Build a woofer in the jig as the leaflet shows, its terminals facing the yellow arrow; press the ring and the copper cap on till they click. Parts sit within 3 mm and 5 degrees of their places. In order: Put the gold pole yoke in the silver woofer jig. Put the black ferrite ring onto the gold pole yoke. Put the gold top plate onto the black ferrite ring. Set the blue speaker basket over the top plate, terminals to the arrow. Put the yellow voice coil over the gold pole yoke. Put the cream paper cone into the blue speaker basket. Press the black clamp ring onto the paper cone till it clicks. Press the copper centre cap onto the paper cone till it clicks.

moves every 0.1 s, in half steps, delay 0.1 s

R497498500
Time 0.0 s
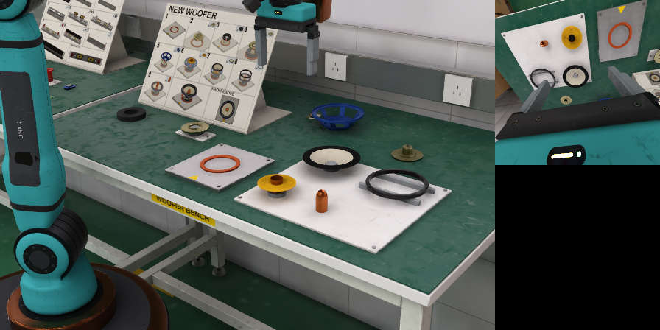C525 R517599577500600500422500563110

E510499
E535497
E566494
E588492
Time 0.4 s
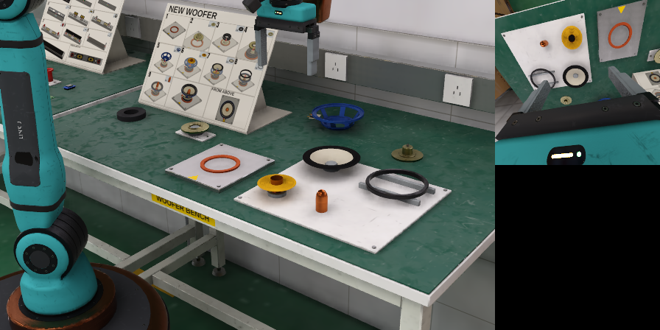C525 R517599577500600500422500563110

E591492
E570494
hold
hold
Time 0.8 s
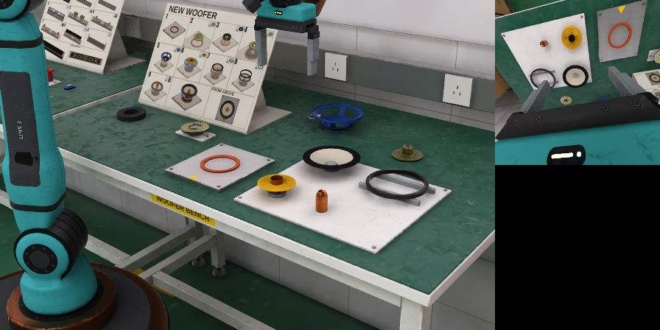C525 R517599577500600500422500563110

hold
hold
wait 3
E491510
E469534
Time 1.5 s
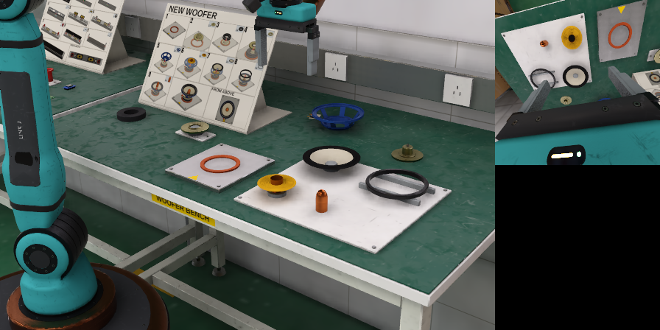C525 R517599577500600500422500563110

E438568
E410600
E393618
E394618
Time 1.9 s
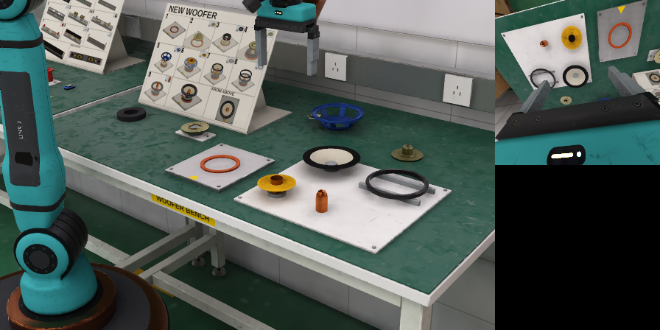C525 R517599577500600500422500563110

E411599
E442565
hold
hold
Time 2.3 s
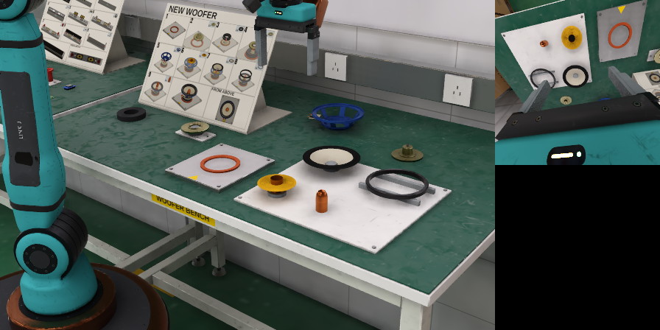C525 R517599577500600500422500563110

hold
hold
hold
hold
R515508509500500500460
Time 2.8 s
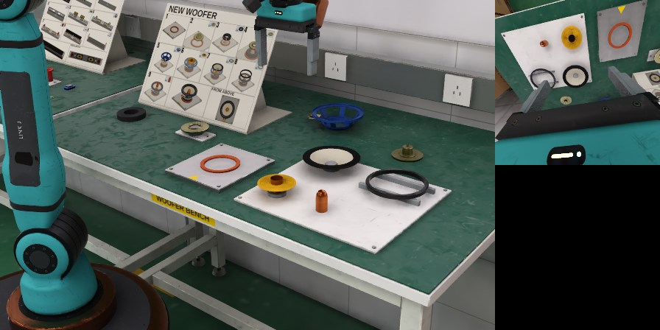C525 R517599577500600500422500563107

R535522518500500500460
R566542531500500500460
R588556540500500500474
R603564546
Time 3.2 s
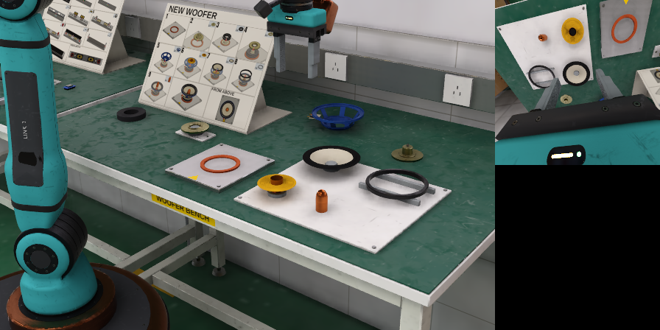C525 R526605581499600500422500563048

R607568550
R610570550
R608568552
R610570550500500497500
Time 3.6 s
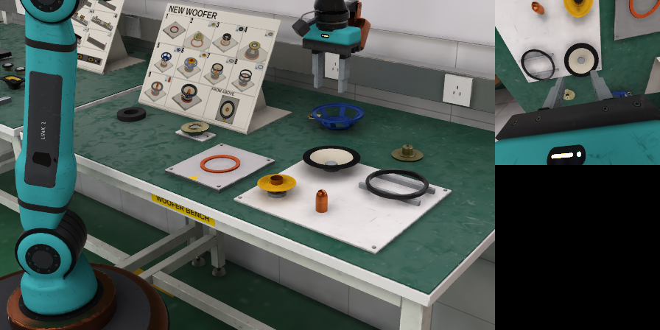C525 R548619591499600500422499563048

R608570552
R608570552
R608568552
R610568550
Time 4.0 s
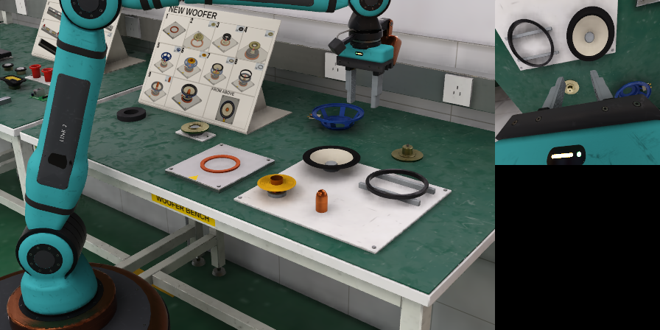C525 R564629599500600500422500563048

R608570549
R606572549
R599574546
R573568534
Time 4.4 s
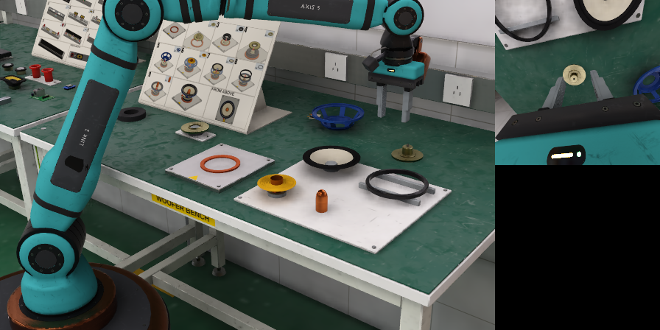C525 R582642607500600500422500563048

R546560522
R519536511
hold
hold
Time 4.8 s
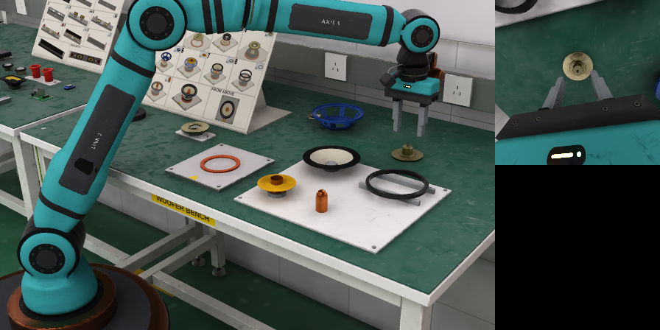C525 R589650610500600500422500563048

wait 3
R496496498
R496494498
hold
hold
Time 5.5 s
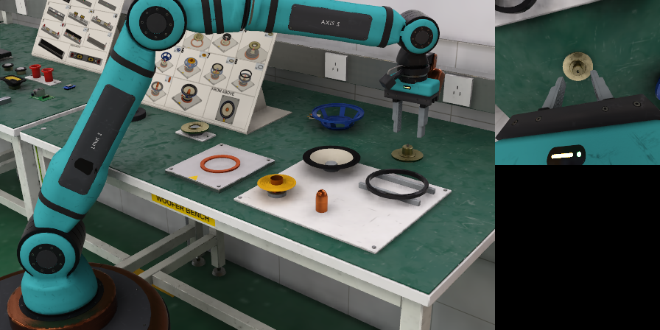C525 R588650609500600500422500563048

hold
R496512501
R496530501
R496546501
R498548501
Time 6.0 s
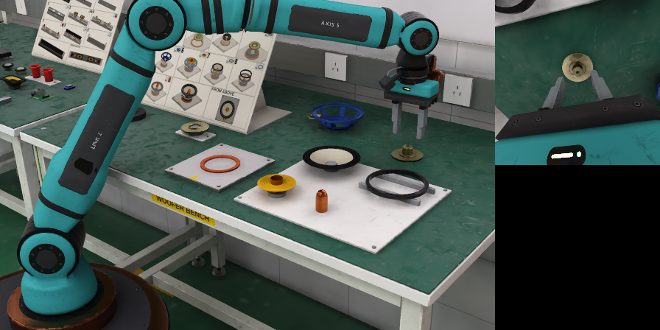C525 R588653610500600500422500563048

R497542500
R497530500
R497516500
hold
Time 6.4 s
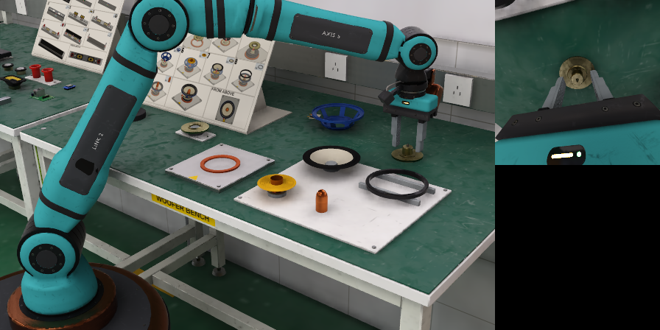C525 R588660610500600500422500563048

hold
hold
R497498500500500500460
R497498500500500500460
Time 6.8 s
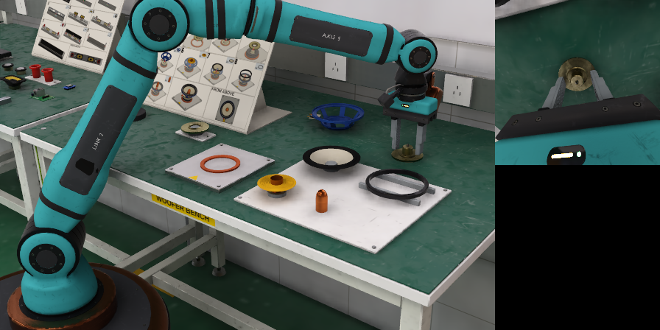C525 R588661610500600500422500563036

R497496500500500500464
hold
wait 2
R497474500
R492450499
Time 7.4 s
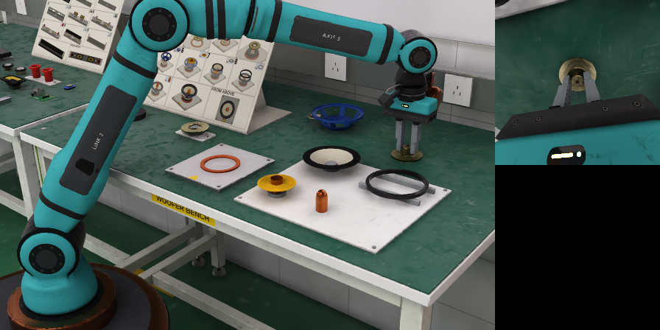C525 R588661610500600500422500563024

R469424497
R437414494
R404430492
R383454491
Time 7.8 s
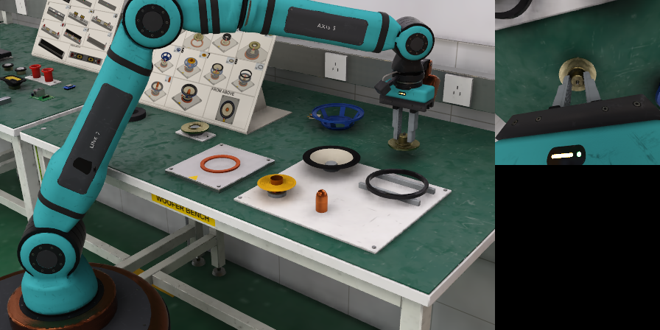C525 R580649609500600500422500563024

R370478491
R367490491
R364494491
R364496491
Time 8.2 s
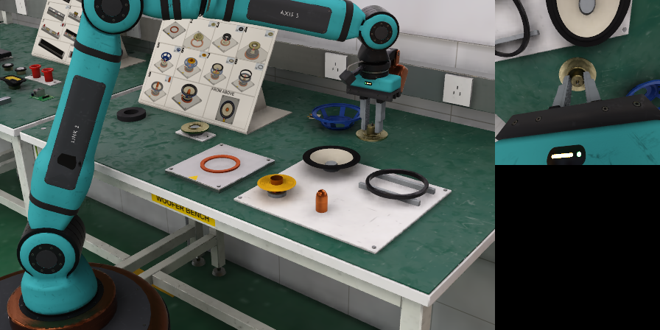C525 R561647608500600500422501563024

R364496491
R363496489
R363496489
R363496489
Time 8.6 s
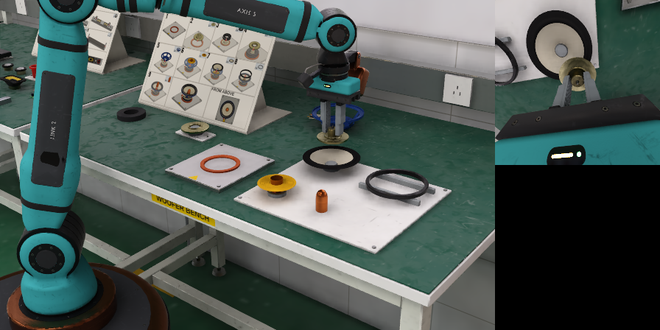C525 R539647606500600500422500563024

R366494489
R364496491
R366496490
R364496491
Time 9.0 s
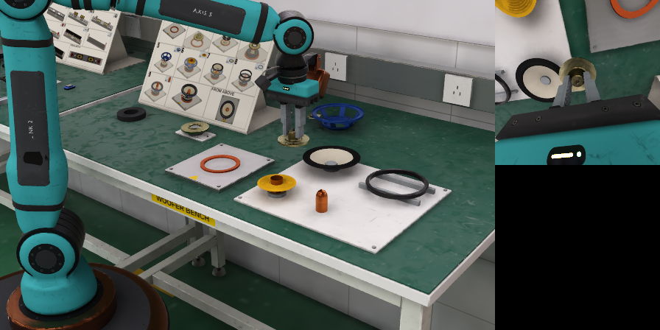C525 R516647604500600500422500563024

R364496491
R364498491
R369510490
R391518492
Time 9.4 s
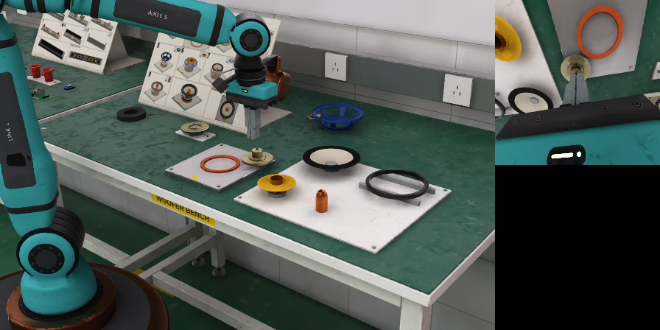C525 R494647603501600500422501563000

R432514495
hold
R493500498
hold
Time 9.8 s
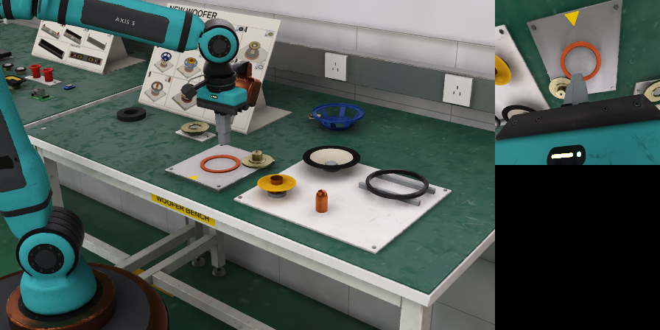C525 R483649602500600500422500563000

R502492499500500500540
R517476502500500500540
R541466503500500500540
R578470504500500500521
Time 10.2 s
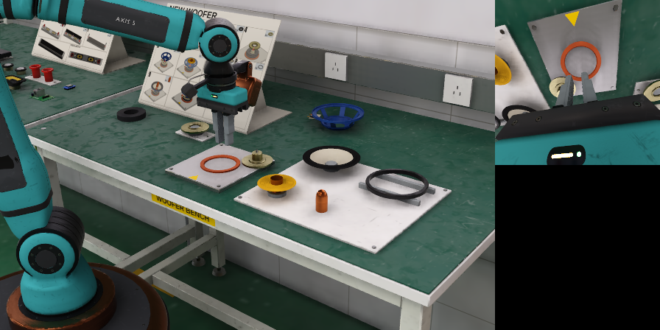C525 R485646603500600500422500563046

R599488505
R588510504
R558522502
R526518500502500499500
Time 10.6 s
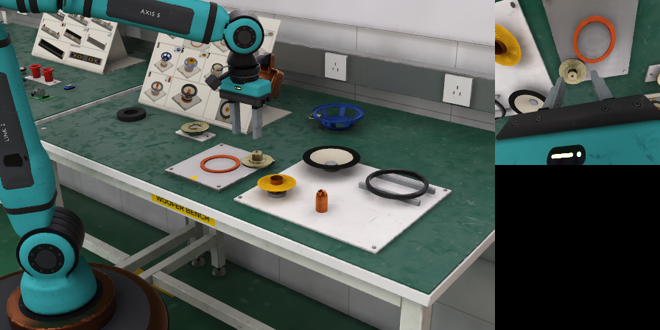C525 R499646603500600500422500563048

hold
hold
hold
R498514501
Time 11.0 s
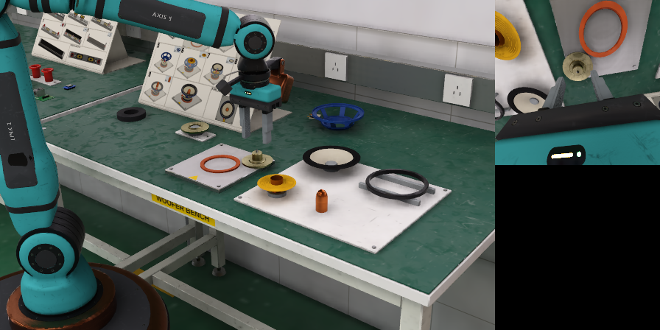C525 R501648603500600500422500563048

R498530501
R498546501
R497550500
R497542500
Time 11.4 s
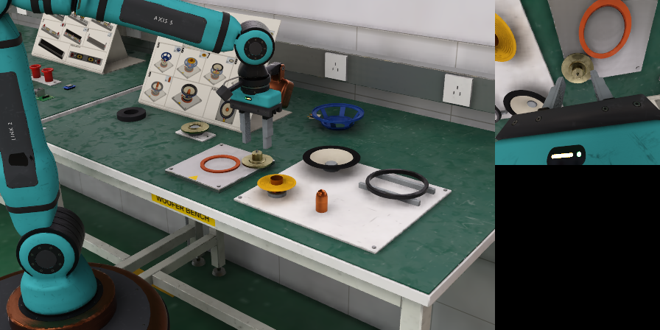C525 R501653603500600500422500563048

R497532500
R497516500
hold
hold
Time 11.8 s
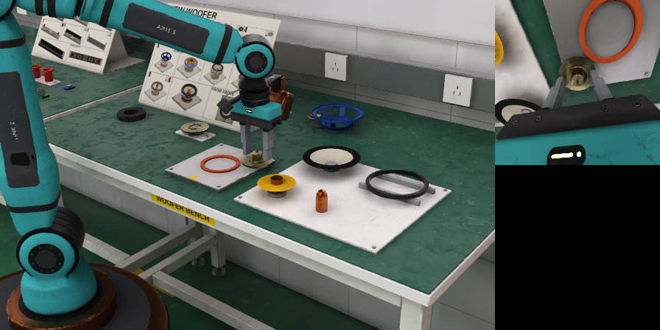C525 R501659603500600500422500563048

hold
R497498500500500500460
R497498500500500500460
R497498500500500500460
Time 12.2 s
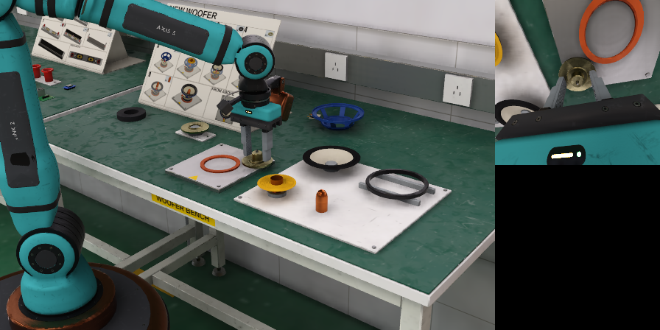C525 R501659603500600500422500563024

R497498500500500500476
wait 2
R497476500
R492456499
R460446498
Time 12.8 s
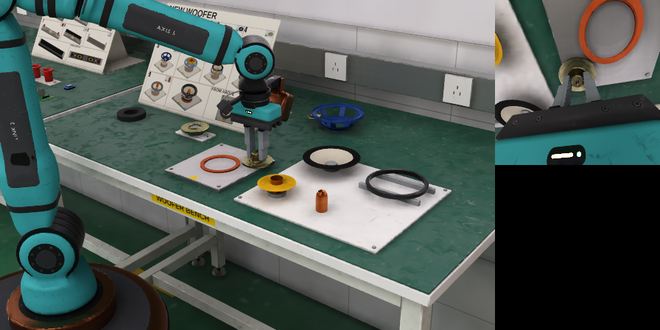C525 R501658603500600500422500563024

R424450494
R394470493
R388488492
R413512493
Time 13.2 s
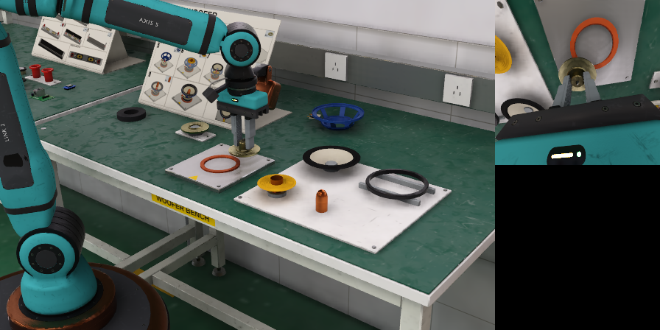C525 R489651603500600500422500563024

R445524495
R475522497
hold
hold
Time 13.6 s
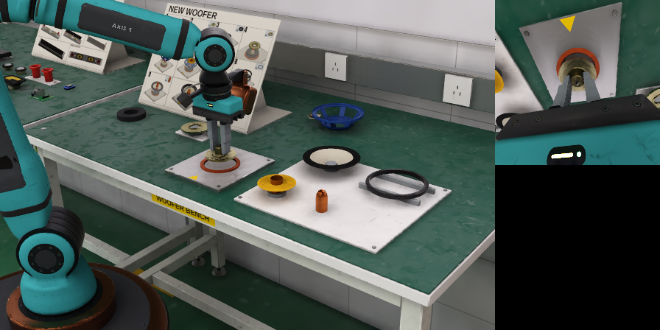C525 R480655602500600500422500563024

hold
hold
R499508498
R499518498
R499524498
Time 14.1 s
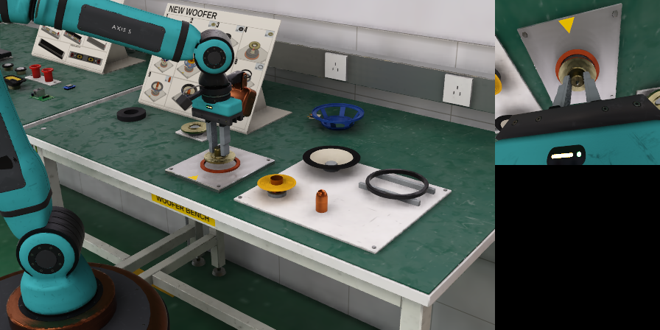C525 R480655602500600500422500563024

R500520500
hold
hold
R497498500
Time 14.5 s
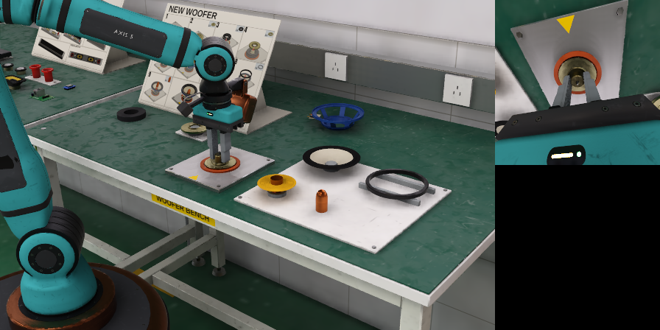C525 R480659602500600500422500563024

hold
hold
R497500500500500500520
hold
hold
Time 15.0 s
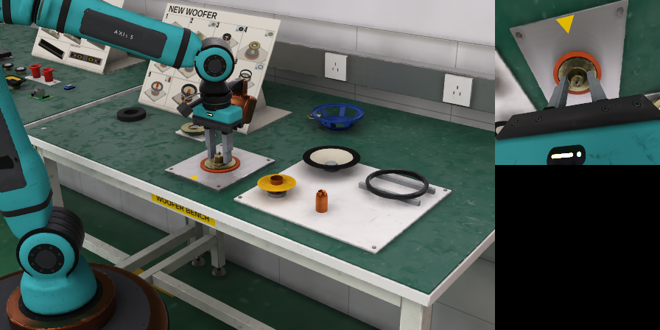C525 R480659602500600500422500563044

hold
R499486498
R499462498
R488444514
R467440542
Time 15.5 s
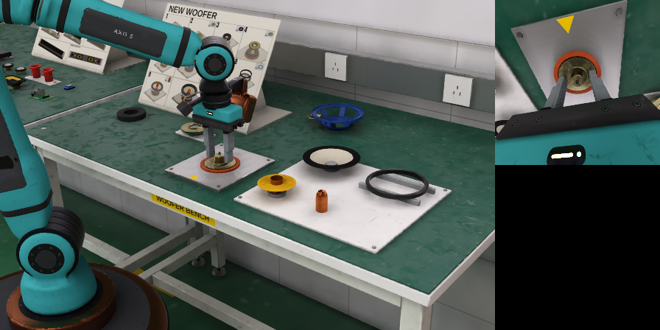C525 R480655602500600500422500563044

R447452571
R430470592
R423486603
R420494608
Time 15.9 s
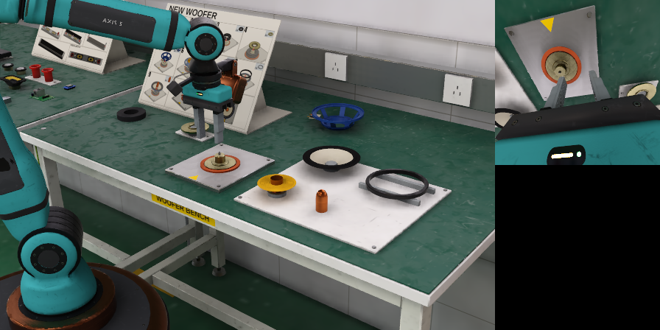C525 R470649616500600499422500563044

R418498609503500500540
R418498609503500500540
R420500608501500502540
R419500606501500502529
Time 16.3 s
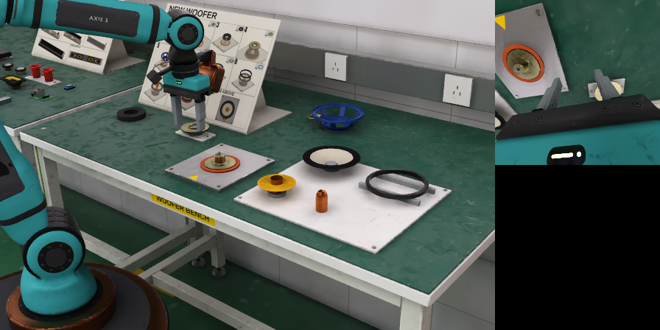C525 R457648634501600499422501563092

R420500608
R418498609
R418498609
R418498609
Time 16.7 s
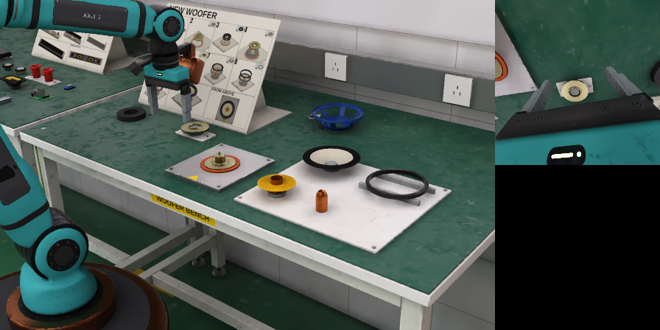C525 R443648652500600499422501563102

R420500608
R420500608
R418500609
R418498609
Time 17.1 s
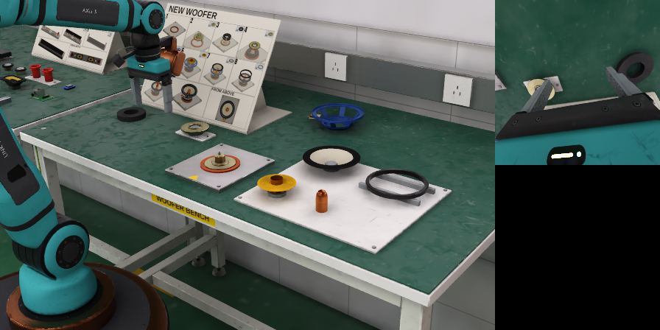C525 R430648670501600499422501563102

R420504608
R421510607
R433522589
R455532562
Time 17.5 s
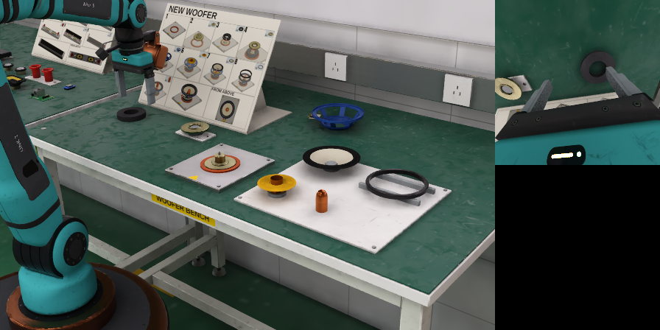C525 R419649686501600499422501563102

R474534531
R489524512
hold
hold
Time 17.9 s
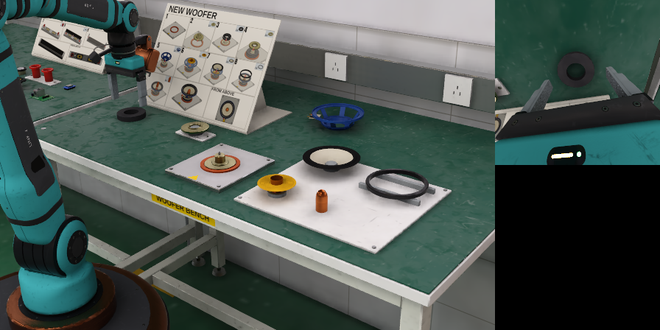C525 R414654692500600500422500563102

hold
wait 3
R502500499
hold
hold
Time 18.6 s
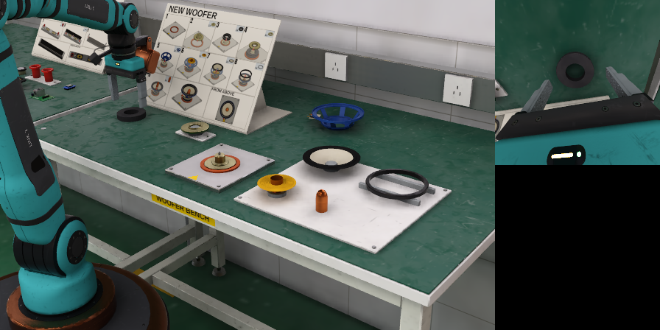C525 R414655692500600500422500563102

hold
hold
R503518495
R505538493
R505548493
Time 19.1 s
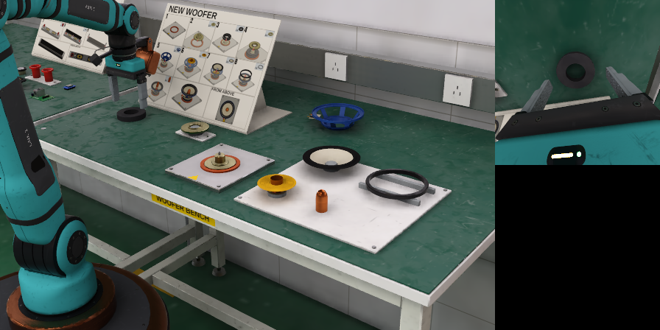C525 R415657692500600500422500563102

R502542493
R500524497
hold
R499502498
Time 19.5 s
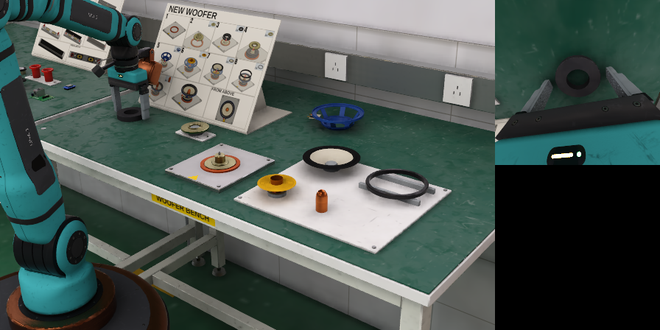C525 R415663692500600500422500563102

hold
hold
hold
R499498498500500500460
R499498498500500500460
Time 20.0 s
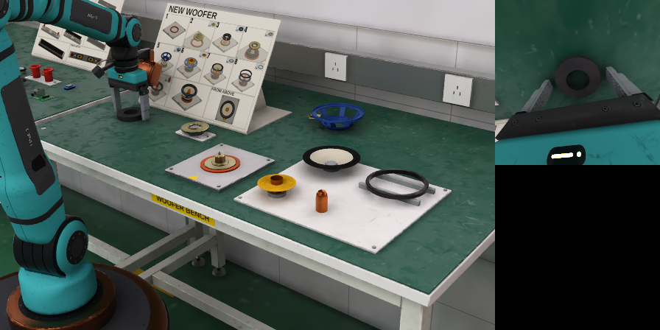C525 R415663691500600500422500563096

R499498498500500500460
R499498498500500500460
R499498498500500500490
R499498498500500500490
R499498498500500500490
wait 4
R500474500
R502448496
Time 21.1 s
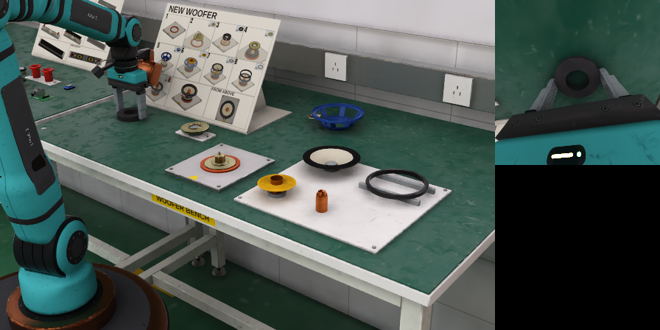C525 R415662692500600500422500563079

R513418482
R527404460
R546418433
R562446412
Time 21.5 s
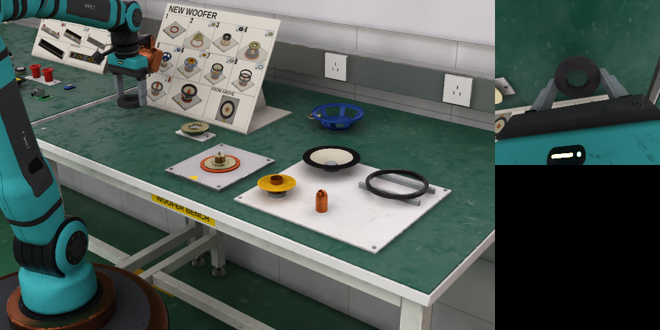C525 R420648685499600500422499563079

R574474394
R579488388
R579494388
R579496388
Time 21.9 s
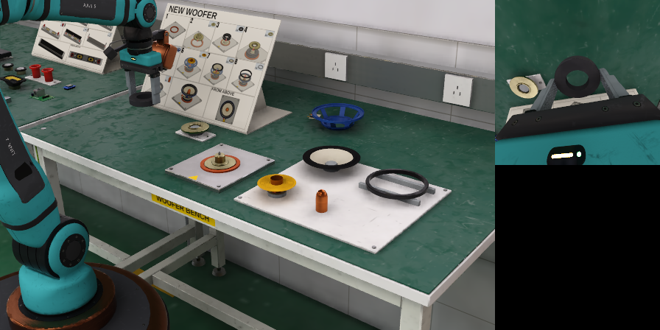C525 R433646667499600501422499563079

R579500388
R581498387
R579498385
R581498387
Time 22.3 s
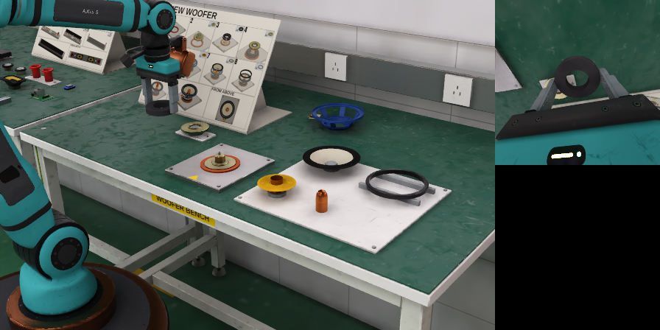C525 R447646648499600501422499563079

R579498385
R581498386
R579498385
R581498386
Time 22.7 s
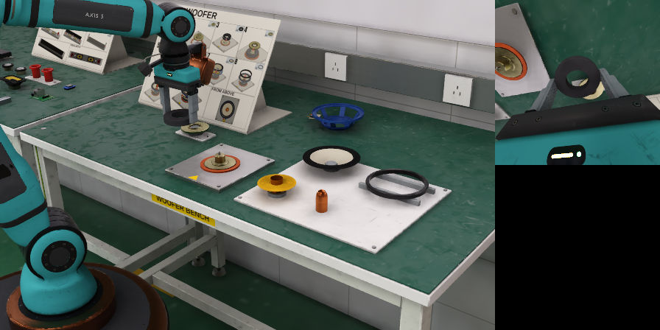C525 R459646632499600501422499563079

R579498385
R579500388
R578504386
R574510394
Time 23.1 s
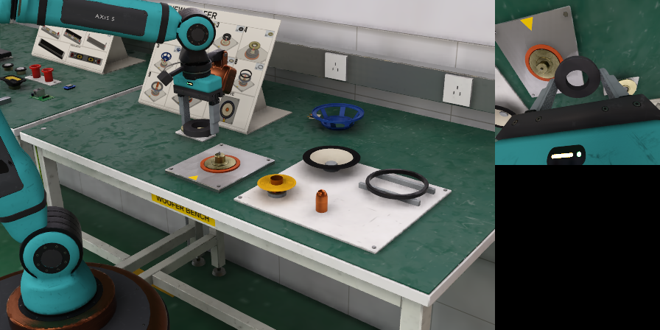C525 R472646613499600501422499563079

R557520418
R536530446
R516526472
hold
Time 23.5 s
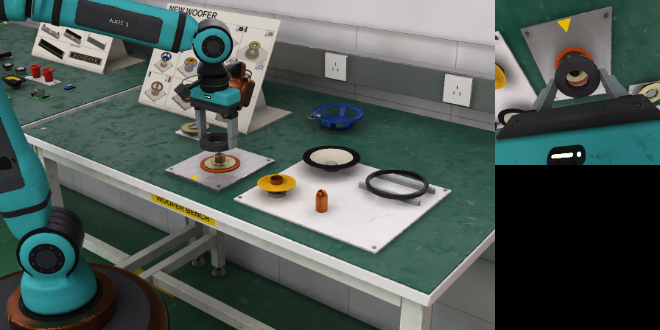C525 R480651602499600500422499563079

hold
hold
hold
R500510500
R500522500
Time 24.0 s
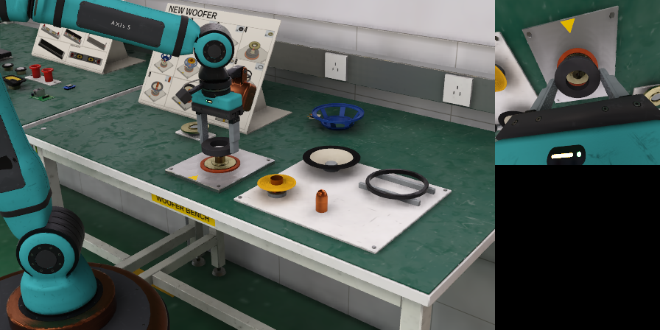C525 R480652602500600500422500563079

R500534500
R497534500
R497530500
R497522500
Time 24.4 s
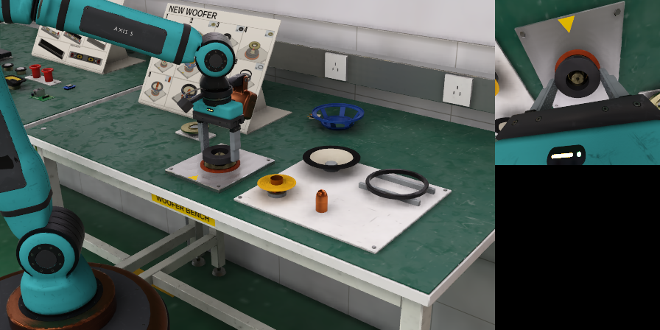C525 R480658602500600500422500563079

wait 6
R497500500
hold
hold
R499496498
hold
hold
hold
R497498500500500500515
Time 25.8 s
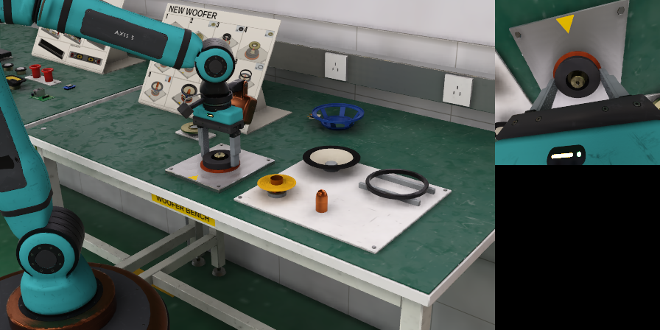C525 R480659602500600500422500563079

hold
hold
hold
R500490500
R498470501
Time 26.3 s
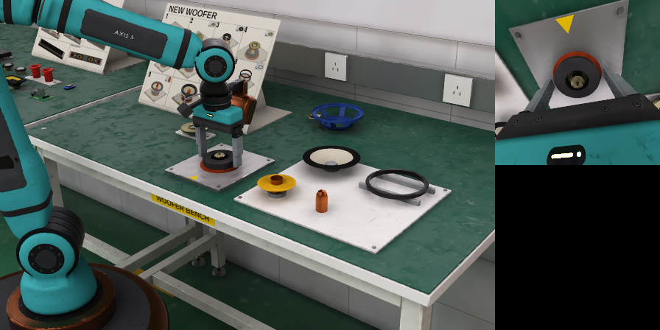C525 R480659602499600500422500563094

R494448512
R483434539
R474434573
R463452601
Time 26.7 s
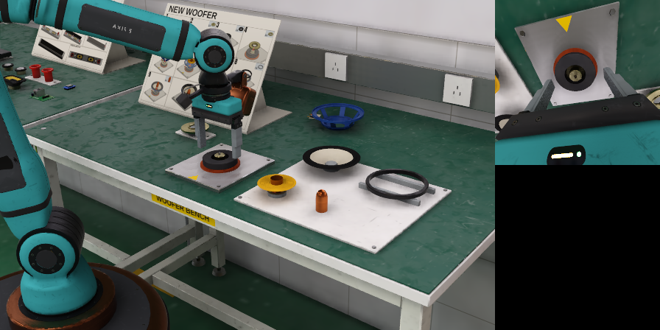C525 R479651606500600500422500563094

R457472616502500499497
R455488623502500499497
R454496624
R455500626
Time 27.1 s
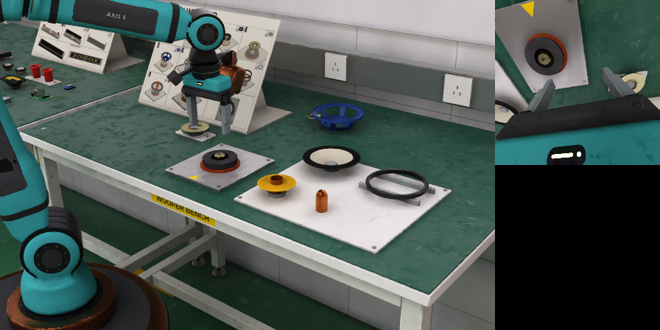C525 R472647625500600499422501563091

R455502626
R457506625
R460514609
R470526581
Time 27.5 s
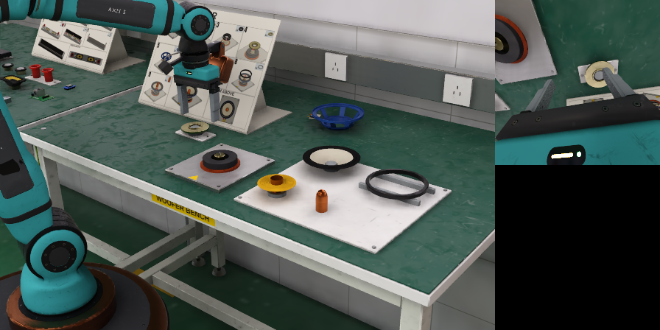C525 R465647646501600499422501563091

R482530548
R491522520
hold
hold
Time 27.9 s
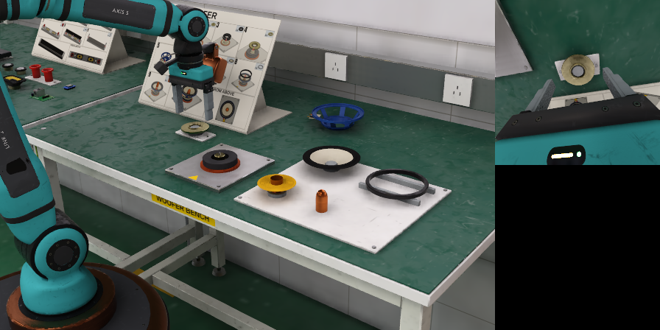C525 R462652654500600500422500563091

hold
R500518500
R499536498
R499546498
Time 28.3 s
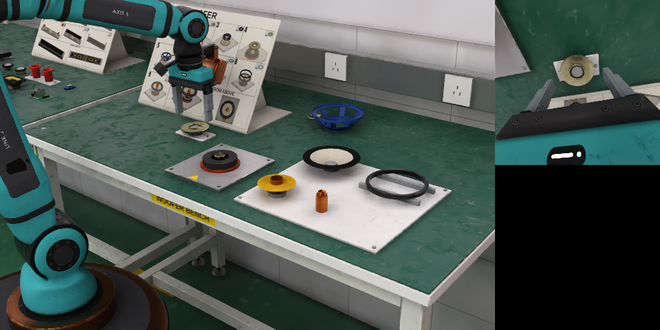C525 R462653654500600500422500563091

R499538498
R499522498
R499510498
R499502498
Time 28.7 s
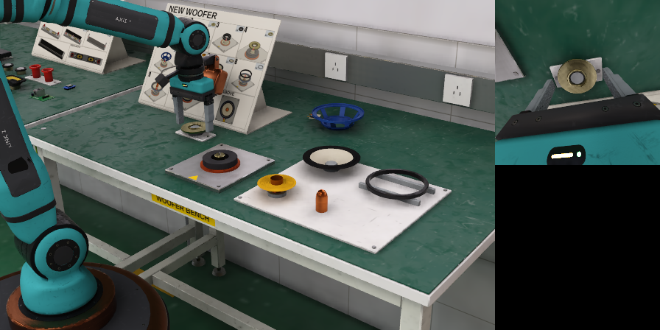C525 R462659654500600500422500563091

hold
hold
R499498498500500500460
R499498498500500500460
R499498498500500500460
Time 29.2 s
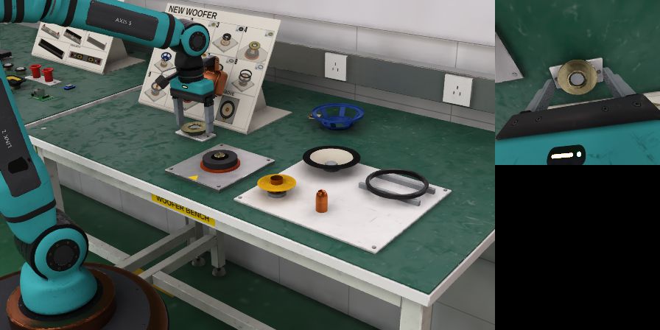C525 R462660654500600500422500563076

R499498498500500500460
R499498498500500500490
R499498498500500500490
R500498500500500500490
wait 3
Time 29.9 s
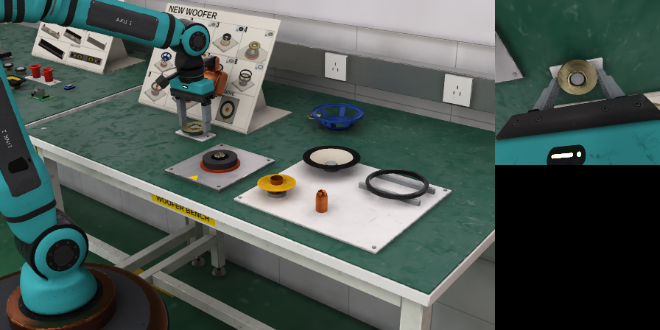C525 R462660654500600500422500563071

hold
R499474498
R499452493
R509430467
R520426435
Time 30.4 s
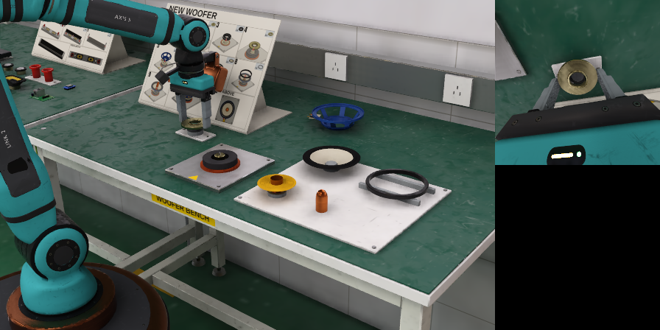C525 R462654653500600500422500563071

R532444405
R538464388
R540484378
R541494372
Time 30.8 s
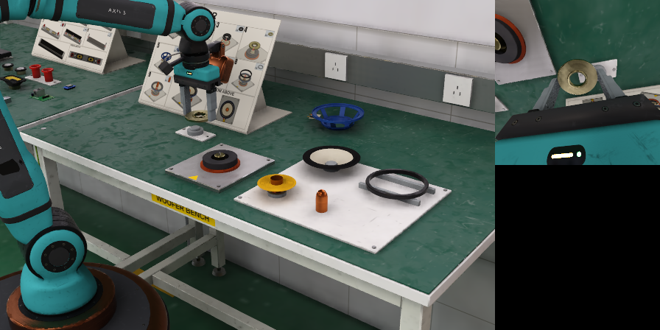C525 R468647636500600501422499563071

R543498371
R543500371
R542504374
R539510379
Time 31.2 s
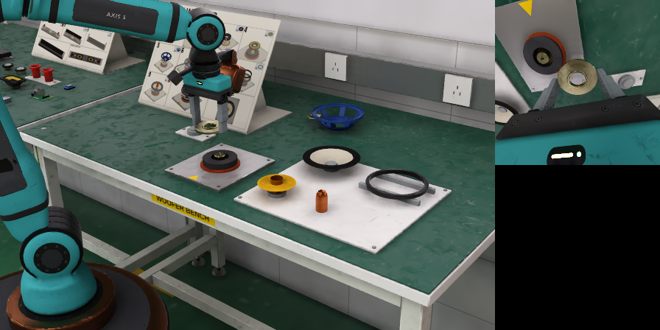C525 R476647615500600501422499563071

R529520408
R518530439
R507526471
hold
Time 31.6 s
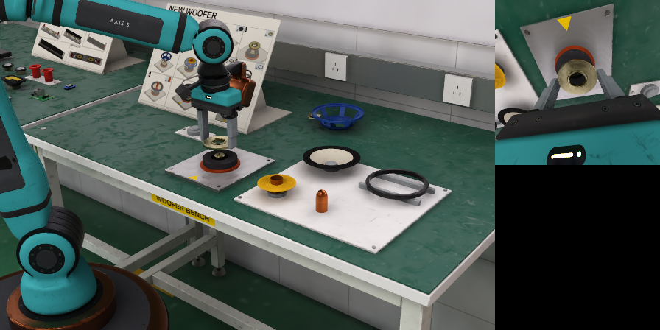C525 R480651602500600500422500563071

hold
hold
R499510498
R499524498
R499530498
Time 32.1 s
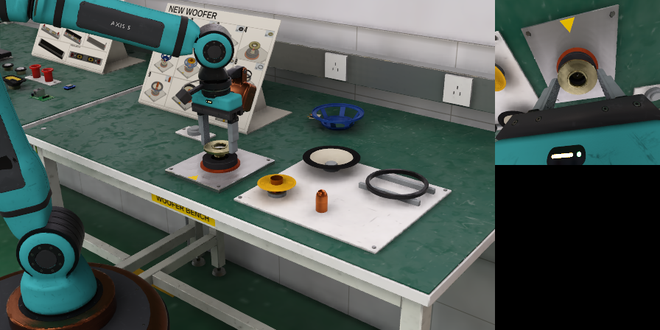C525 R480653602500600500422500563071

R499524498
R497512500
R499504498
hold
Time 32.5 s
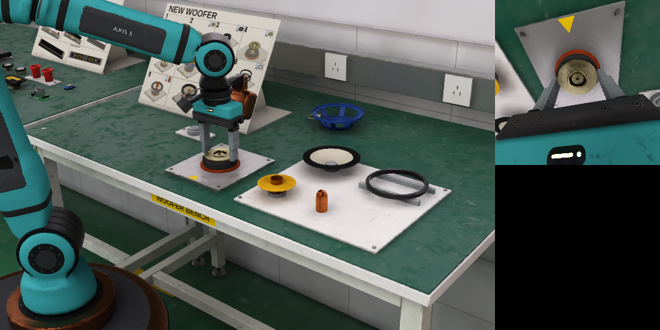C525 R480657602500600500422500563071

hold
R499496498
R497496500
hold
hold
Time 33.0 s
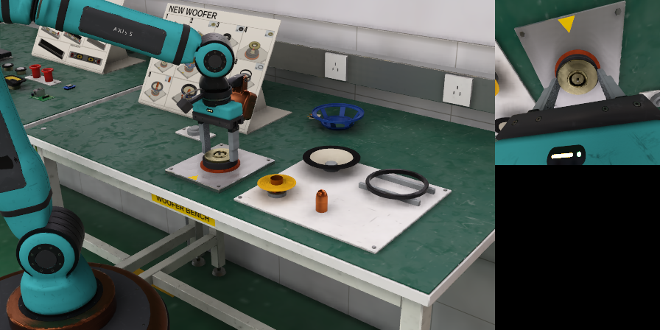C525 R480657602500600500422500563071

R499498498500500500517
hold
hold
hold
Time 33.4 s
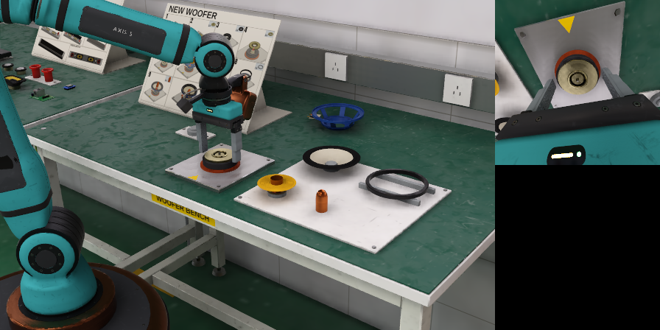C525 R480657602500600500422500563088

R498488501
R501468502
R512444511500502500500
R537430530500506500500
R565434553500514500500
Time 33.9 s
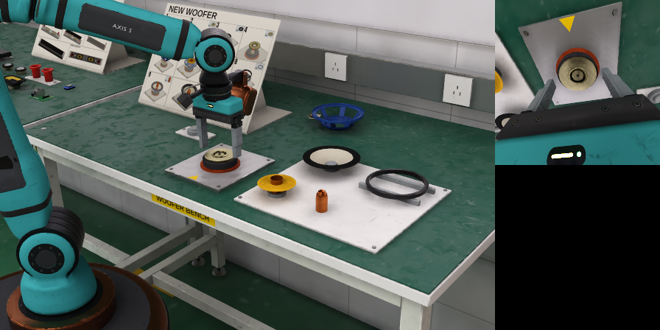C525 R481651603500600500422500563088

R590454571500522500500
R603476580500530500486
R608490585503534500500
R608496587503534500500
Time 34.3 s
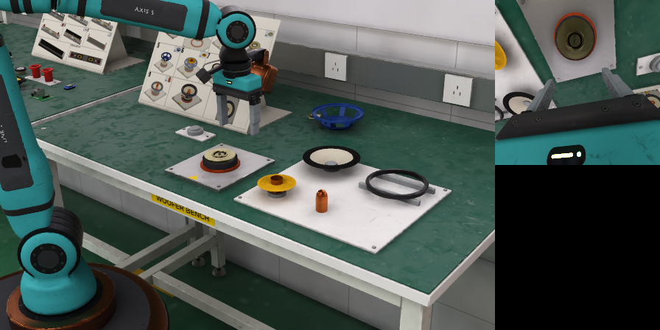C525 R496644615500600499431500573074

R608498586501534499500
R607498587500534500500
R609498588501536498500
R608498588501536498500
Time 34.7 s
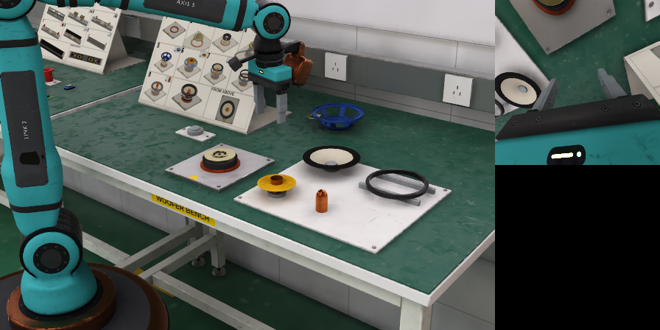C525 R514643629499600500447500585074

R608498589501534498500
R607498589501534498500
R607498588501534498500
R607500587501534498500
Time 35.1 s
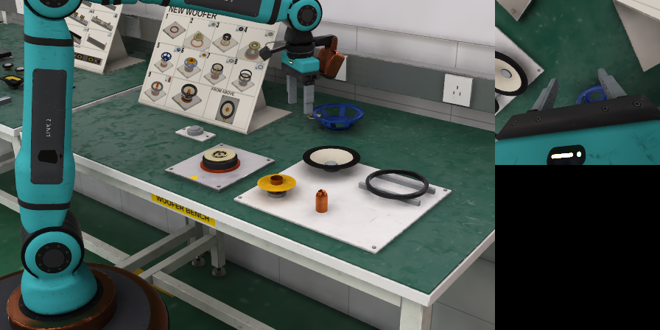C525 R533644644500600500466500594074

R606504586500532500500
R595512576500526500500
R569524555
R540528534502508498500
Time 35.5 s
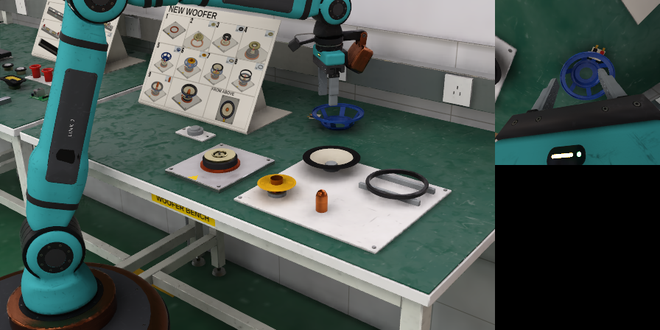C525 R551645658499600499483500599074

R516520515502502498500
hold
hold
hold
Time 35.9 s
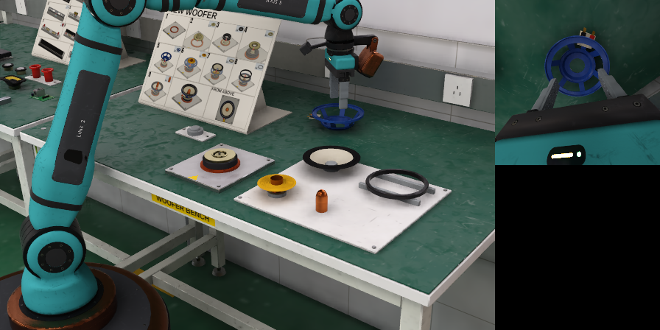C525 R555649661500600500485500599074

hold
hold
hold
R496494499
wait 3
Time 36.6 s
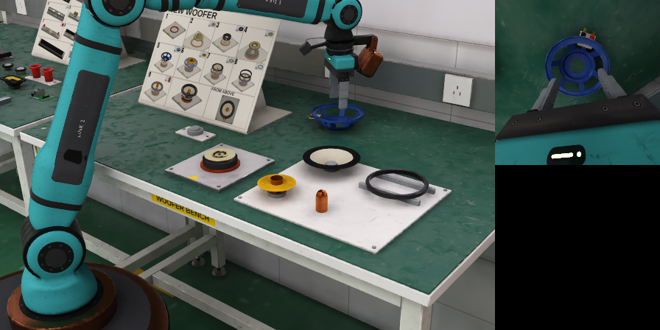C525 R554648661500600500485500599074

R498518500
R498538500
R498550500
R498542500
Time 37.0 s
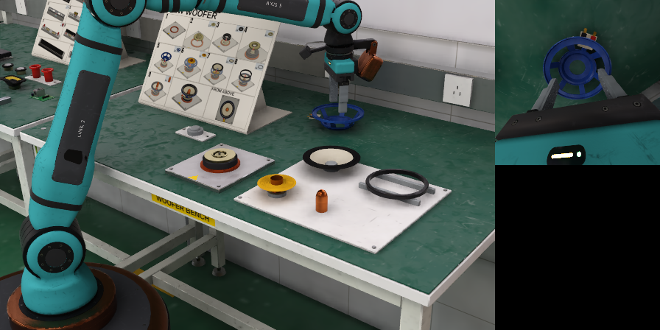C525 R554654661500600500485500599074

R496524499
hold
R498500500
hold
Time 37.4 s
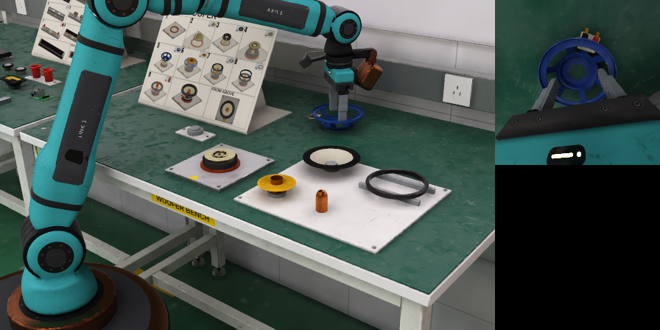C525 R554657661500600500485500599074

hold
R498496500500500500519
hold
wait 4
R498474500
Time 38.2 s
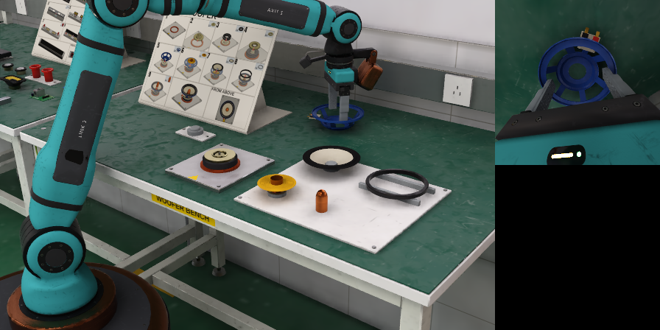C525 R554657661500600500485500599090

R494448497
R483414489
R468400475500498500500
R446412457500484500500
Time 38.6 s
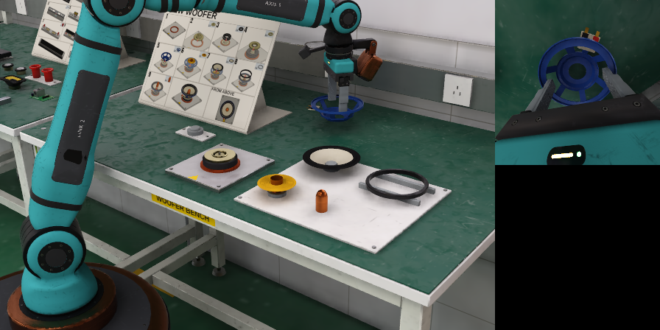C525 R552644659500600500484500599090

R426440442500470500500
R412470434500458500500
R408486429500454500500
R407492428500452500500
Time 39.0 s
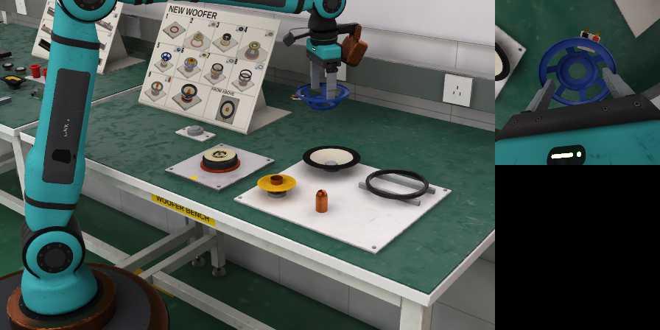C525 R538639648500600500462499592090

R407496429500452500500
R405496428498452499500
R405496427498452499500
R406496428500454500500
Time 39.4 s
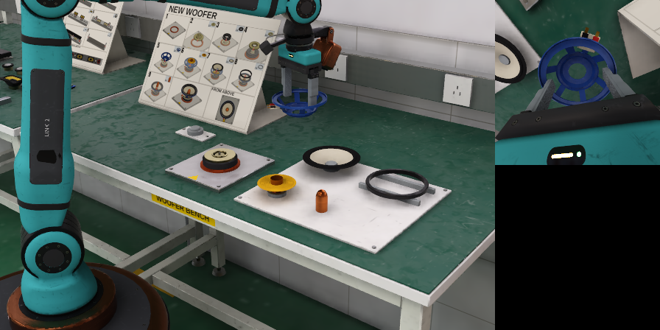C525 R524639637500600500440500580090

R407496428500454500500
R407498427500454500500
R406496427500452500500
R407496427498452501500
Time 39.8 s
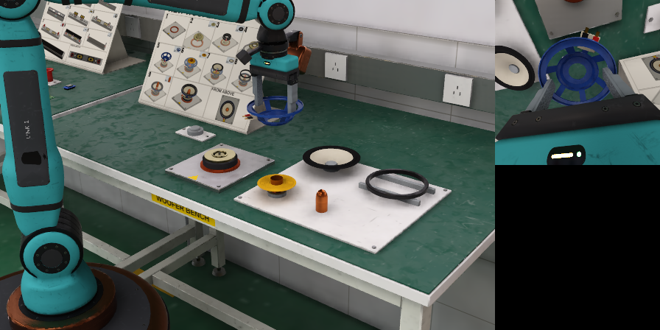C525 R507639623500600501418500558090

R407496427498454501500
R405498428498454501500
R405498427500454500500
R406502427500456500500
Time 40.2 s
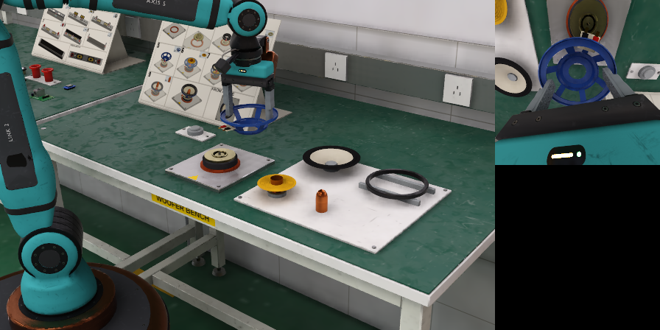C525 R493639613500600500407500536090

R411508432500462500500
R431520446498474501500
R454528464
R476524483
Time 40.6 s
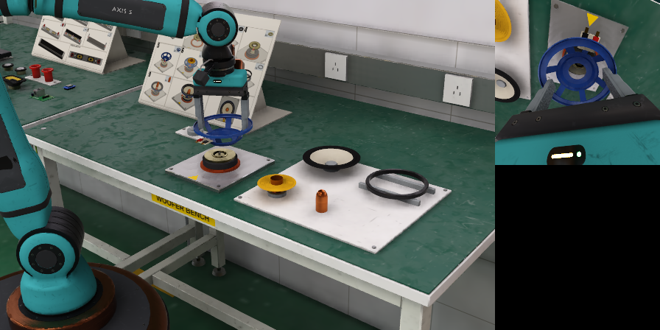C525 R480643603500600500402500519090

R490512492
hold
hold
hold
R498510498
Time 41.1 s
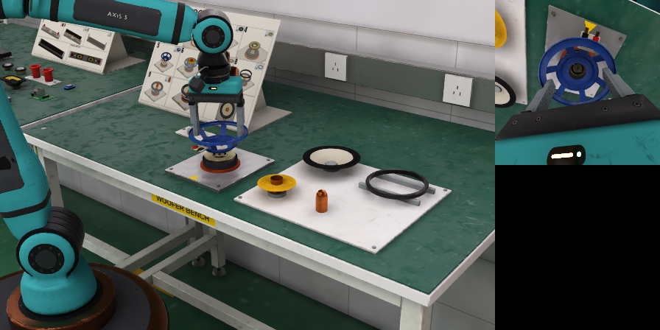C525 R480644602500600500402500519090

R498520498
R498526498
R500520500
R500512500
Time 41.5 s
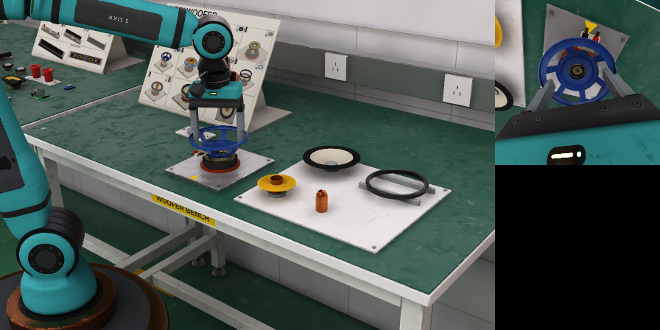C525 R480648602500600500402500519090

hold
R498500498
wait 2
R498500498500500500490
R498500498500500500490
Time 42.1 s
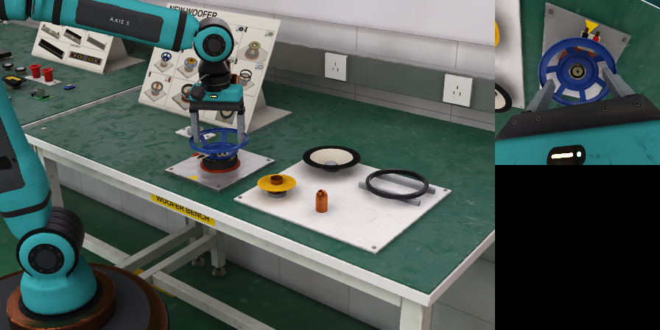C525 R480648602500600500402500519090

R498500498500500500490
hold
R500484498
R503462495
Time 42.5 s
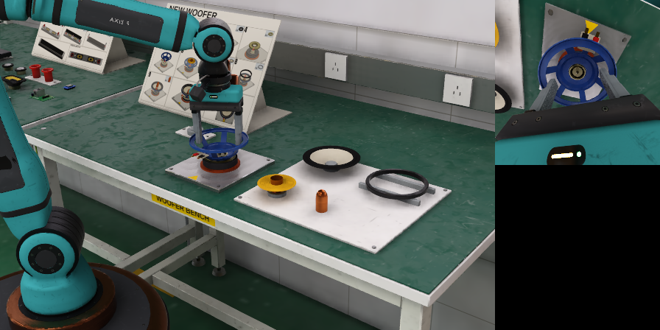C525 R480648602500600500402500519080

R518450476
R544454445
R569470415
R584484398
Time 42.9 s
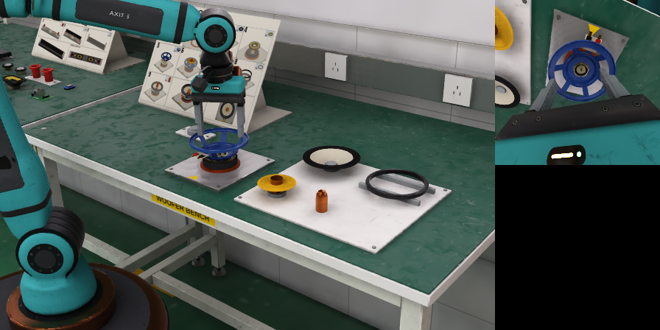C525 R484641597500600500402500519080

R587494393500500500466
R587498391
R585504394
R584512396
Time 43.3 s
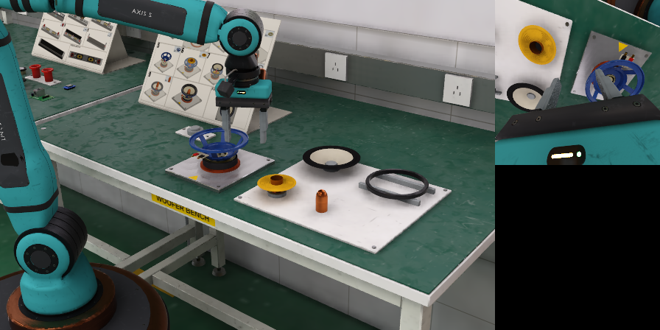C525 R501640577499600501402499519046

R571526413
R547540440
R522538469
R506524489
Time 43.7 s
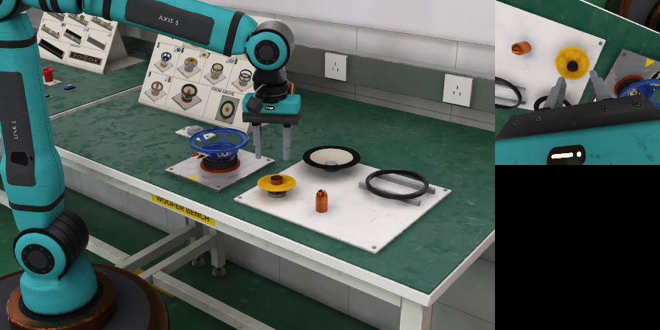C525 R510645566499600501402499519046

hold
hold
hold
R498518500
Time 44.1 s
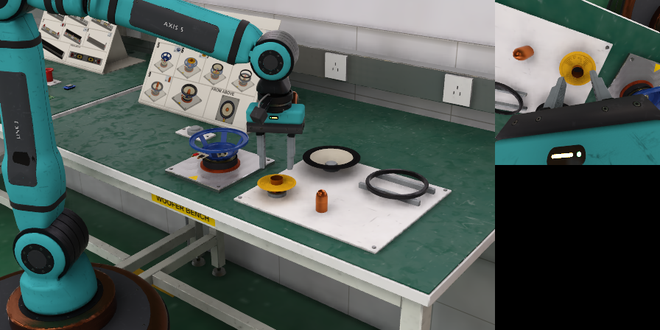C525 R511647565500600500402500519046

R498536500
R498544498
R498536498
R496522499
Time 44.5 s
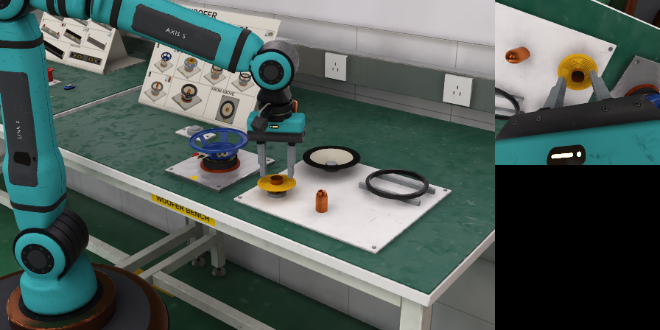C525 R511654565499600500402499519046

hold
hold
hold
R498498500500500500478
hold
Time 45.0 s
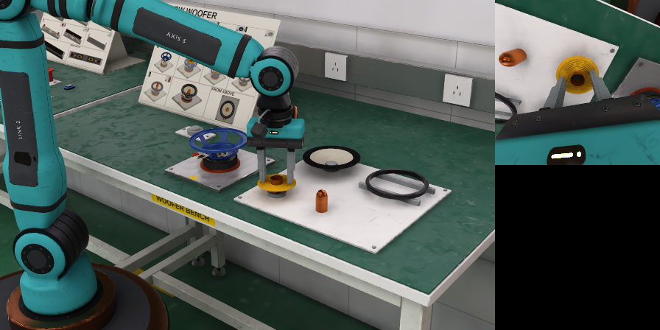C525 R511655565500600500402500519046

hold
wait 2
R498496500500500498496
hold
hold
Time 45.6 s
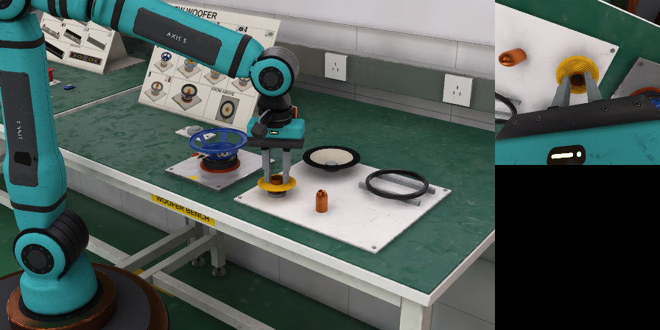C525 R511655565500600500402500519027

R498498498500500500500
hold
hold
hold
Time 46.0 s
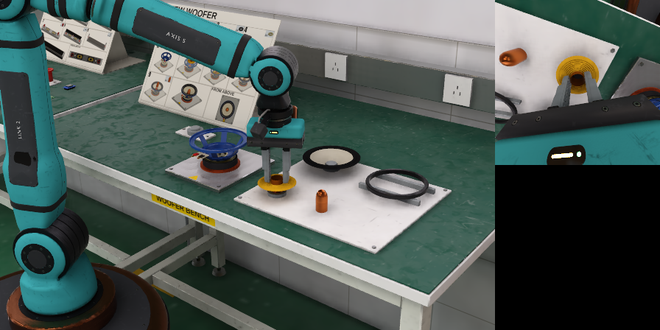C525 R511655565500600500402500519027

R496472501
R496444503
R488410511
R476396525
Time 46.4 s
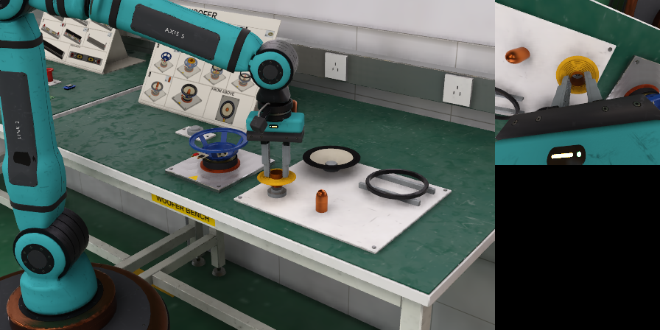C525 R510648566500600500402500519027

R453408552
R433434576
R417464596
R410484603
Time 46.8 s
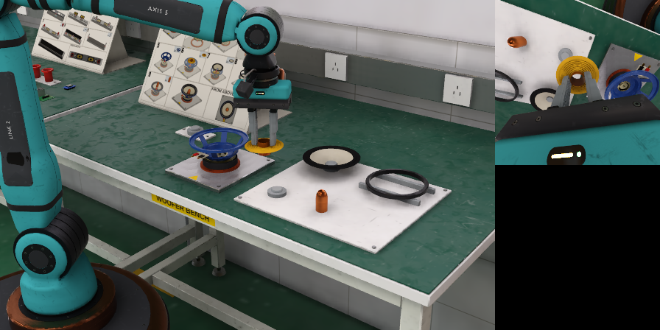C525 R499636579500600499402500519027

R406496606
R408506605
R413526598
R423546588
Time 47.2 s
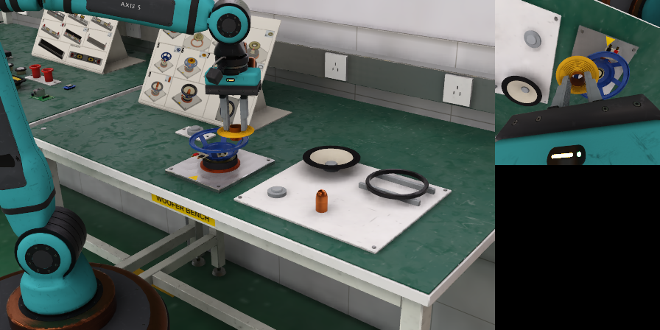C525 R486636594500600499402501519027

R446558559
R470558532
R490542510
hold
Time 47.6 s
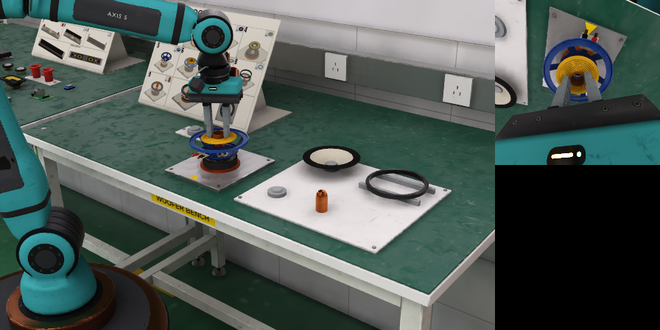C525 R480646602500600500402500519027

hold
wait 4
R498500500
hold
hold
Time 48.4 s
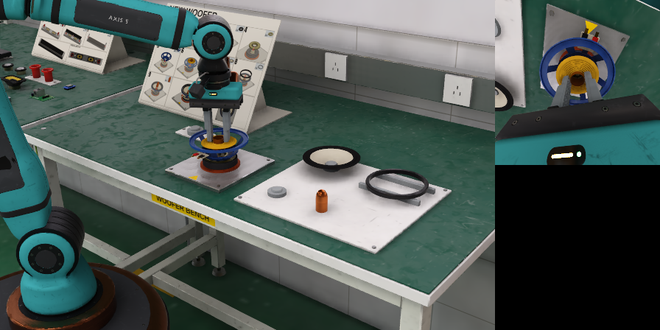C525 R480647602500600500402500519027

R500498498
hold
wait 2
R498508500
R498516498
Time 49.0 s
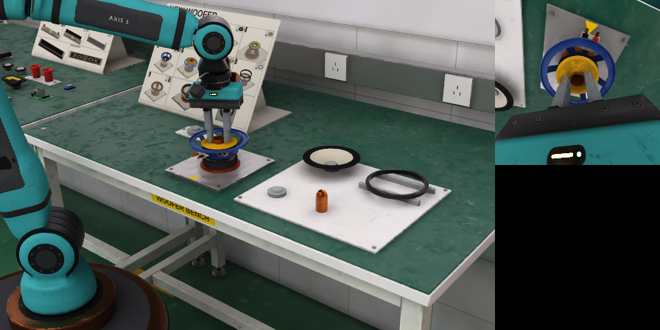C525 R480647602500600500402500519027

R498522498
R498520498
R498518500
R498514500
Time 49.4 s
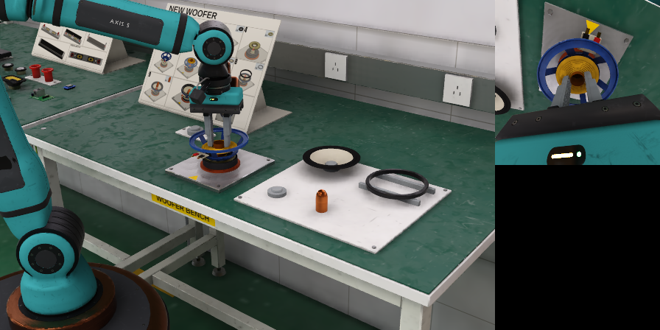C525 R480651602500600500402500519027

R498510500
hold
hold
R498498498
hold
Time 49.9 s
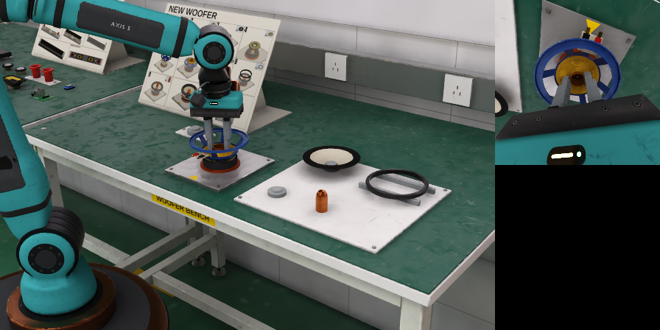C525 R480652602500600500402500519027

hold
hold
R500498500500500500515
hold
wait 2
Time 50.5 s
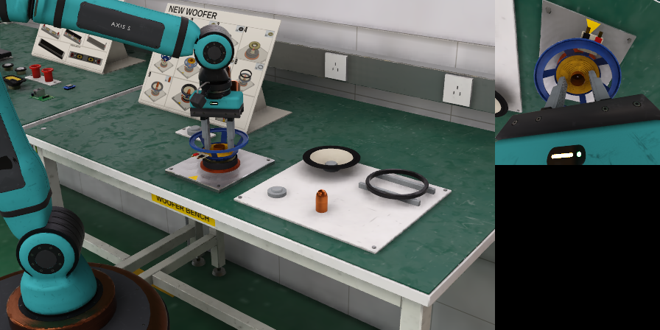C525 R480652602500600500402500519042

R498496498
R498480498
R500460498
R524444495
R555438491
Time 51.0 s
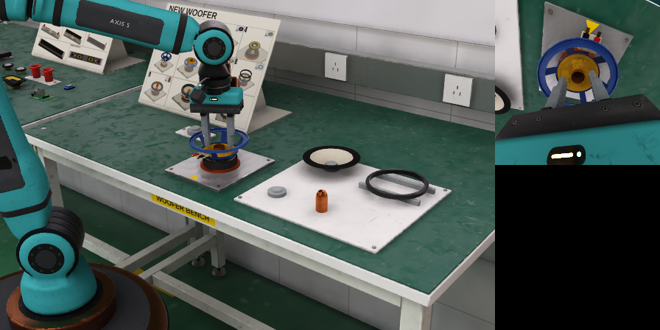C525 R481647602500600500402500519042

R591452486
R613470484500500500524
R625488482
R627496483
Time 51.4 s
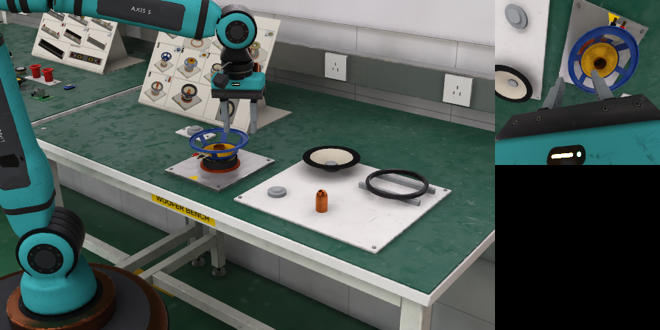C525 R498641600500600500402500519066

R629498481
R627498484
R627498483
R627502483
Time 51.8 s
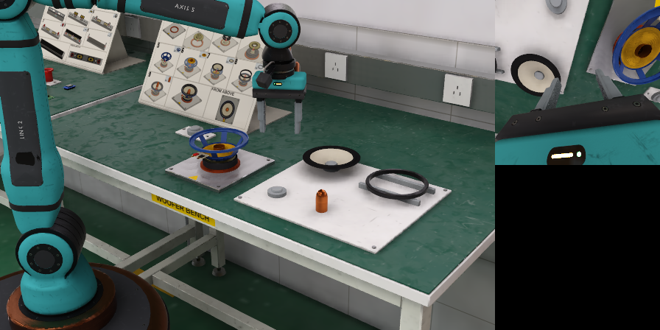C525 R520641597500600500402500519066

R623510482
R617524484
R588536489
R552542494
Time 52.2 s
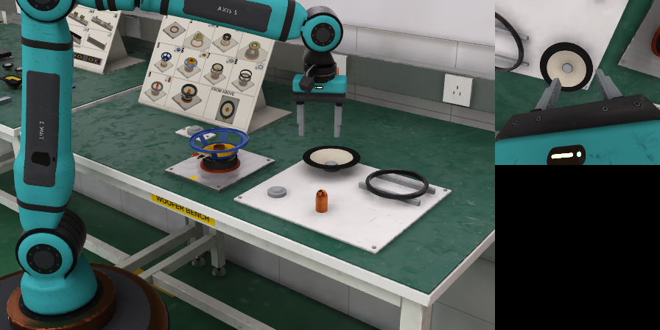C525 R540645594499600500402499519066

R518532499
R502516500
hold
hold
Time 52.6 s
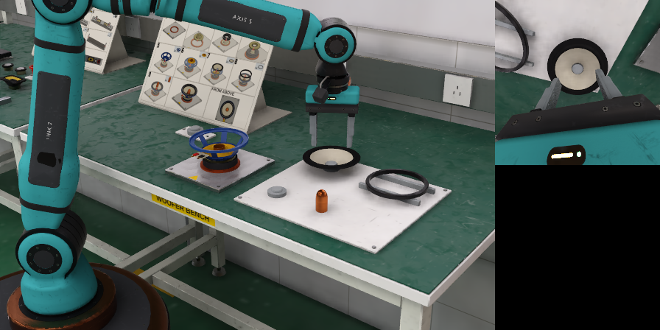C525 R542649594500600500402500519066

R498498498
hold
R498504498
R496520501
R496532501
R496536501
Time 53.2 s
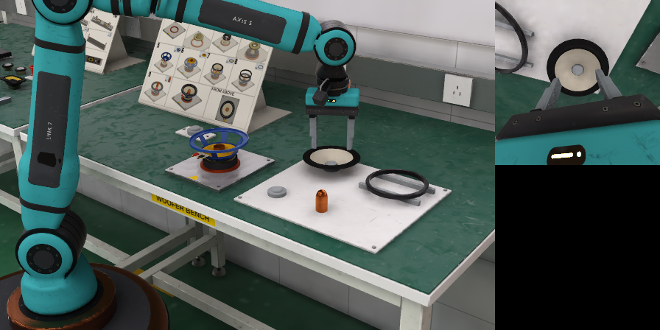C525 R542653594500600500402500519066

R498528500
hold
hold
hold
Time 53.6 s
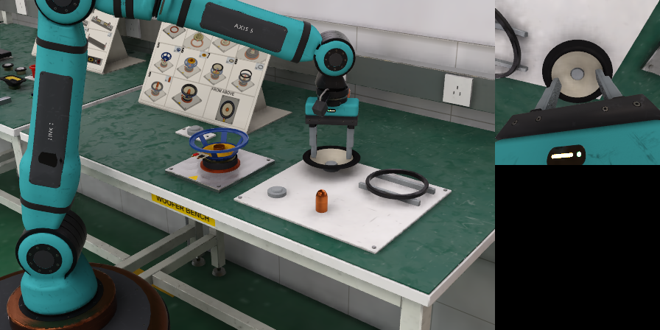C525 R542656594500600500402500519066

hold
R498498498500500500514
hold
hold
hold
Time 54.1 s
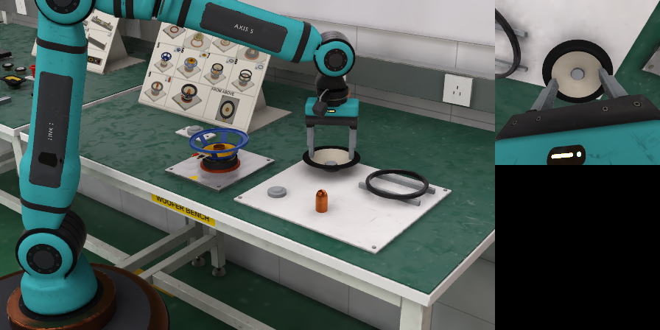C525 R542656594500600500402500519077

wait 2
R498472500
R496446501
R484410501
R464394505
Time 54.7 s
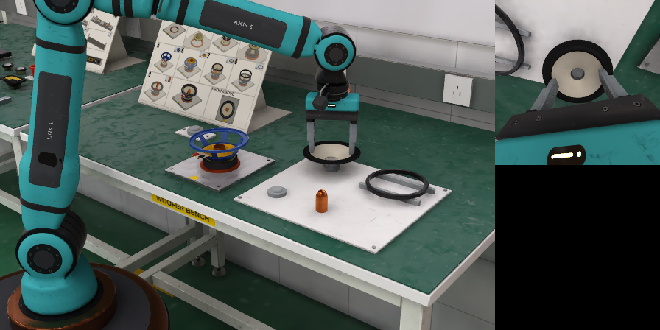C525 R541647594500600500402500519077

R430406507
R396434512
R372464514
R363484516
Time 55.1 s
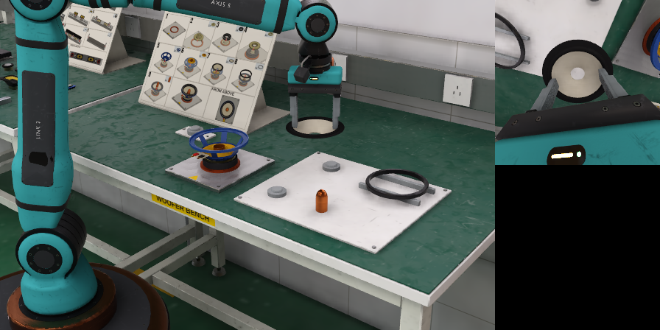C525 R525636596500600500402500519077

R361494517
R361498517
R359498517
R359498517
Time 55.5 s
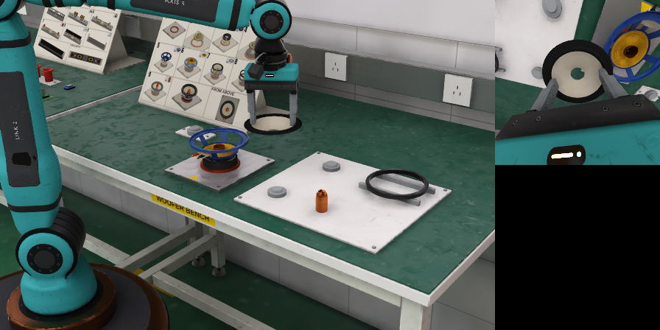C525 R505636598500600500402500519077

R363506516
R370514515
R403530513
R438536508
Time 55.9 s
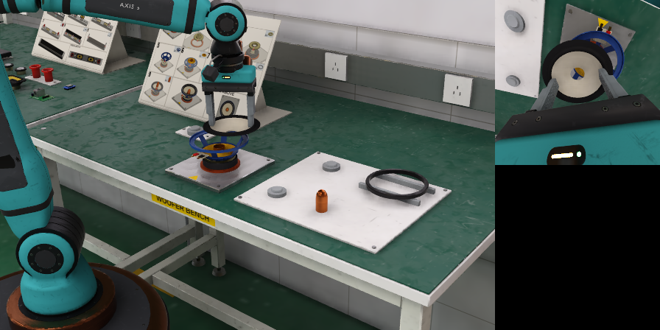C525 R483639601501600500402501519077

R472530503
R490516500
hold
hold
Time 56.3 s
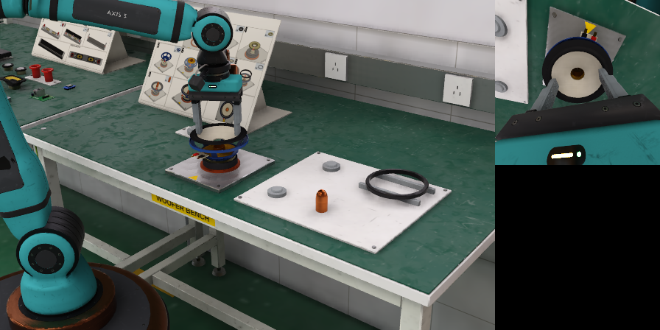C525 R480643602500600500402500519077

hold
R498508498
R498518500
R498524500
R500522500
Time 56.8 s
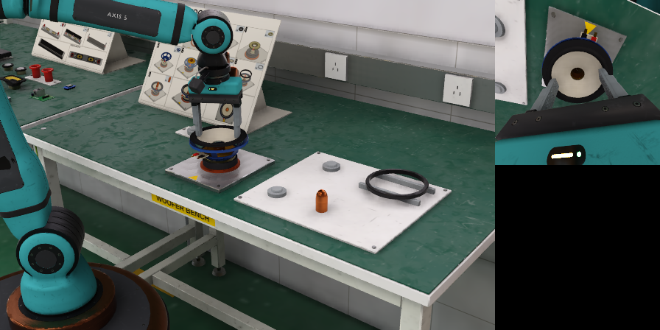C525 R480645602500600500402500519077

hold
hold
hold
R498500498500500500490
hold
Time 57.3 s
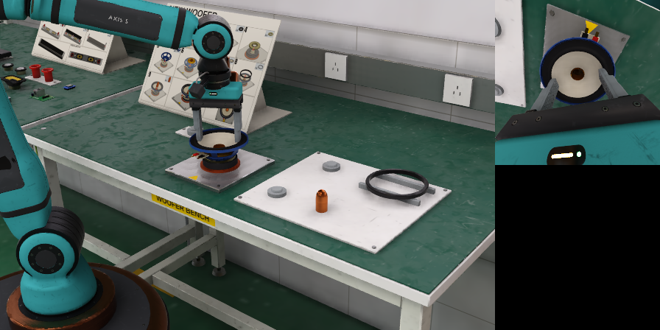C525 R480647602500600500402500519077

hold
hold
R504488497
R509470496
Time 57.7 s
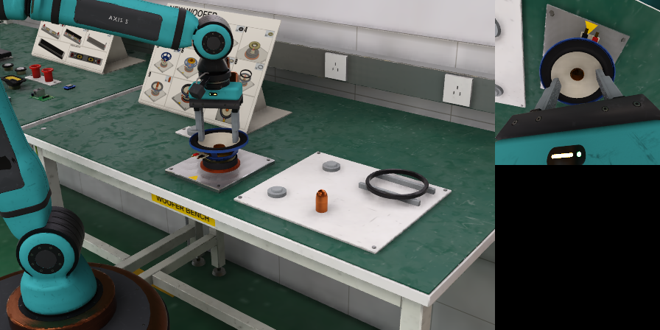C525 R480647602500600500402500519067

R534460485
R568462471
R598476459
R617488451
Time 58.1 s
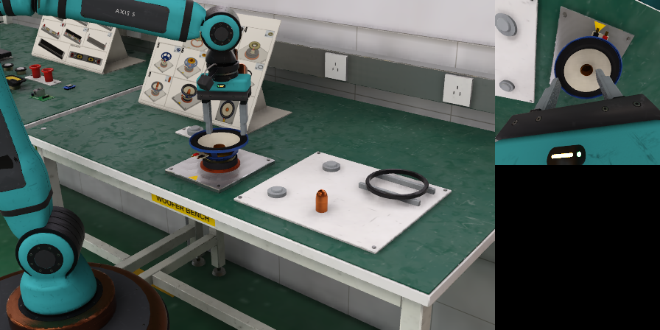C525 R489641598500600500402500519067

R620494448500500500513
R620498448
R621498450
R620498448
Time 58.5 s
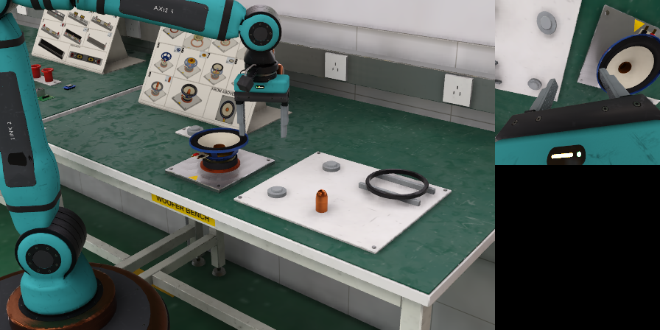C525 R510641590499600500402499519080

R621498450
R620498448
R621498450
R620498448
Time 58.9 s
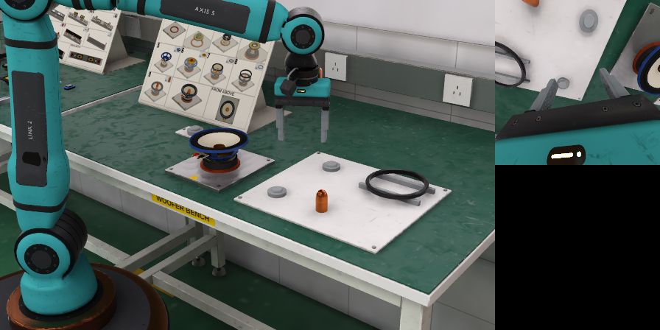C525 R533641580499600500402499519080

R621498450
R621498450
R621500450
R620502448
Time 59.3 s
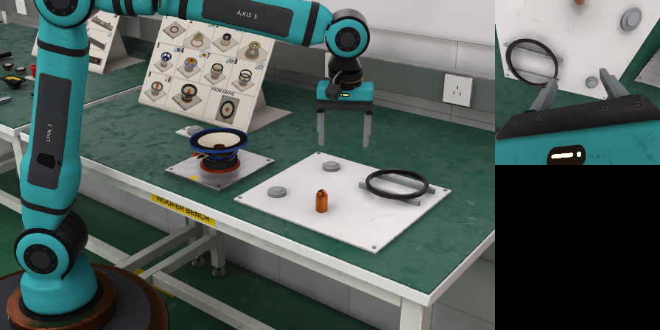C525 R552641573499600500402499519080

R615514451
R605534455
R581550466
R549556480
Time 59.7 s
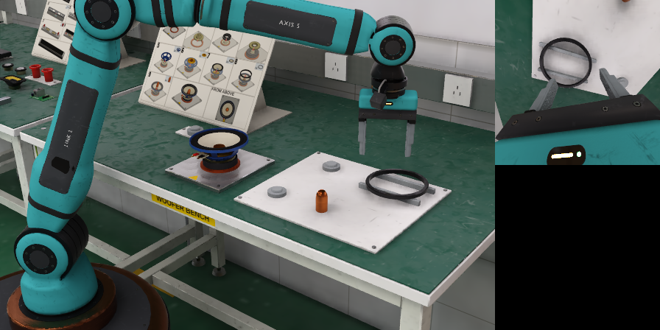C525 R571647565499600500402499519080

R519544492
R502526498
hold
hold
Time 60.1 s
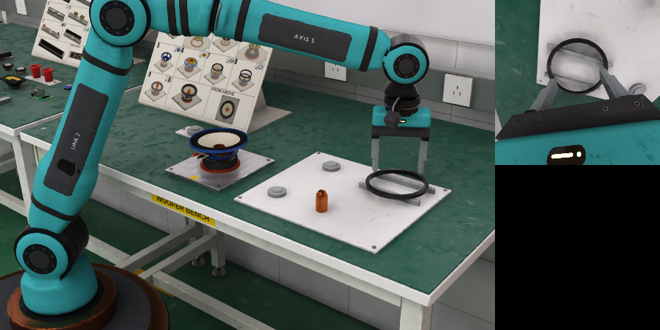C525 R573652564500600500402500519080

hold
R498496500
hold
hold
hold
R496494501
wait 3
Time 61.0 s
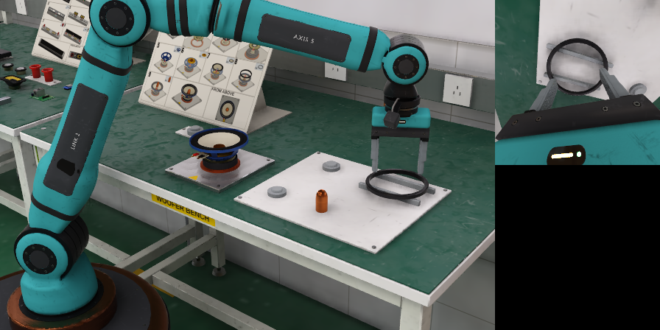C525 R573651564500600500402500519080

hold
R498516500
R500532500
R500540500
R500532500
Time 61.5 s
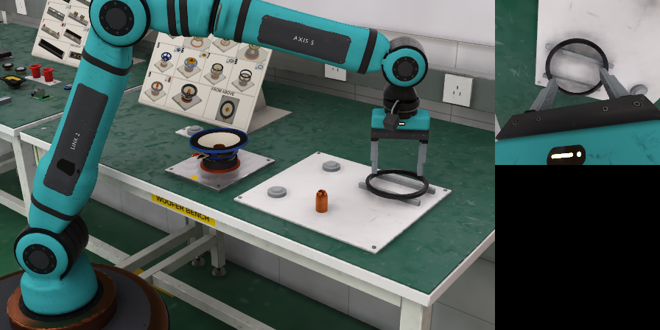C525 R573656564500600500402500519080

R496518501
R496508501
hold
hold
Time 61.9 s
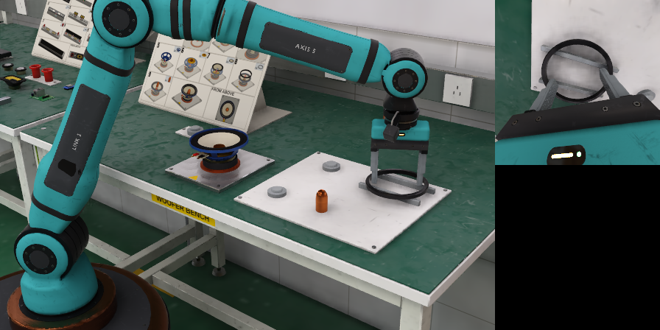C525 R573659564500600500402500519080

hold
R498496498500500500517
hold
hold
hold
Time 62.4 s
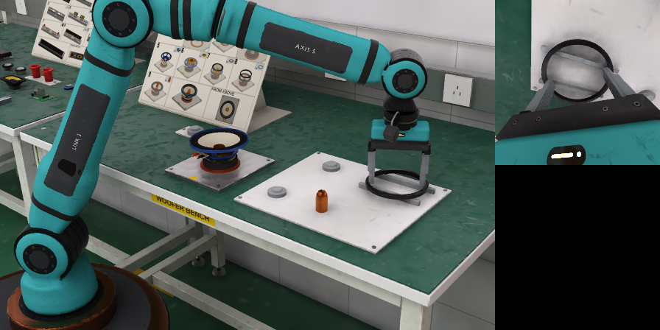C525 R573659564500600500402500519093

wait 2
R498472500
R496442501
R491404504
R475386509
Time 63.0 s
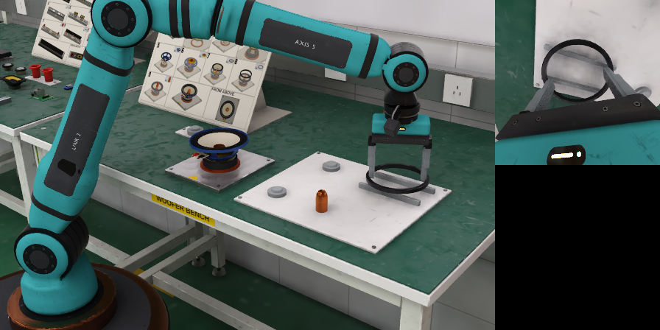C525 R572649564500600500402500519093

R443396521
R409424536
R381456547
R369478552
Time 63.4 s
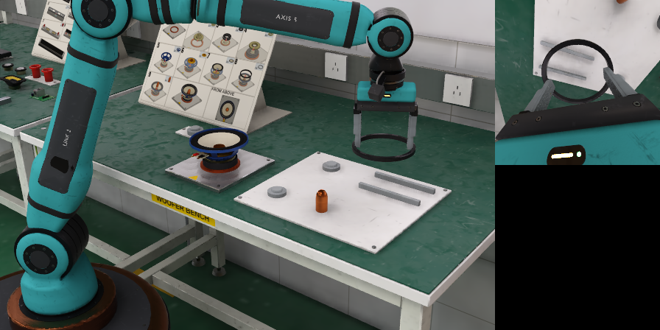C525 R560637569500600500402500519093

R365490552
R365496552
R366496554
R365496552
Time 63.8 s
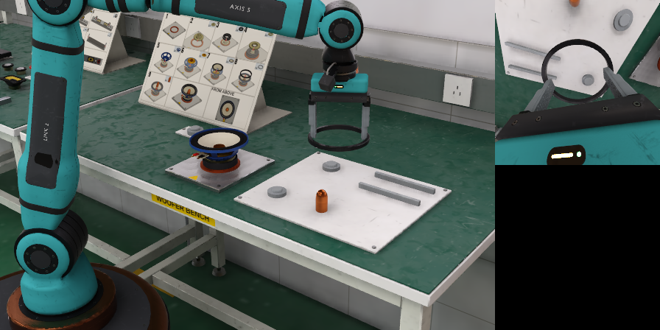C525 R538637578500600500402500519093

R365496552
R366496554
R364498555
R364498555
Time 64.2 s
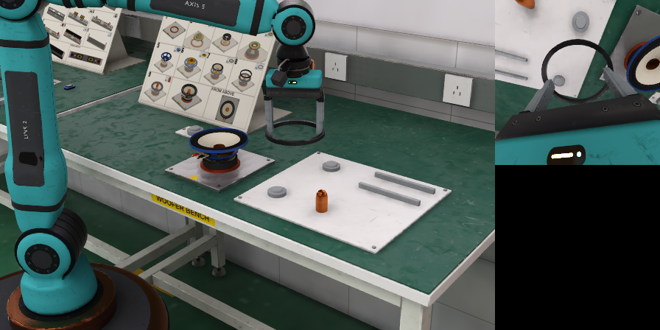C525 R516637588500600500402500519093

R363498553
R365498552
R367500552
R373506551
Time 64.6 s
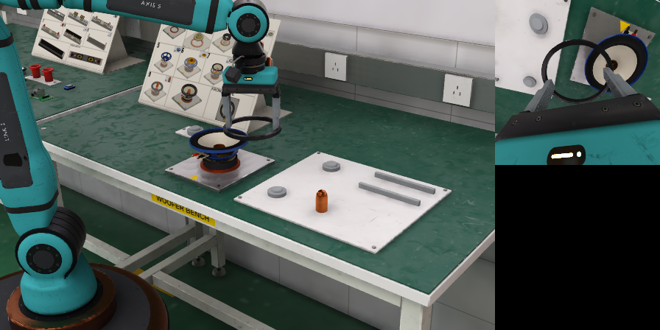C525 R494637597500600500402500519093

R402520539
R434530525
R468526512
hold
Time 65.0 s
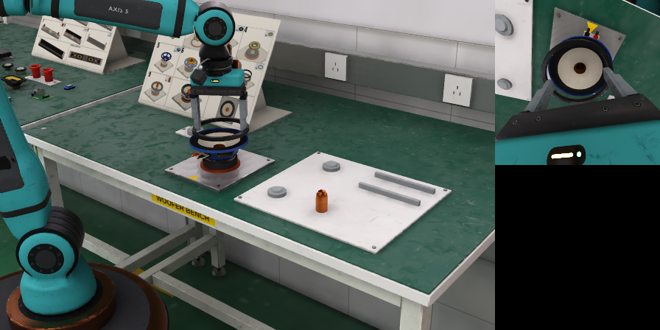C525 R480641602500600500402500519093

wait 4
R500498498
R500500498
hold
hold
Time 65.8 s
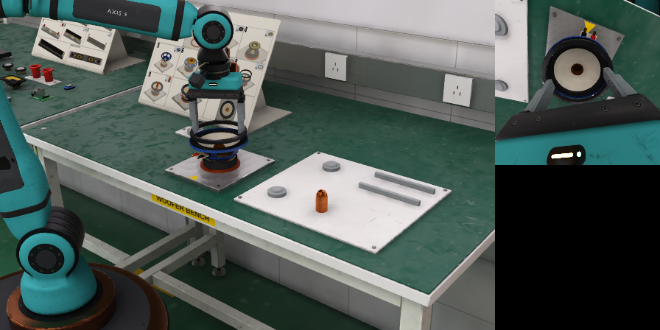C525 R480642602500600500402500519093

hold
R498506498
R498514498
R498520498
R498518498
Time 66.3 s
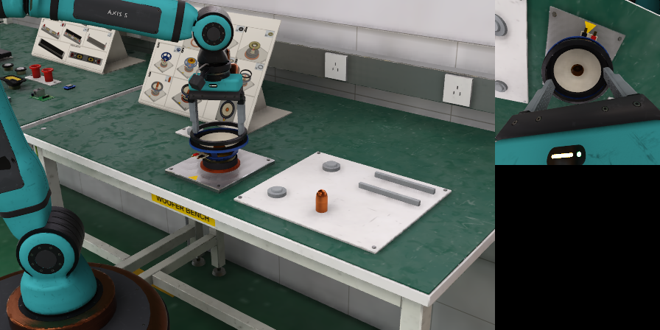C525 R480644602500600500402500519093

hold
R500504500
hold
hold
R498504498500500500510
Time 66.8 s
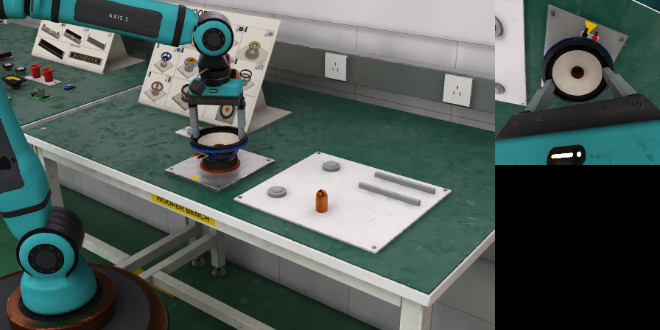C525 R480645602500600500402500519093

R498508498
R498514498
R498518498
R498522498
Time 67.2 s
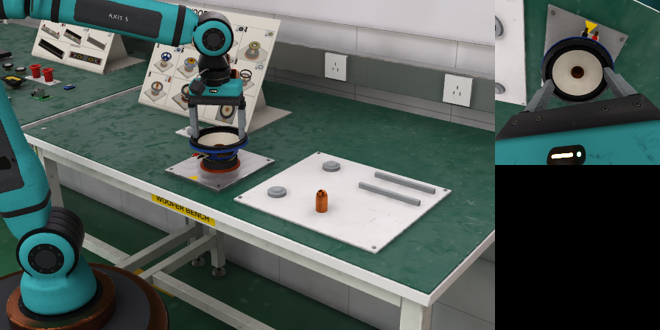C525 R480645602500600500402500519094

R498524498
R500524498
R500522498500500500503
R500512498
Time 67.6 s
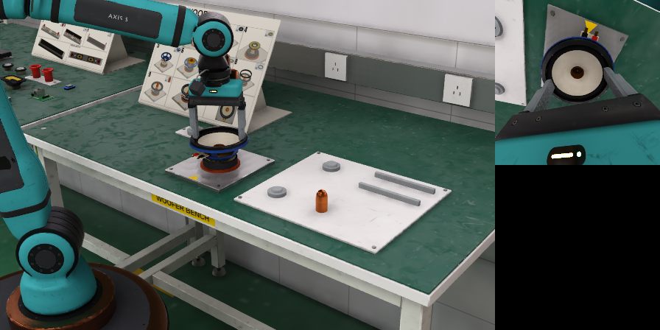C525 R480646602500600500402500519092

R498500498500500500504
R498498498
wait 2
R498496498500500500490
hold
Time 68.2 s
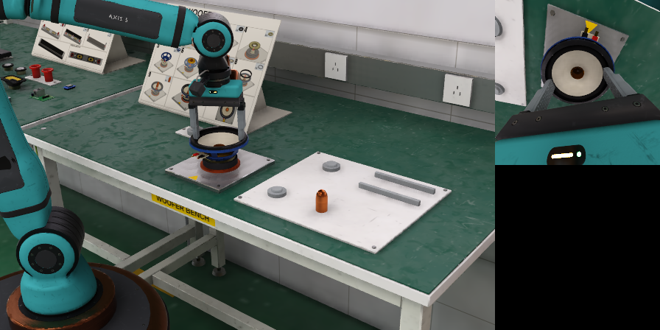C525 R480646602500600500402500519084

R500494498
R507478493
R517460481
R544458453
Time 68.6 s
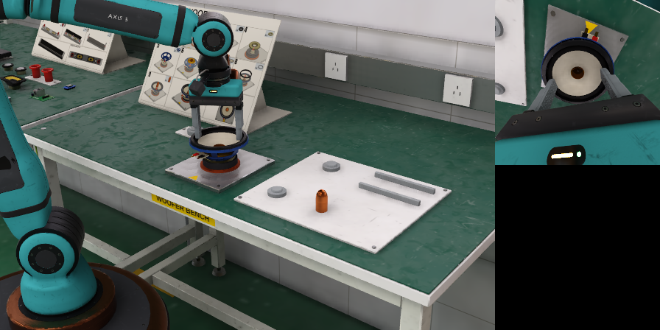C525 R481644601500600500402500519083

R567468424
R587484404
R594492394500500500463
R595496392
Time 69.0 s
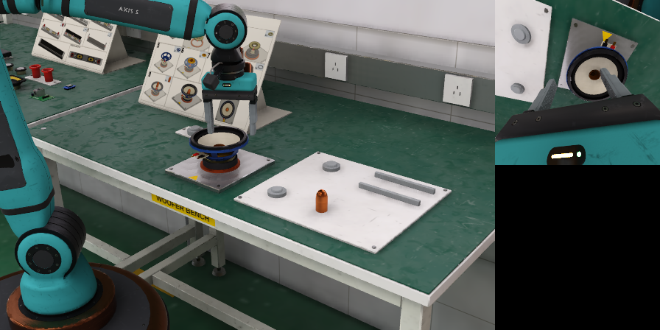C525 R492639589500600501402500519082

R595498392
R596500394
R598500394
R598500393
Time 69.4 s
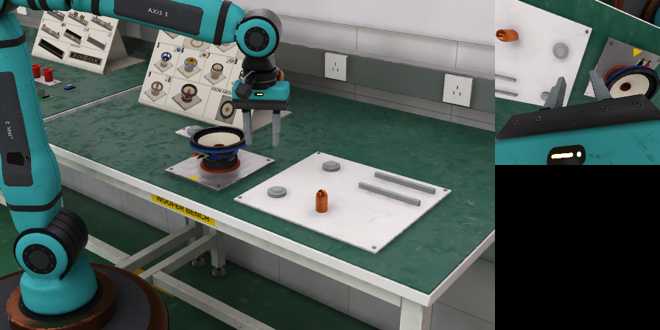C525 R508639572500600501402499519046

R596500394
R594504394
R587512402
R567526424
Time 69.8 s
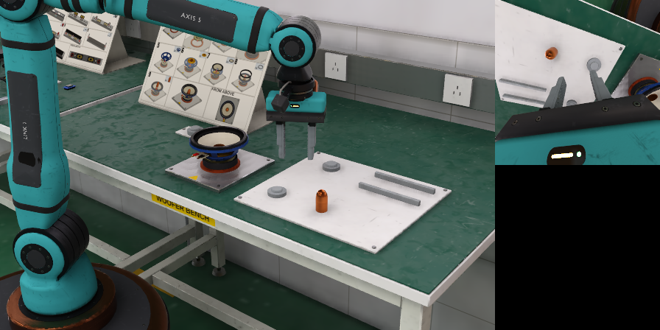C525 R525640554500600501402499519046

R542536453
R516530479
R505516493
hold
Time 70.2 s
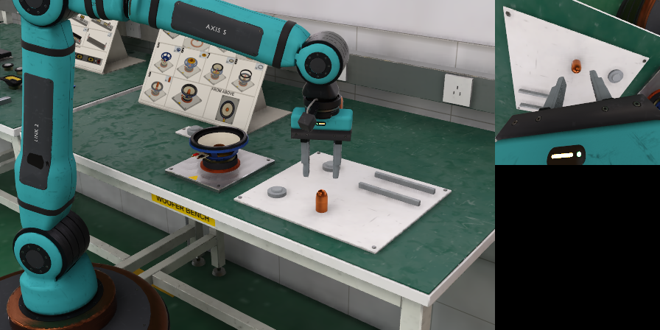C525 R532645546500600501402500519046

hold
hold
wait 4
R496514501
R496530501
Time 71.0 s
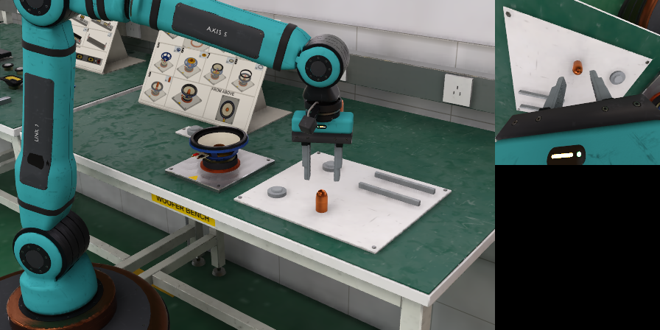C525 R532647546500600500402500519046

R496544501
R498546500
R498540500
R498532498
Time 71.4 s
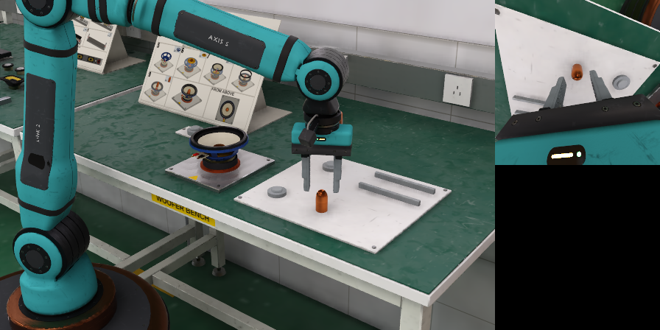C525 R532654546500600500402500519046

hold
R498506498
hold
hold
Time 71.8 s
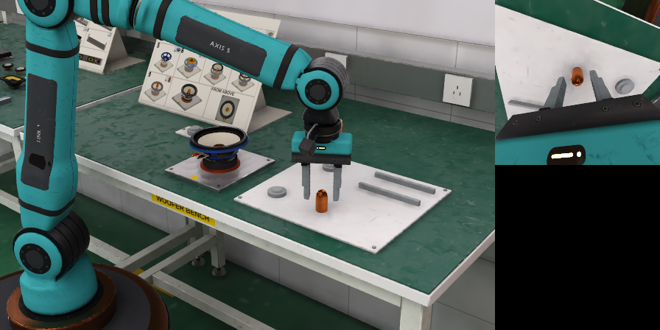C525 R532656546500600500402500519046

R498498500500500500460
R498498500500500500460
R498498500500500500460
hold
hold
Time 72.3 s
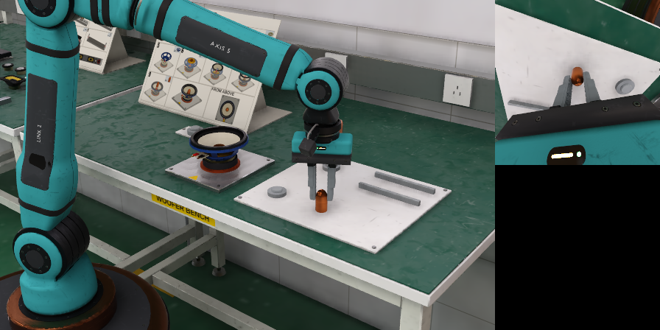C525 R532656546500600500402500519022

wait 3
R496474501
R496448501
R494410501
R491390506
R471392528
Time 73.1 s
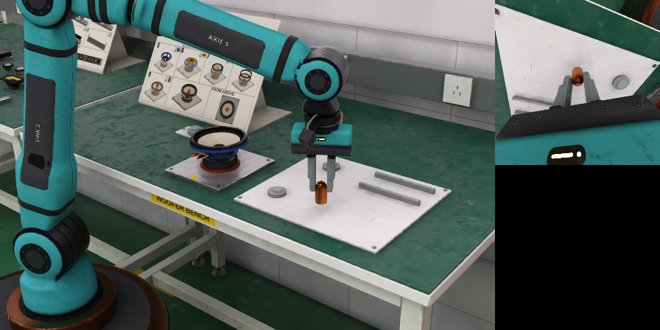C525 R532647546500600500402500519022

R447410555
R425440578
R414466590
R408486595
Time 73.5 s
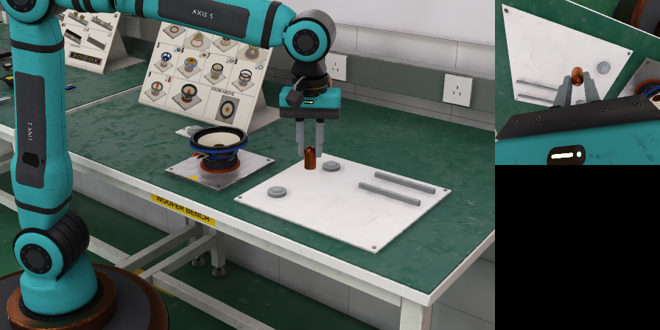C525 R523633555500600500402500519022

R407494597
R407496597
R407496597
R407498597
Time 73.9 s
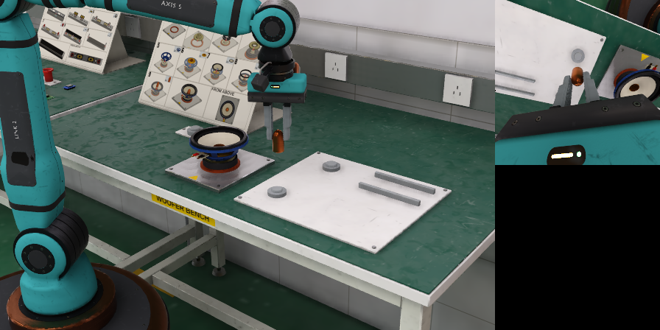C525 R506632574500600500402500519022

R407498597
R407500599
R407502597
R410514595
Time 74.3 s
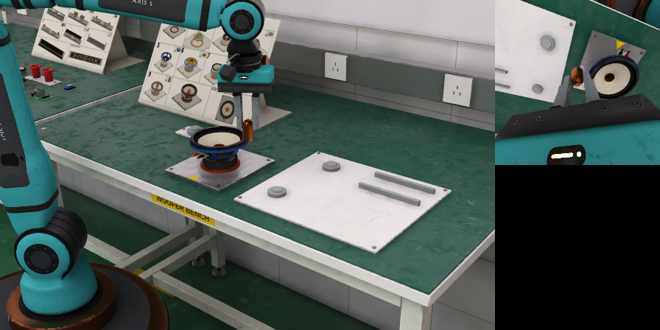C525 R493633588500600499402500519022

R419528585
R441542562
R466546535
R486534513
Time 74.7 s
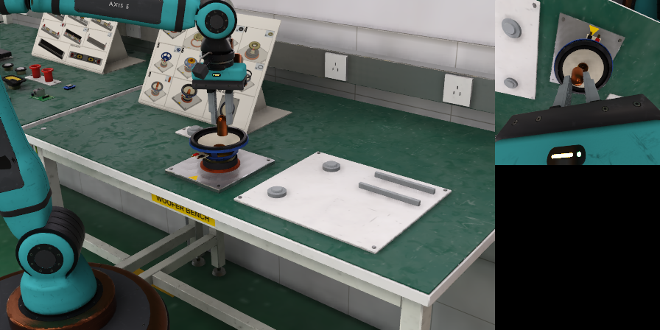C525 R480638601500600499402500519022

R496518503
hold
hold
hold
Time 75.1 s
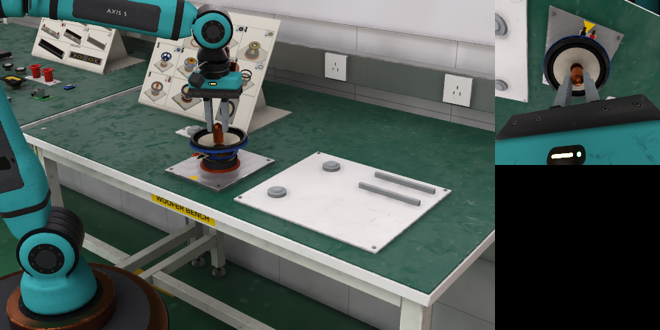C525 R480641602500600500402500519022

hold
R498502498
R498508498
R500512498
R500512498
R500512498
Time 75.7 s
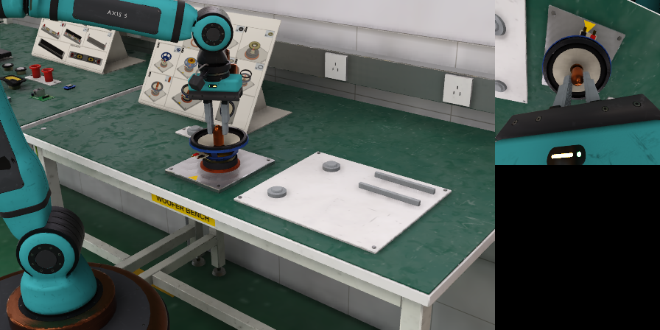C525 R480643602500600500402500519022

R498512498
R498514498
R498514500
R498514500
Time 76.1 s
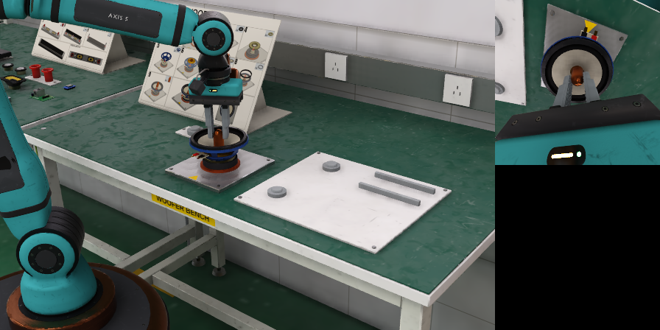C525 R480646602500600500402500519022

R498512500
R498512498
R500512498
hold
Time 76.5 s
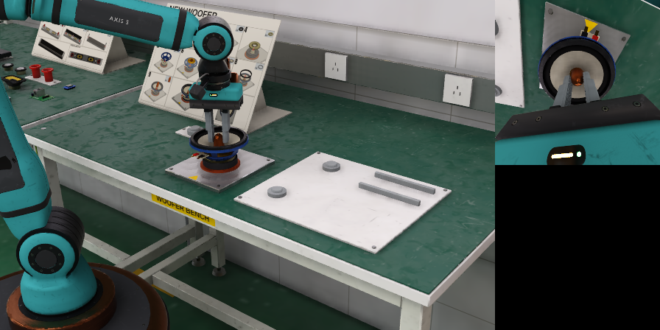C525 R480648602500600500402500519022

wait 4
R498504500
R498508500
R498512500
R498514498
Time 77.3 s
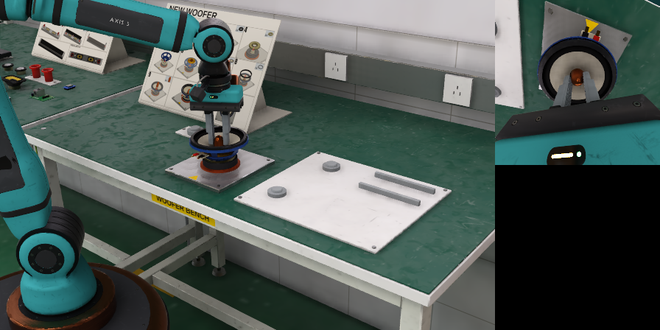C525 R480649602500600500402500519022

hold
hold
R498506500
R498500500
hold
hold
hold
R498498498500500500500
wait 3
R498498498500500500510
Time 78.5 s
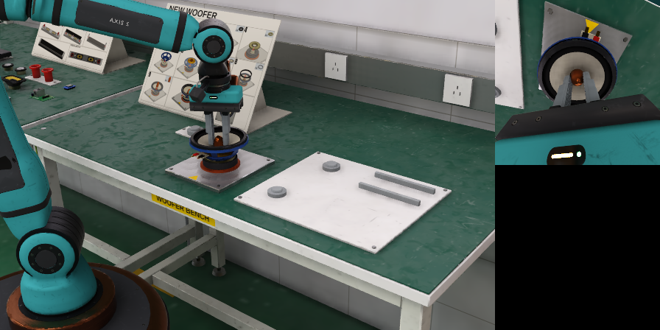C525 R480649602500600500402500519022

hold
hold
hold
R500492500
R500476500
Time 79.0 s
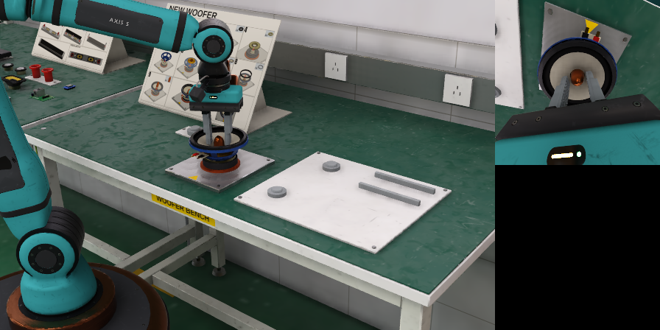C525 R480649602500600500402500519032

R500450500
R498420500
R498398500500500500540
R498390498500500500540
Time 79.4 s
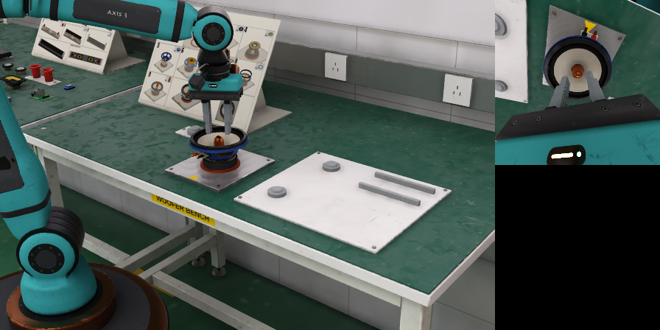C525 R480638602500600500402500519042

R498396498500500500540
R498416498500500500540
R498442498500500500527
hold
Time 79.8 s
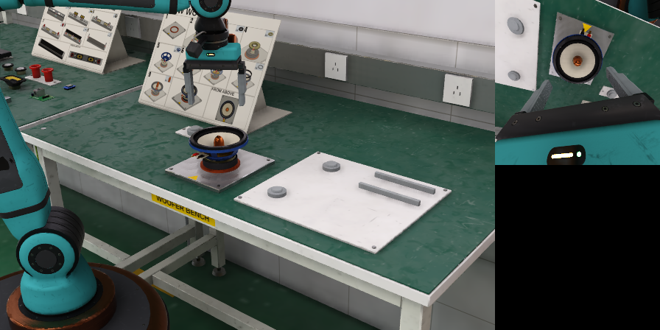C525 R480622602500600500402500519110

R498486498
hold
hold
hold
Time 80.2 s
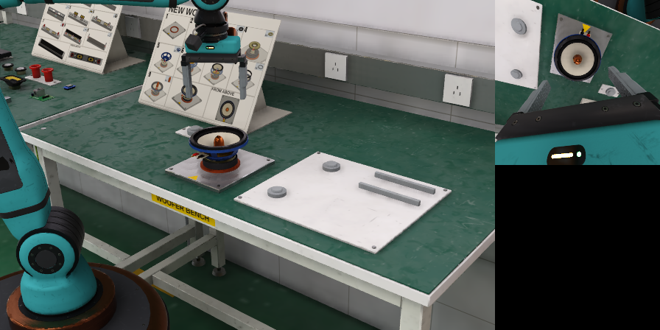C525 R480621602500600500402500519110

hold
hold
R500500498
hold
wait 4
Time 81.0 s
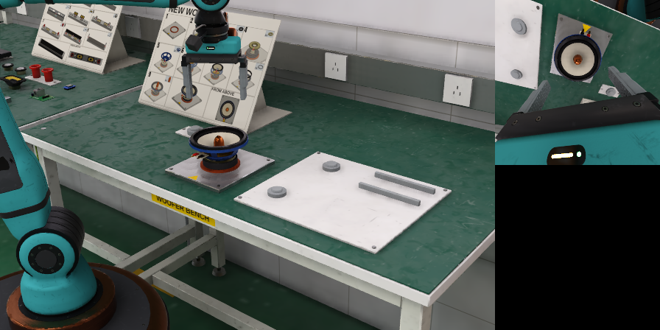C525 R480622602500600500402500519110

hold
hold
hold
hold
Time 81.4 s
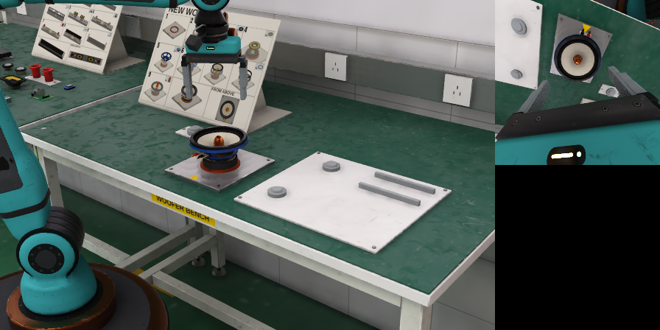C525 R480622602500600500402500519110

hold
hold
hold
hold
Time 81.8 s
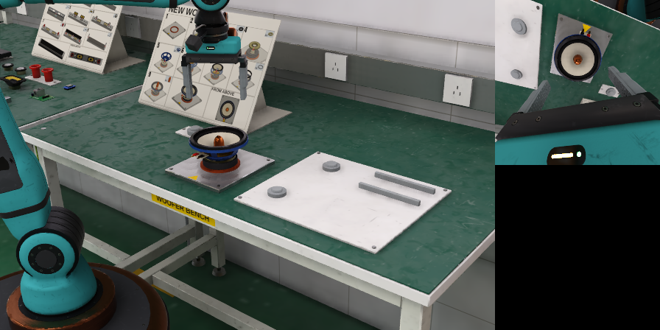C525 R480622602500600500402500519110

done
